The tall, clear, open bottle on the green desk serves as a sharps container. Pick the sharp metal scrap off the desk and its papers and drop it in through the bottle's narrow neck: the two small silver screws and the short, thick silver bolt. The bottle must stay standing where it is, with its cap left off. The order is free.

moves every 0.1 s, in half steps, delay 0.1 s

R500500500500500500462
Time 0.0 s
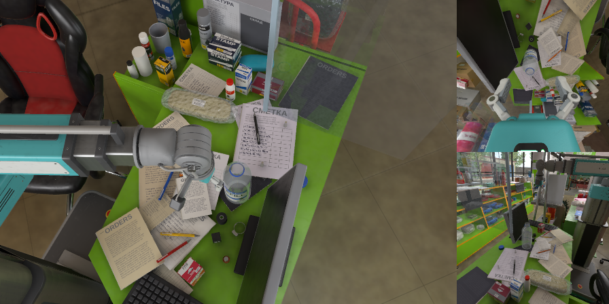C566 R477721331500600500409500541070e453673331

R501500493494492503500
R504498484486482506500
R506498479480476506500
R506496476480474506500
R505494477479474505500
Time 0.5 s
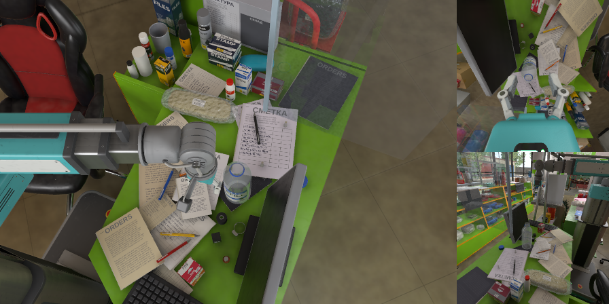C566 R478721327497599489404500527047e455673332

R506492479479474505500
R506492479477474504500
R506490476479474502500
R506488476477474501500
R506486476477474501500
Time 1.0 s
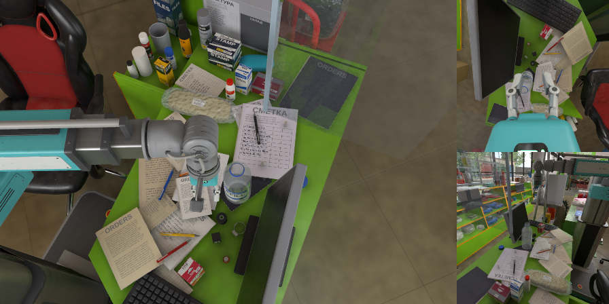C566 R480719321499595469400500503032e456673335

R508486477477474498500
R508484477479474496500
R508482477479474496500
R508480477477472495500
R508478477477472495500
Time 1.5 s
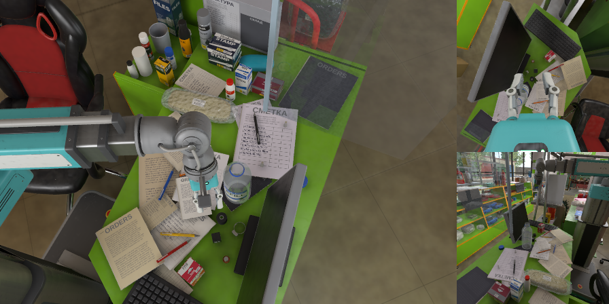C566 R483714313514585449403500474032e451673337

R506478479479474494500
R508476477478474491500
R508476477480474489500
R508474477481474491500
R508474477480474489500
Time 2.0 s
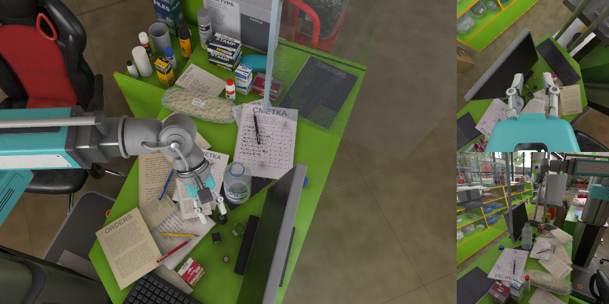C566 R485708307534572439413500451032e444672336

R508474480483476489500
R505478483485478489500
R502484489491484492500
R501492496496494496500
hold
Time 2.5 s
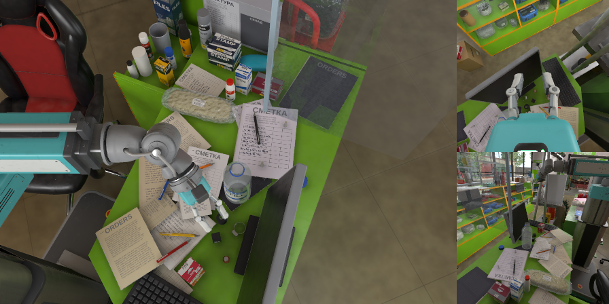C566 R486703303549562439422500437032e437673333

hold
hold
R500502500
R500510500e500508500
R500520500e500520500
R500530500e500530500
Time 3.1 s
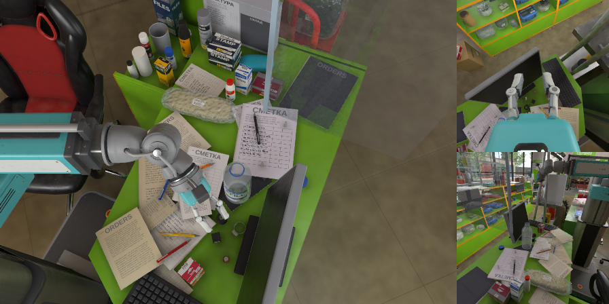C566 R486705303549562439422500438032e437675333

R500538500e500538500
R500546500e501542499
R500554500e503544497
R500556500e503544497
R500554500e501542499
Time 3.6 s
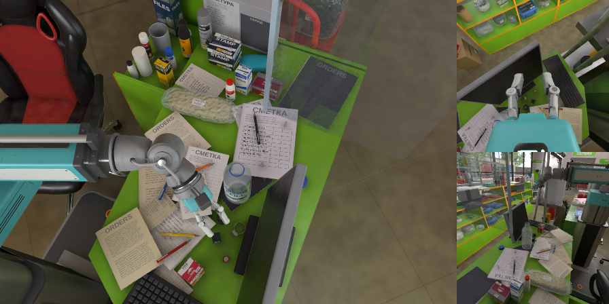C566 R486717303549563439422500438032e438687333

R499550501e500542500
R499552501e500542500
R500552500e501542499
R501550499e501542499
R500550500e500542500
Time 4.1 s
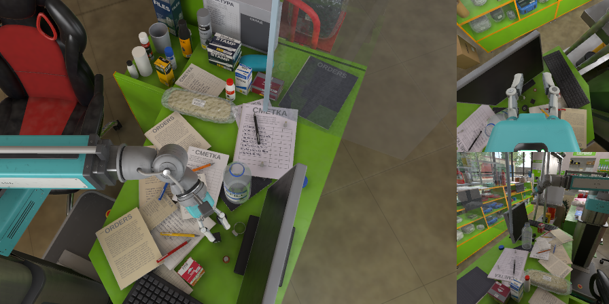C566 R486730303548563440422500438032e438699333

R500550500e500542500
R500550500e500542500
R500552500e501542499
R500550500e500542500
R500550500e500542500
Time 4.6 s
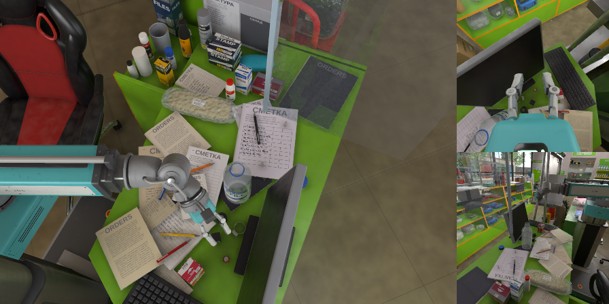C566 R486742303548563439422500438032e438712333

R500550500e500542500
R499552501e500542500
R499552501e500542500
R500550500e500542500
R500548500e500544500
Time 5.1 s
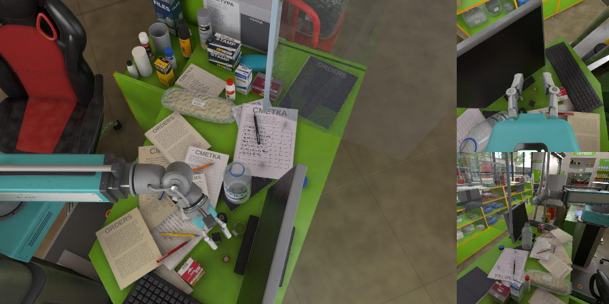C566 R486755303548563440422500438032e438724333

R500542500e499542501
R500532500e499538501
R500520500e500522500
R501508501
hold
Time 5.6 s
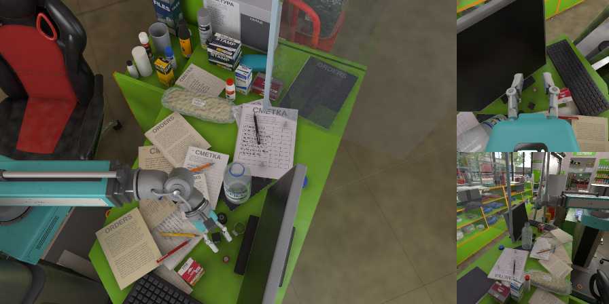C566 R486762303549562439422500438032e437732333

R500500500
hold
hold
hold
R500504500
R500512500e500510500
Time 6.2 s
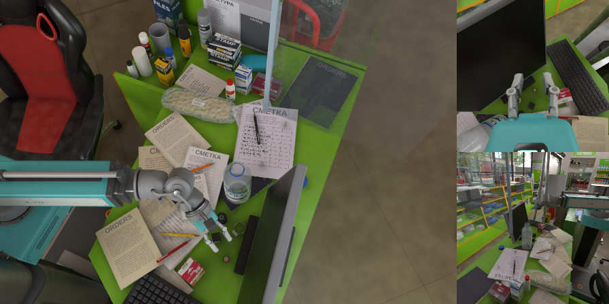C566 R486763303549562439422500438032e437733333

R500520500e500520500
R500530500e500530500
R500540500e501538499
R500548500e501544499
R500556500e503544497
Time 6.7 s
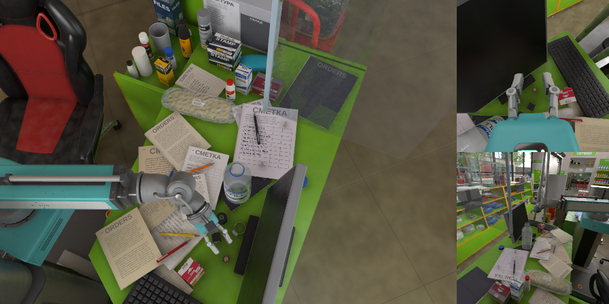C566 R486772303549562439422500438032e437742333

R500556500e503544497
R500554500e503542497
R500550500e501542499
R500550500e500544500
R500552500e501542499
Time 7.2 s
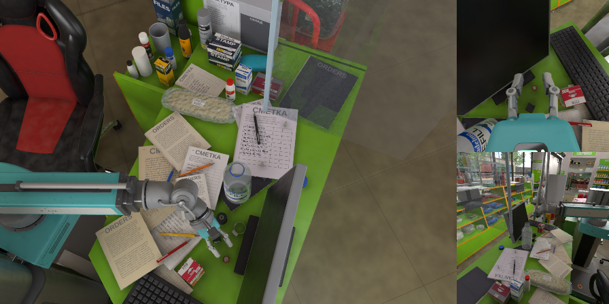C566 R486785303548563439422500438032e438754333

R500552500e501542499
R500552500e500542500
R500550500e500542500
R500550500e500542500
R500552500e500544500
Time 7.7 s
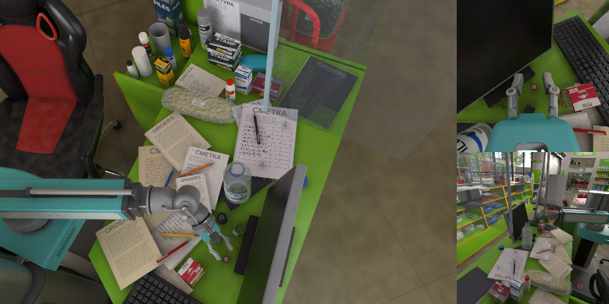C566 R486797303548563440422500438032e438767333

R500550500e500542500
R500552500e500542500
R499550501e500542500
R500552500e500542500
R500550500e501542499
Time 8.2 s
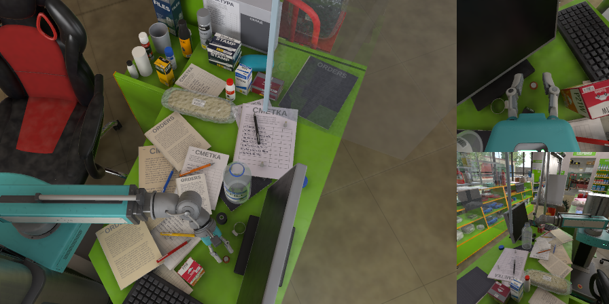C566 R486810303548563440422500438032e438779333

R500548500e500542500
R499546501e499544501
R501542501e499544501
R501532501e499534501
R500518500e500520500
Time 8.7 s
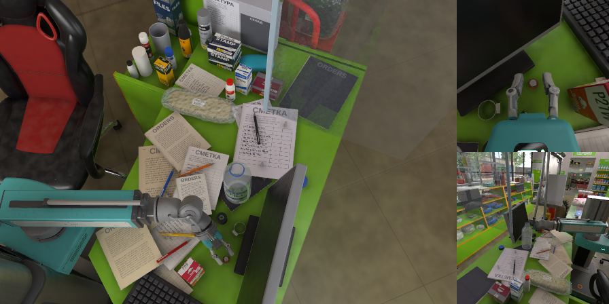C566 R486821303549562439422500438032e437791333

R500506500
R500500500
hold
hold
R501516499509500508500
R503528497517500514500
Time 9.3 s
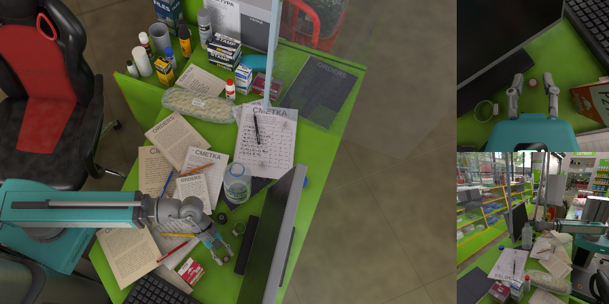C566 R486823303548565440422500438032e438792333

R504528498517500514500
R500520500513500509500
R500516500509500508500
R500512500507500507500
hold
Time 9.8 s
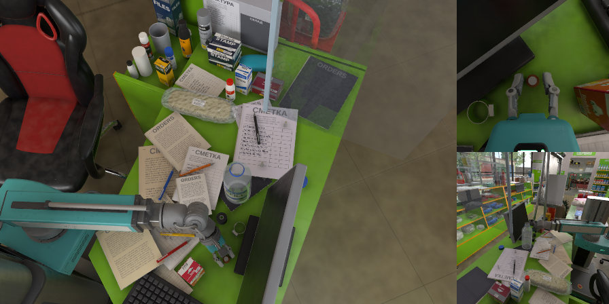C566 R487829303541575449422500438032e442792329

hold
hold
R500500500500500500468
hold
hold
hold
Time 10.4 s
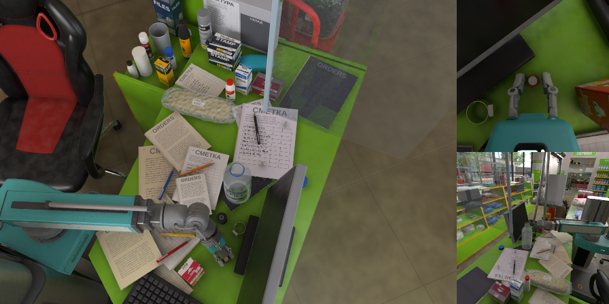C566 R487829303541576449422500438021e442792329

hold
hold
hold
hold
hold
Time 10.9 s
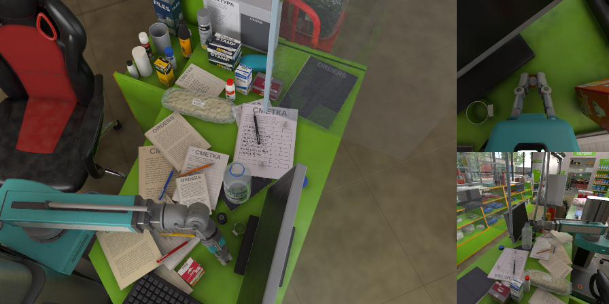C566 R487829303541576449422500438012e442792329

hold
R500496500
R500490500e499490499
R500482500e499480499
R500472500e499470499
R499462501e497464500
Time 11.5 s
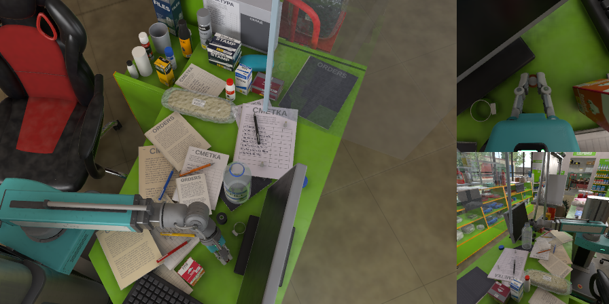C566 R487825303541576449422500438012e442788329

R499452501e496458502
R500446500e496458502
R500444500e496456502
R500448500e497458500
R500448500e499458499
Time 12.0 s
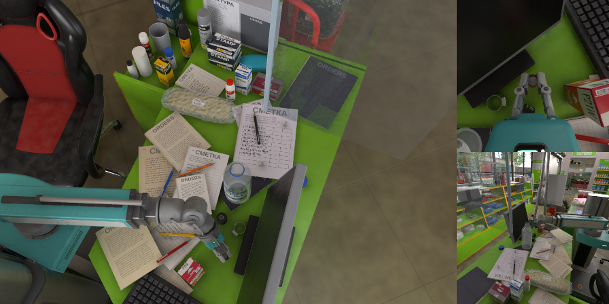C566 R486812303542574448422500438012e441776330

R500450500e499458499
R500448500e499458499
R500448500e499458499
R500448500e500458500
R500448500e500458500
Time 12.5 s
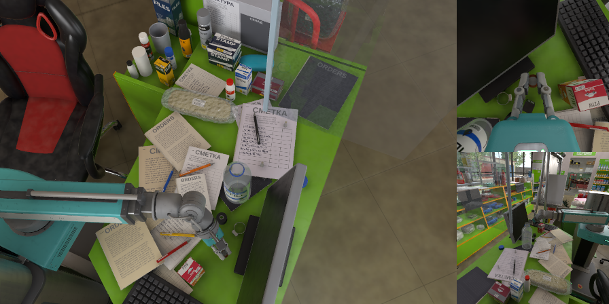C566 R486800303542574448422500438012e441763329

R500450500e500458500
R500450500e500456500
R500448500e500458500
R500450500e500458500
R500450500e500458500
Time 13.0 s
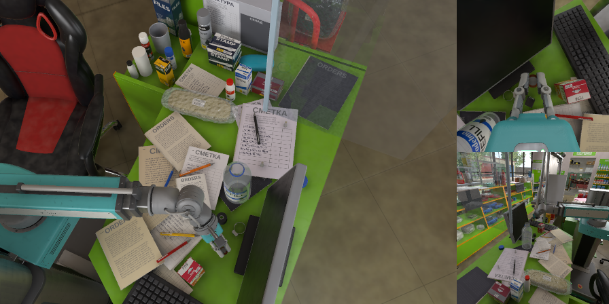C566 R486787303541575448422500438012e441751329

R500448500e500458500
R500448500e497458500
R500448500e500458500
R500450500e500458500
R500454500e501456499
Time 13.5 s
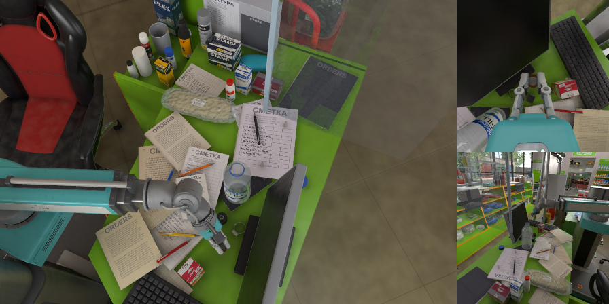C566 R486775303541575448422500438012e441738329

R500464500e504460496
R500476500e503472497
R500490500e501488499
hold
hold
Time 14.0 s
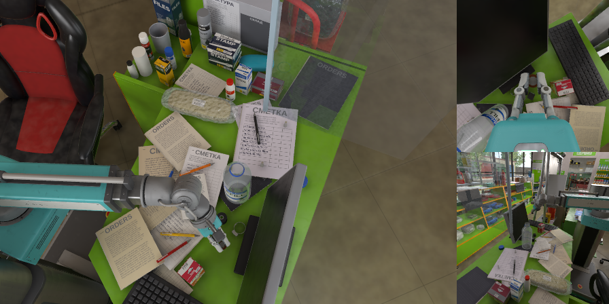C566 R486769303541576449422500438012e442732329

R506486520491494492500
R513472545484486485500
R518470572484478485500
R524476588487472488500
R523488598494468492500
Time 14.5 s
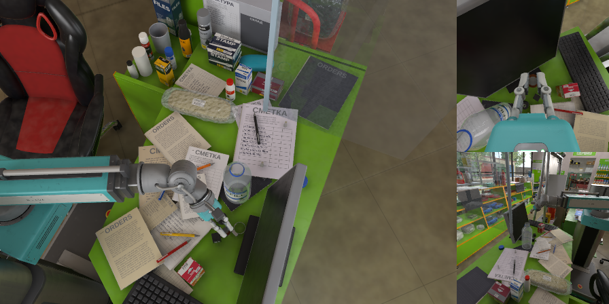C566 R490764317556565448432500426012e438732341

R517496598498466496500
R513500586500472500500
R509502569500478500500
R507502548500484500500
R502500530503490500500
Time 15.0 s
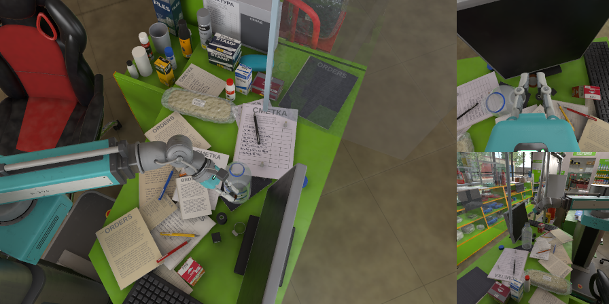C566 R493763338567563461450500413012e437732351

R500500514503494500500
R500500503500498500500
hold
hold
R502498521499494499500
R506498547499486499500
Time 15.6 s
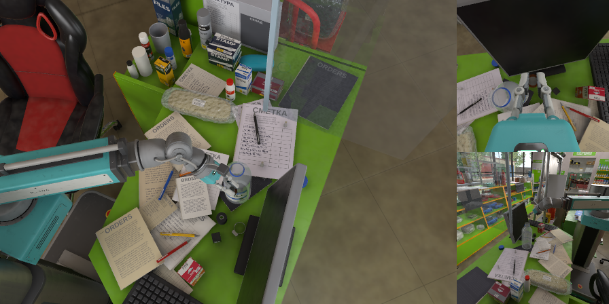C566 R494763341568564465454500411012e436732354

R508500568500478500500
R510502578501474501500
R509510566502478507500
R510520548505484515500
R508522527506490517500
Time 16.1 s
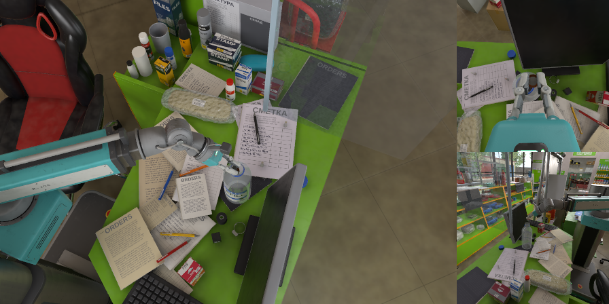C566 R496764358572566478471499404012e438732362

R505520510505496515500
R503516500505500513500
R501512499503500508500
R500506500502500504500
hold
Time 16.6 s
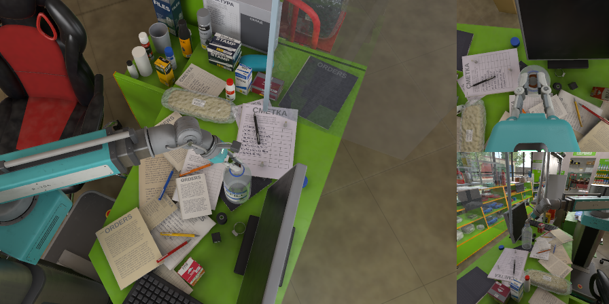C566 R497769361564575483475500403012e442732362

hold
R500498500500500500510
R500498500500500500506
hold
hold
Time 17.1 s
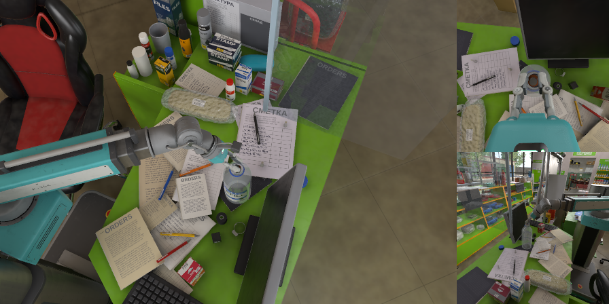C566 R497769361564575483474500403018e442732362

hold
hold
hold
hold
hold
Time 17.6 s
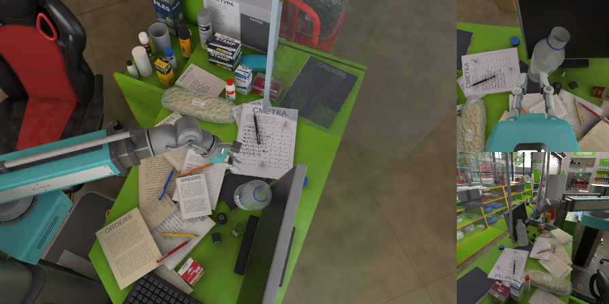C566 R497769361564575483474500403018e442732362

hold
hold
hold
hold
hold
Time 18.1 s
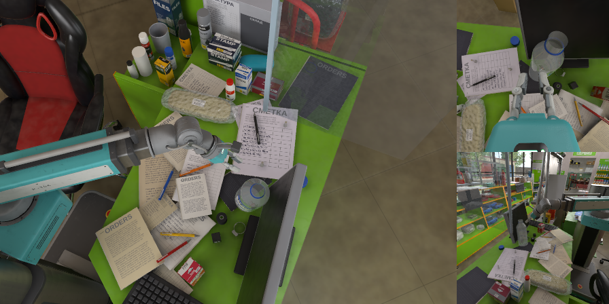C566 R497769361564575483474500403018e442732362

hold
hold
hold
hold
R511500485499516501540
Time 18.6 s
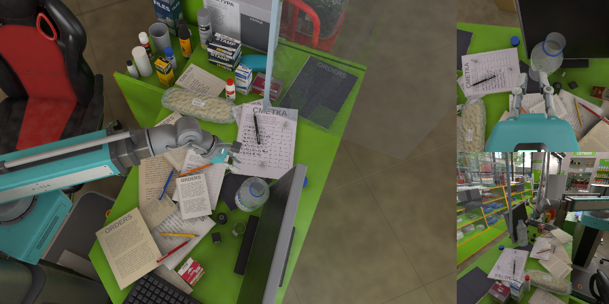C566 R497769361564575483474500403018e442732362

R523500472499530501540
R529500469500534500540
R526498469500534500540
R524498471500536500500
R527500471501536501500
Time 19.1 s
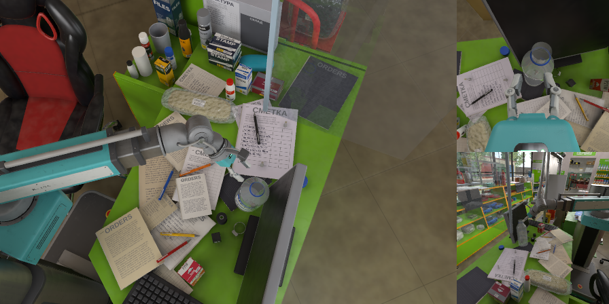C566 R503769353557575466449500414044e453732364

R526500469501536501500
R526500469500538500500
R525500474500534500500
R522500477499530501500
R516500480499524501500
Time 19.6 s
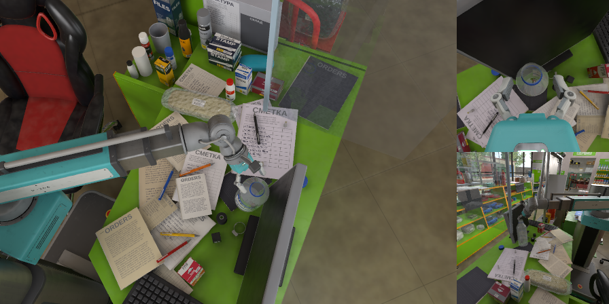C566 R510769345542576450423500436064e467732364

R512500484500516500500
R505498491499508499500
hold
R499500501500500500500
hold
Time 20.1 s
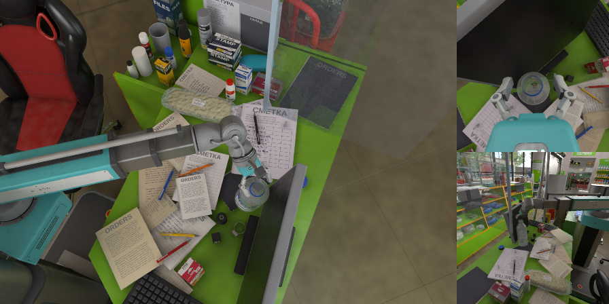C566 R512769343536576446417500445064e471732363

R500502500
R500510500e500510500
R500520500e500522500
R500526500e500526500
R500520500e501522501
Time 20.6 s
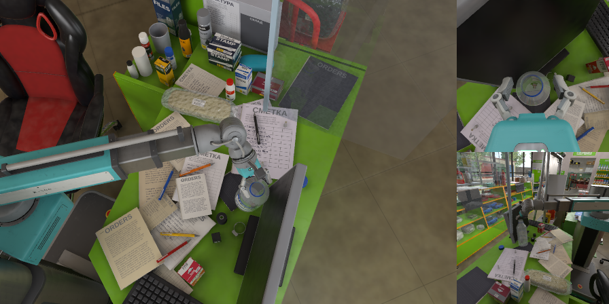C566 R512772343536576446417500444064e471734363

hold
hold
hold
hold
R502506504506498503500
R502512507510496507500
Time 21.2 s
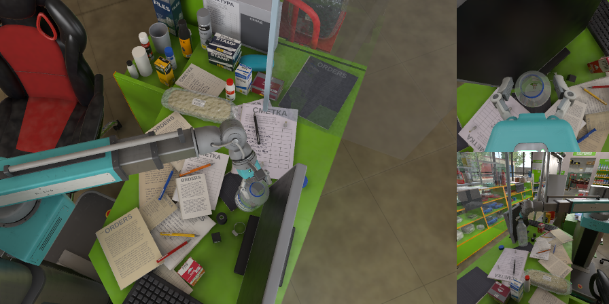C566 R512774343536577447417500444064e471737363

R500512506510498507500
R499508504507498504500
R499504501
hold
hold
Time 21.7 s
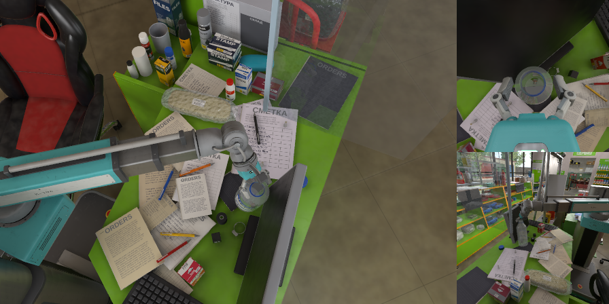C566 R512776344534581452418500443064e472737362

R500500500500500500475
hold
hold
hold
hold
hold
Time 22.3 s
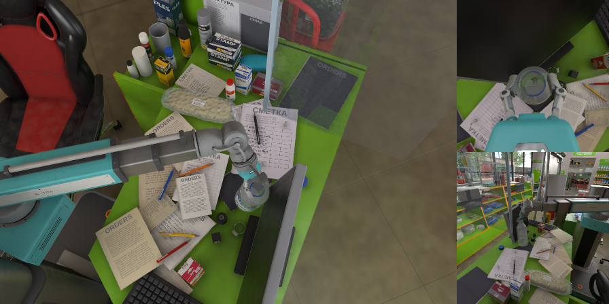C566 R512776344534581452418500443040e472737362

hold
R500500500500500500497
hold
R500500500500500500496
R500500500500500500508
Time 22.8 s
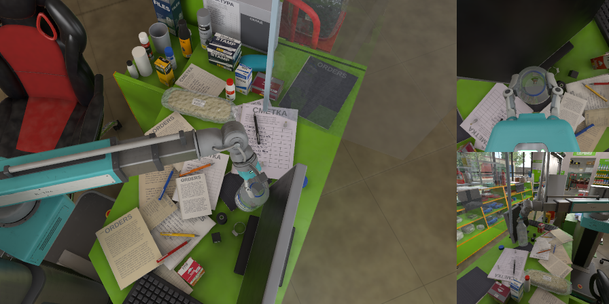C566 R512776344534581452418500443040e472737362

hold
hold
R495496509496500499500
R488490519491500495500
R480484528488500492500
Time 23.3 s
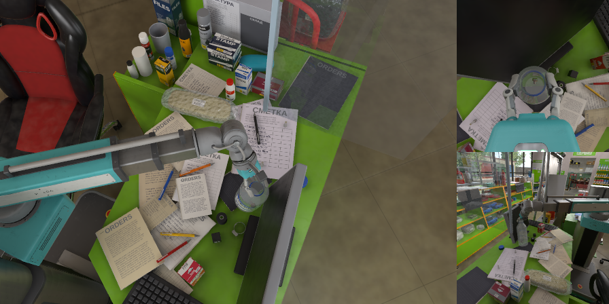C566 R511775346535579449418500442040e470737365

R476480532487500491500
R473480535487500491500
R471482534488500492500
R469488534491500495500
R469492534496500496500
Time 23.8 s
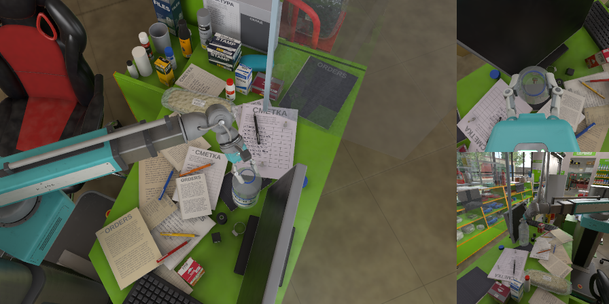C566 R503771355541569441418500442040e460737375

R471496528
R475498521
R482500516
R489500512
hold
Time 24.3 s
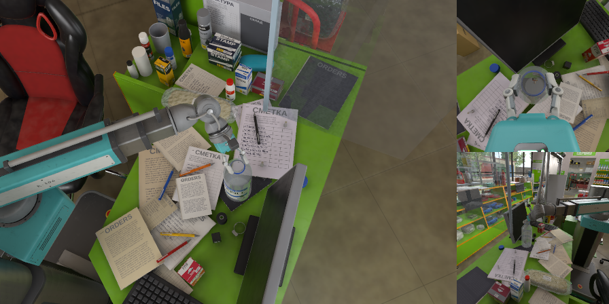C566 R497770361542569441418500442040e454737380

R497500500
hold
R500498500
hold
R500500500
R500502500
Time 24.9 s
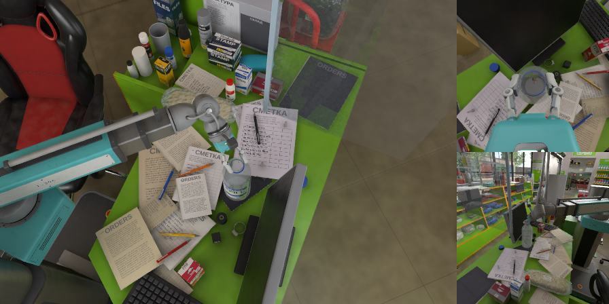C566 R497770361542569441418500443040e454737380

R500504500
R500506500
R500506500
R500506500
R500508500e500510500
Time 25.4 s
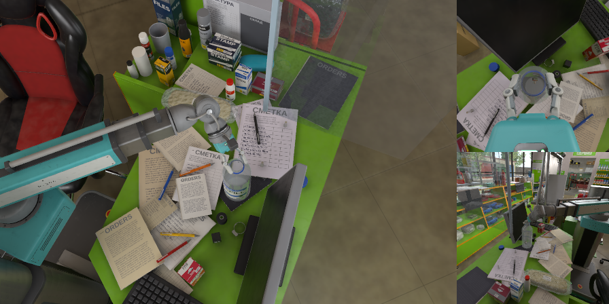C566 R497772361542569441418500443040e454738380

R500510500e500510500
R500508500e500510500
R499508499e500510500
R499508499e500508500
R500506500e501508501
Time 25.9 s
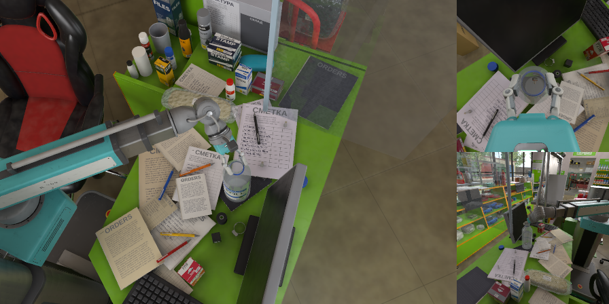C566 R497775361542569441418500443040e454741380

R500504500e501506501
R500502500e500504503
R500502500e501504501
R500500500
hold
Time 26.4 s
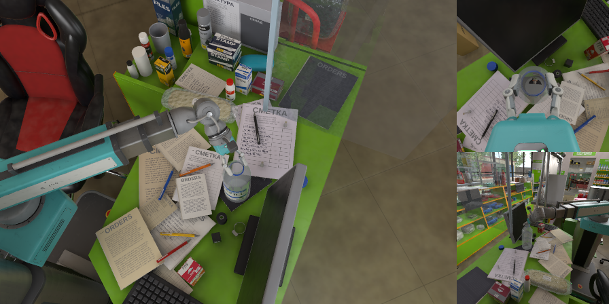C566 R497775361542569441418500442040e454742380

R501498499
hold
hold
R500500500500500500516
hold
hold
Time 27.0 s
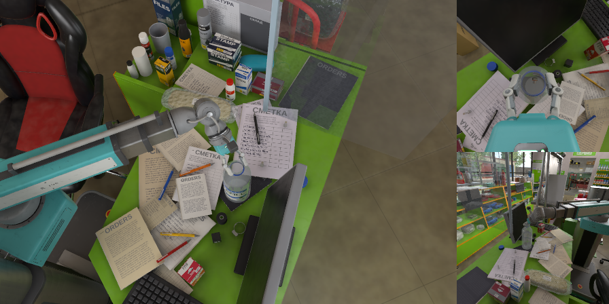C566 R497775361542569441418500443043e454742380

hold
hold
hold
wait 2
R501484501490498493500
R503468503480496487500
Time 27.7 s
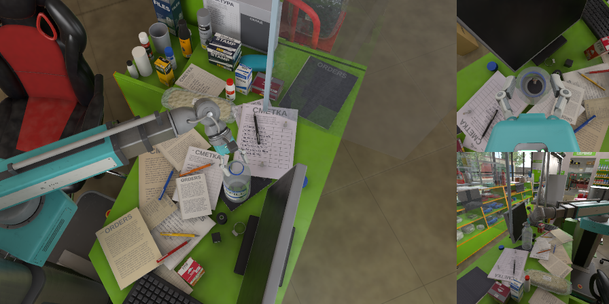C566 R497775361542568440418500442056e453742381

R507462510478490485500
R515464516481482485500
R521474525487474488500
R524486530493468493500
R527496533497464497500
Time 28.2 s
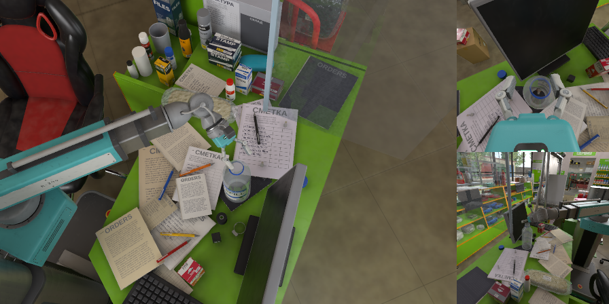C566 R501766365560551439429500430056e449741384

R525502535500464500500
R525504535501466501500
R525504535503464503500
R527506533503464503500
R527506533502464504500
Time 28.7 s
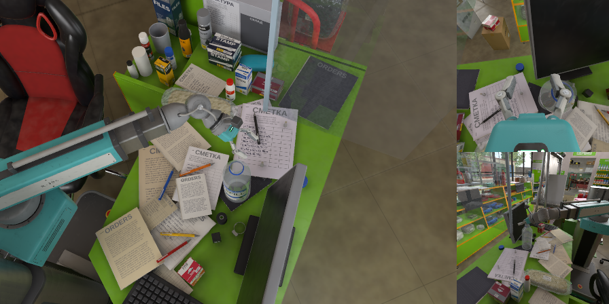C566 R508767375577552463457500410056e448742382

R525506535502464504500
R524504533503464503500
R521502528501470501500
R516500524500476500500
R509500514500486500500
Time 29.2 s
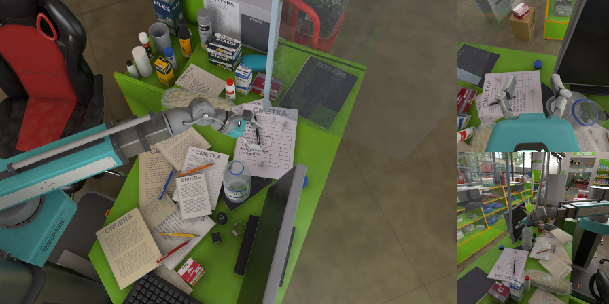C566 R515768384583554488486500401056e451742379

R503500503
hold
hold
R500500500
R500506500
R500516500e500516500
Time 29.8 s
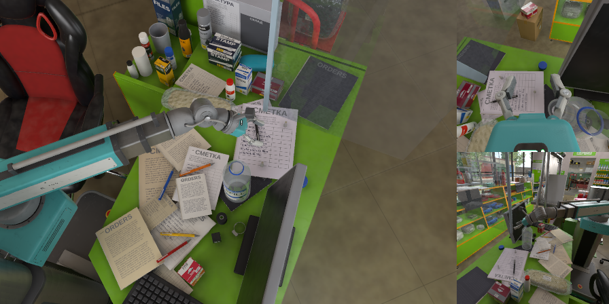C566 R515769385584554492490500400056e452742379

R500526500e501526499
R500536500e501534499
R500546500e501542499
R500554500e504544498
R500556500e504542498
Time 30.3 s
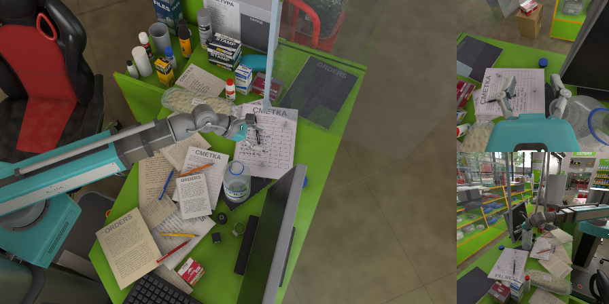C566 R515779385583555492490500400056e452752379

R500554500e503544500
R500550500e501542499
R500550500e501542499
R500550500e501542499
R500550500e501544499
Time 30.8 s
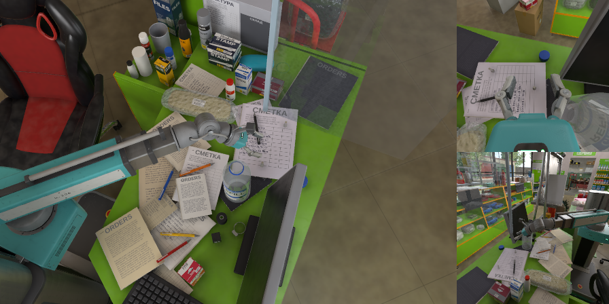C566 R515792385582556492490500400056e452765379

R500548500e499542499
R500550500e501542499
R500552500e501542499
R500552500e501544499
R500550500e500542500
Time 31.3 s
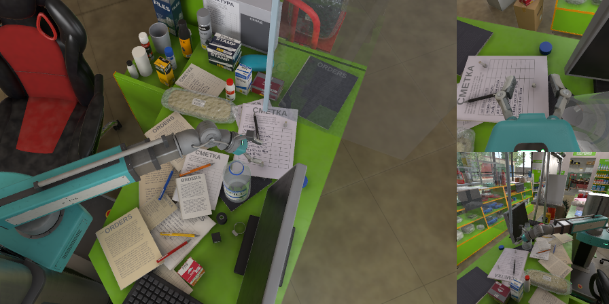C566 R515805385582556492490500400056e452777379

R500548500e499542499
R500548500e499542499
R500548500e499542499
R500540500e496542499
R499530501e496534499
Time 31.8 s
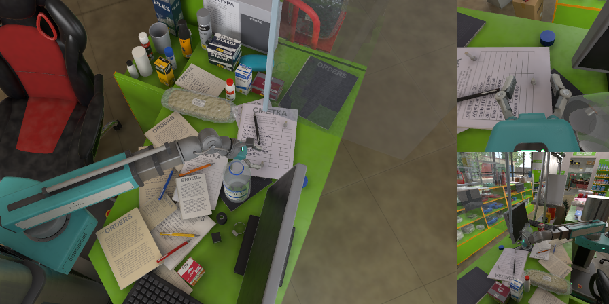C566 R516817385583555492490500400056e452790379

R499516501e499518499
R500504500
hold
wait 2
R507514498502498510470
R516526498502498518500
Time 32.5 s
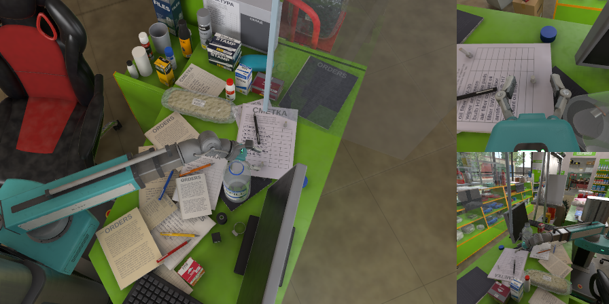C566 R515819385583555492490500400056e453792379

R516526498501500520500
R508522500502500516500
R503514500502500513500
R500510500500500508500
R500506500
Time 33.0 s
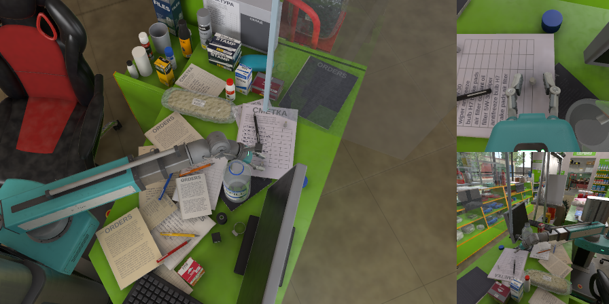C566 R518825385574567493491500400026e459792379

hold
hold
hold
R500500500500500500475
hold
hold
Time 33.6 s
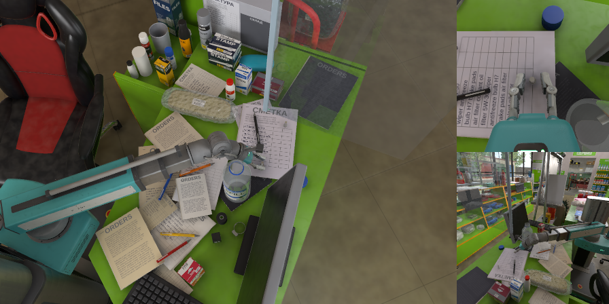C566 R518825385573568493491500400022e460792379

hold
hold
hold
hold
hold
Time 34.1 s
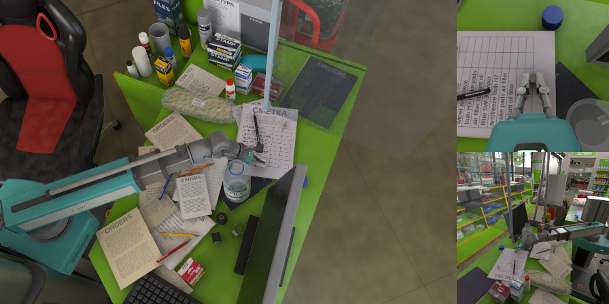C566 R518825385573568493491500400007e460792379

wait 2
R500498500
R500490500e500490500
R500480500e501478499
R500468500e501468499
R500460500e500462500
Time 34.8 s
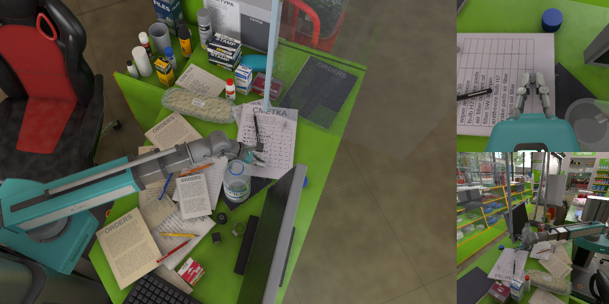C566 R518822385573568493491500400007e460788379

R500452500e499458499
R500446500e496456499
R500444500e494456500
R500448500e497456500
R500448500e499458499
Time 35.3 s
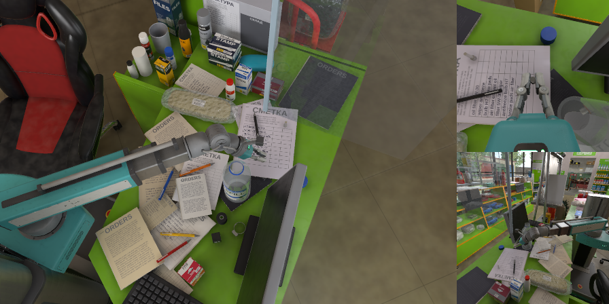C566 R518809385574567493491500400007e459776379

R500450500e499458499
R500450500e499458499
R500450500e499458499
R500448500e499458499
R500448500e499458499
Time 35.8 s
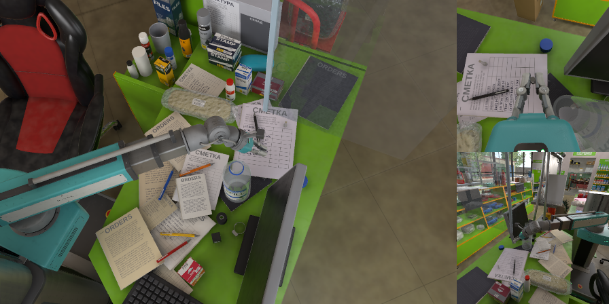C566 R518797385574567493491500400007e459763379

R500450500e499458499
R500448500e499458499
R500450500e499458499
R500450500e499458499
R500450500e499458499
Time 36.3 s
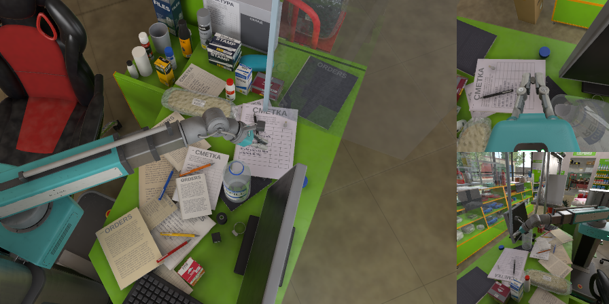C566 R518784385574567493491500400007e459751379

R500450500e499458499
R500450500e499458499
R500452500e499456499
R500458500e501458499
R500470500e504466498
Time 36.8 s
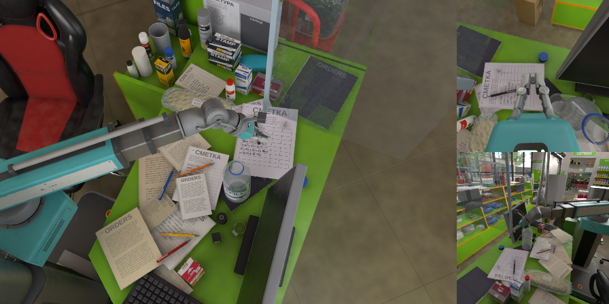C566 R518772385574567493491500400007e459738379

R500484500e501482499
hold
hold
R485488489500504492500
R469474474499508480500
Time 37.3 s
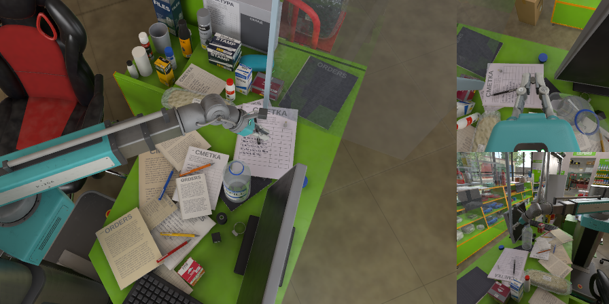C566 R518769384574567493491500400007e458736378

R452470458498514479500
R442476445497518483500
R436486437497522489500
R436496437498522496500
R447506445502520504500
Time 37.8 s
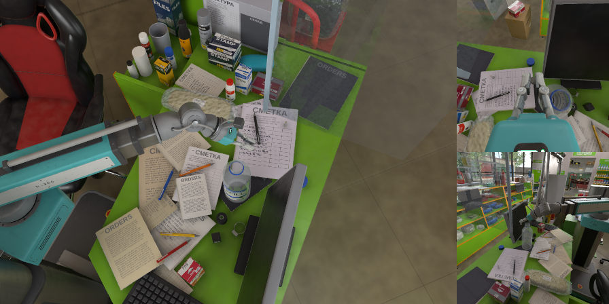C566 R503763370581556480475501403007e439736371

R459514456503516511500
R476520472505510515500
R493522488506504517500
R501518496505502515500
R501514499503500511500
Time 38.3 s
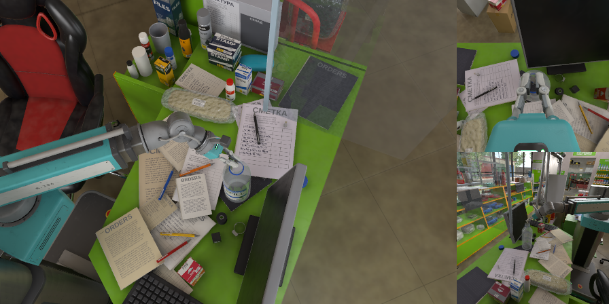C566 R496768362571565474465501406007e438736366

hold
hold
hold
R501500501500500500510
R501500501500500500509
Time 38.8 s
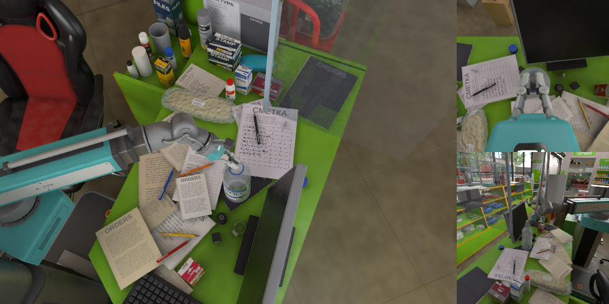C566 R496769362569568475465500406007e439736366

R500500500
hold
hold
hold
hold
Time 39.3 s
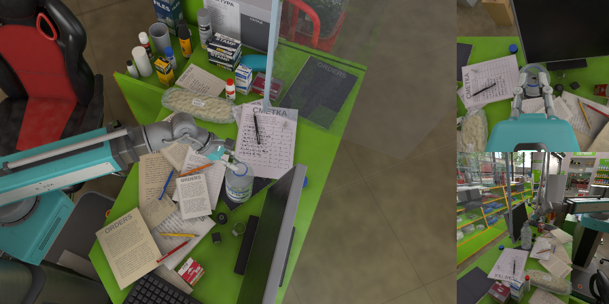C566 R496769362569568475465500406016e439736366

hold
hold
hold
hold
hold
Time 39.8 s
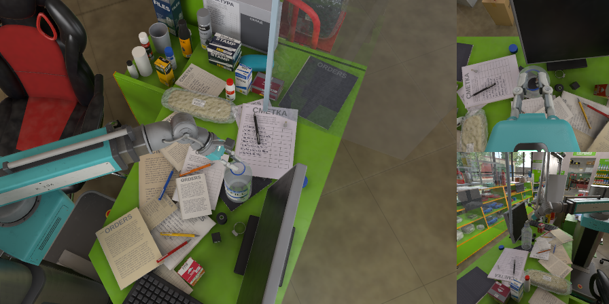C566 R496769362569568475465500406016e439736366

hold
R504484523495498490510
R507470548492494479500
R507470575492490479500
R509476593494488483500
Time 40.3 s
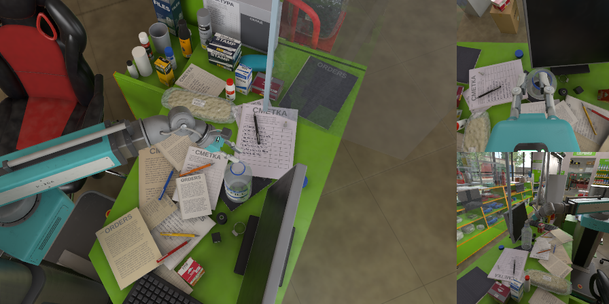C566 R497764372577558475470500405026e437736374

R513486603497488492500
R516496603500488497500
R519498603500486500500
R523500604500486500500
R530500599500486500500
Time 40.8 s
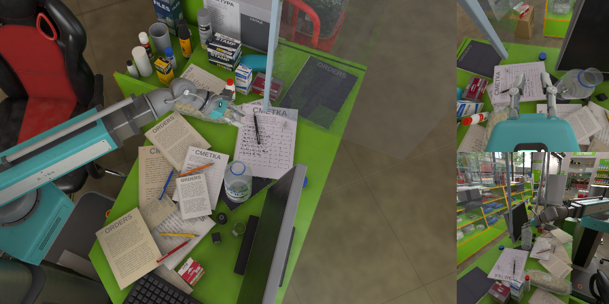C566 R501763400582555484481499402026e440736395

R539500596500486500500
R551500589501486501500
R564500581501486501500
R580500561500486500500
R590498538500486500500
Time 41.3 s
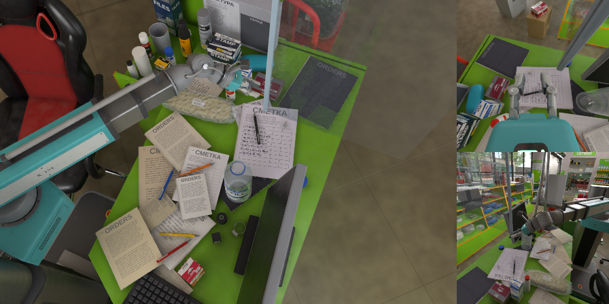C566 R517763424583555494494499400026e456736412

R592500515503486500500
R586500499501488501500
R566498488500490500500
R545498487
R521498492500496500500
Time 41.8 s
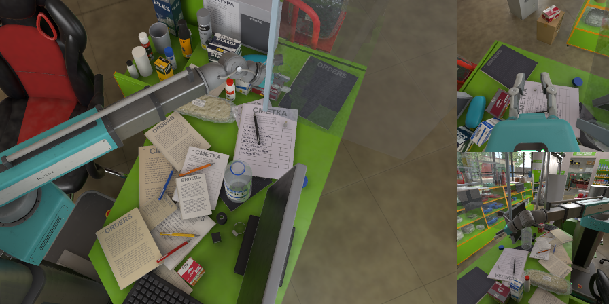C566 R538763424583555503504500400026e476736410

R506498497500498500500
hold
hold
R500500500
R500504500
R500514500e500514500
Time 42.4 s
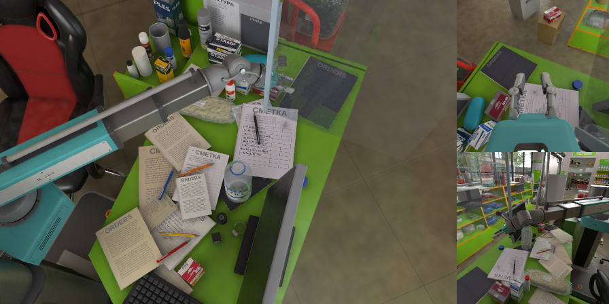C566 R538763424583555504504500400026e476736409

R500524500e500526500
R500534500e500534500
R500544500e501540501
R500552500e504544501
R501556499e504544501
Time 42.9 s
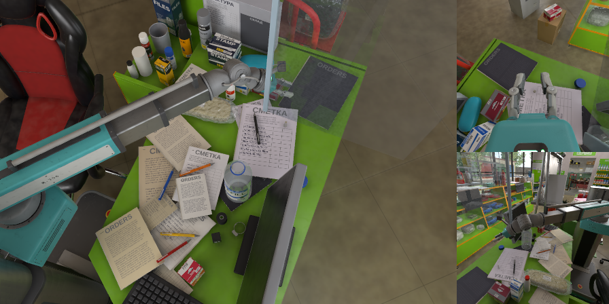C566 R538772424583556504504500400026e477746409

R501550499e503542500
R500550500e501542501
R499548501e500542500
R500550500e501542501
R500550500e500542500
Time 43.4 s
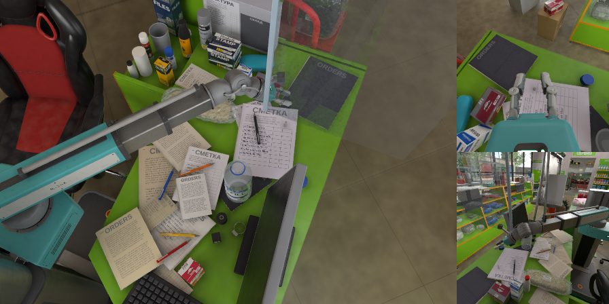C566 R539785424583556504504500400026e477758409

R500550500e500542500
R500548500e500542500
R500548500e500544500
R500550500e500544500
R500548500e500542500
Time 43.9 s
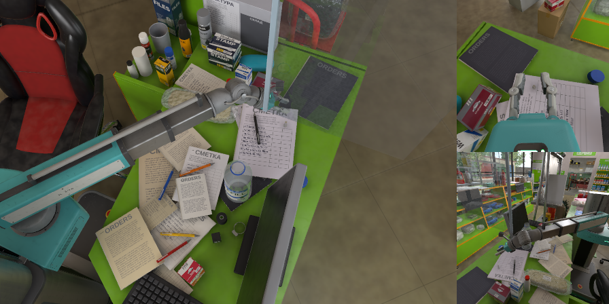C566 R539797424583556504504500400026e477771410

R499548499e500542500
R499550499e500542500
R500552500e501542501
R500548500e501542501
R500546500e500542500
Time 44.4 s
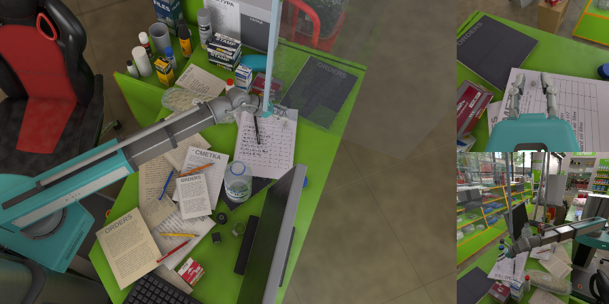C566 R539810424582557504504500400026e477783409

R500542500e499542501
R500534500e497540500
R500522500e497526500
R500508500e500510500
Re500502500
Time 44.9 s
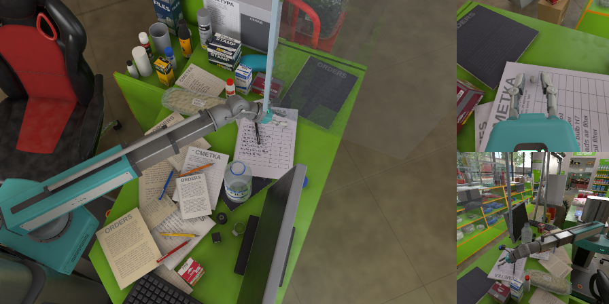C566 R539819424583555504504500400026e476792409

hold
R500500500
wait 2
R507510501500500506500
R514524502499500516500
R514528502498500520500
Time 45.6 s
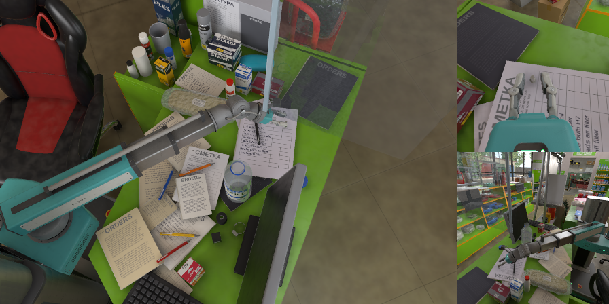C566 R540820424581558504504500400026e480792410

R510520501501500517500
R504514501502500513500
R500512500499500510500
R500506500499500507500
hold
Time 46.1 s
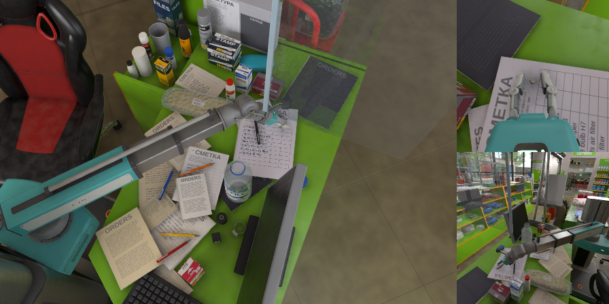C566 R541825424573568503504500400026e484792410

R500500500
hold
R500500500500500500474
hold
hold
hold
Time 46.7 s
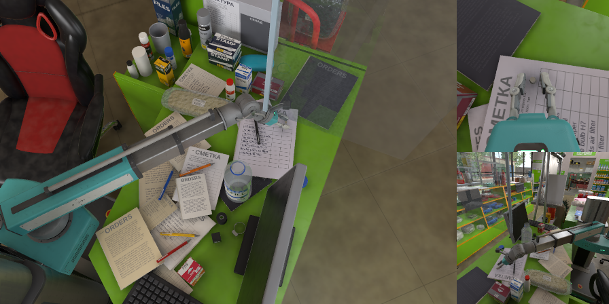C566 R541825424573569503504500400017e484792410

hold
hold
hold
hold
hold
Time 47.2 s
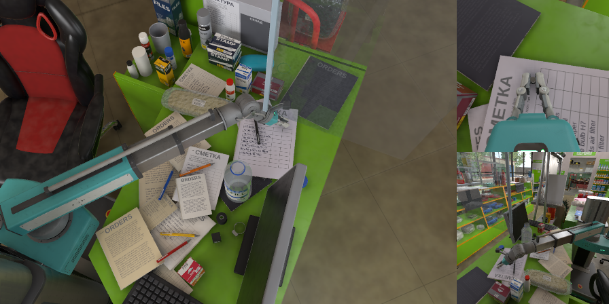C566 R541825424573569503504500400007e484792410

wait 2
R500494500
R500482500e499484499
R500472500e499474499
R500462500e499464499
R500454500e499458499
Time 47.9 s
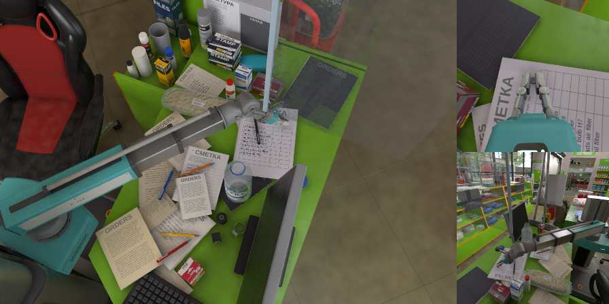C566 R541821424573569503504500400007e484786410

R500446500e496456499
R500442500e493458499
R500444500e496456499
R499448499e499458499
R500448500e499458499
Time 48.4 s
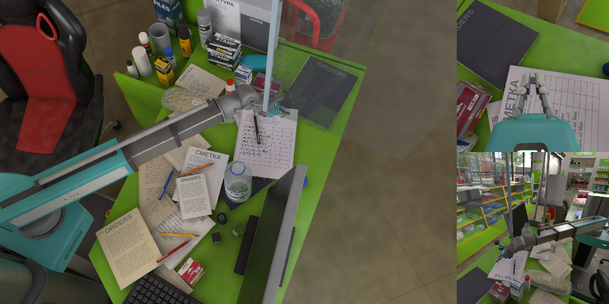C566 R541807424574567503504500400007e484773410

R500448500e499458499
R500448500e499458499
R500448500e499458499
R500450500e499458499
R500448500e499458499
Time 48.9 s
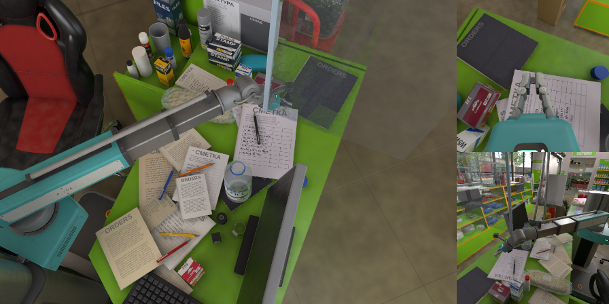C566 R541795424574567503504500400007e484761410

R500448500e499458499
R500448500e499458499
R500448500e499458499
R500450500e499458499
R500450500e499458499
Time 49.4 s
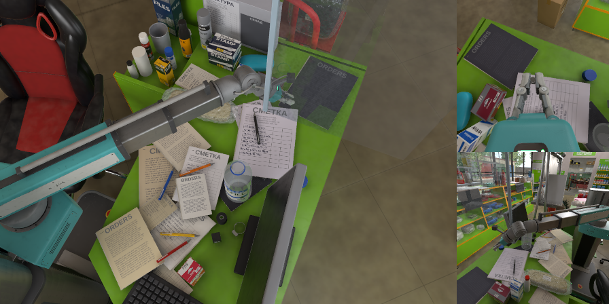C566 R542783424574567503504500400007e484748410

R500448500e497458500
R499448499e499456499
R499456499e501458499
R500466500e504462501
R501480501e503478500
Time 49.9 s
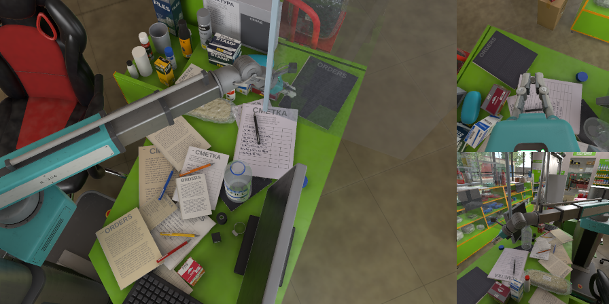C566 R541771424573568503504500400007e484736410

hold
hold
hold
hold
R478484506500502489500
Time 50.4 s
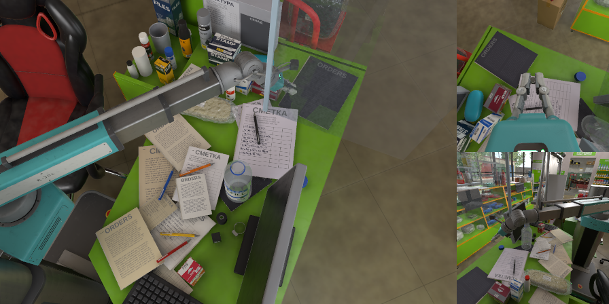C566 R542769424573569503504500400007e485736410

R454472511499504477500
R428470509501506479500
R415478506501510484500
R409486492500510492500
R410494473500510497500
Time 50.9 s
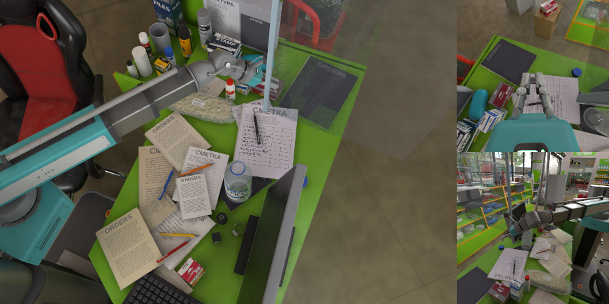C566 R522763425583556498498500400007e461736412

R420500447500512500500
R430500432500512500500
R445500421500510500500
R456500412500512500500
R464500406500512500500
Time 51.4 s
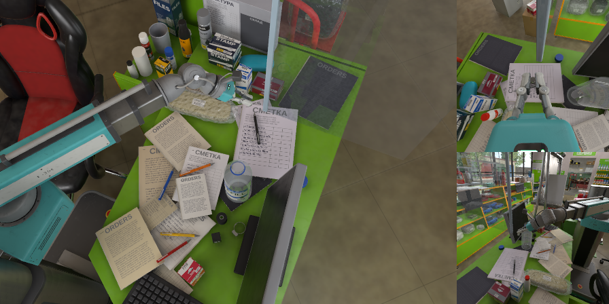C566 R504763406582556489487500401007e443736398

R471500402500512500500
R478500400500512500500
R481500403499512501500
R484500406499510501500
R487500408500510500500
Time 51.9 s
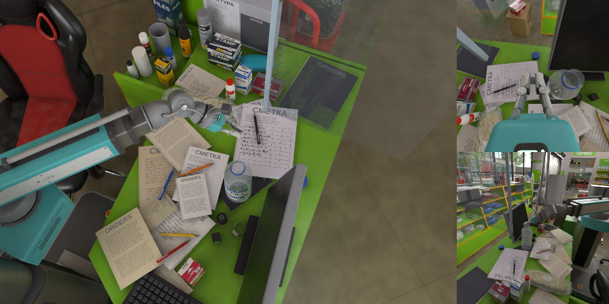C566 R498763379580557481477500403007e437736378

R490502414500510503500
R492508424500510506500
R497518451503506514500
R501526476506504520500
R503524491506502517500
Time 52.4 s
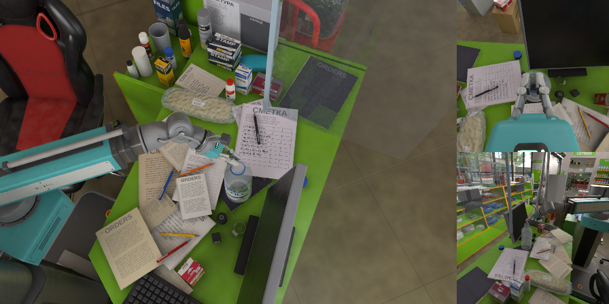C566 R497767362573564477470500405007e437736365

R503516497503500511500
hold
hold
R499500501500500500500
hold
R500500500500500500510
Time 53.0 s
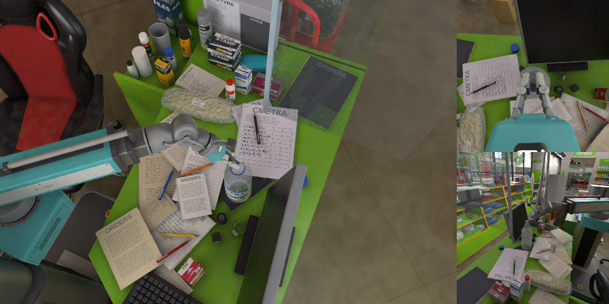C566 R497769362570568478470500405007e439736365

R500500500500500500509
hold
hold
hold
hold
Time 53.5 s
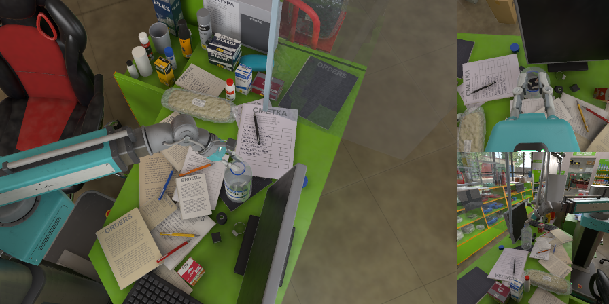C566 R497769362570568478470500405016e439736365

hold
hold
hold
hold
hold
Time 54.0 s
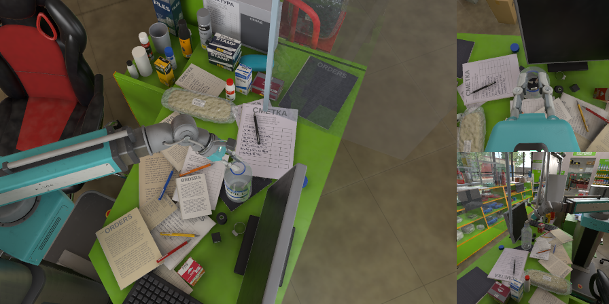C566 R497769362570568478470500405016e439736365

hold
hold
hold
hold
hold
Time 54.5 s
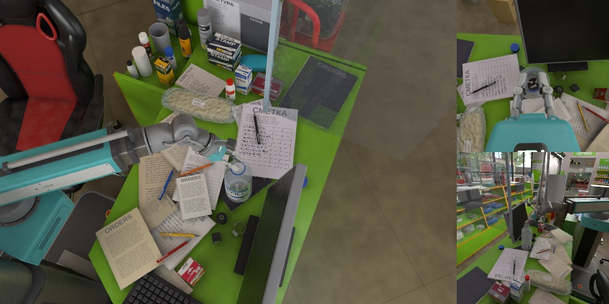C566 R497769362570568478470500405016e439736365

R492488503498508490540
R482476505495516482540
R473474508492522482540
R469478507492526485540
R468482508493528488540
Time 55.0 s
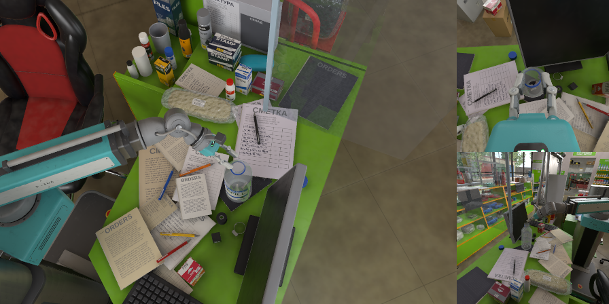C566 R491764363573558464455500411034e433736371

R464484510494530492536
R462490511497532494500
R462494511497532497500
R465498508499530499500
R471500508500526500500
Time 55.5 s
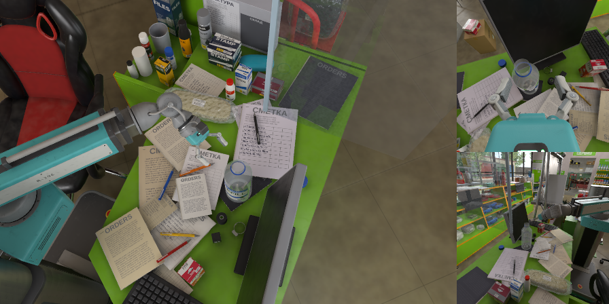C566 R481761366562553442431500427070e429735382

R482502505500516500500
hold
hold
hold
hold
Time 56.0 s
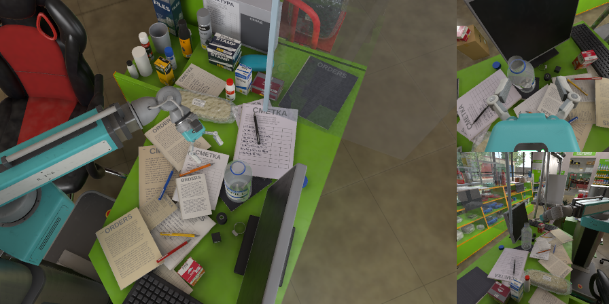C566 R479762366557553438426500432070e429736384

hold
hold
hold
hold
hold
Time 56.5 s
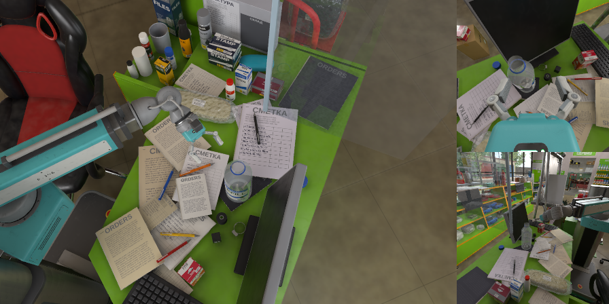C566 R479762366557553438426500432070e429736384

done
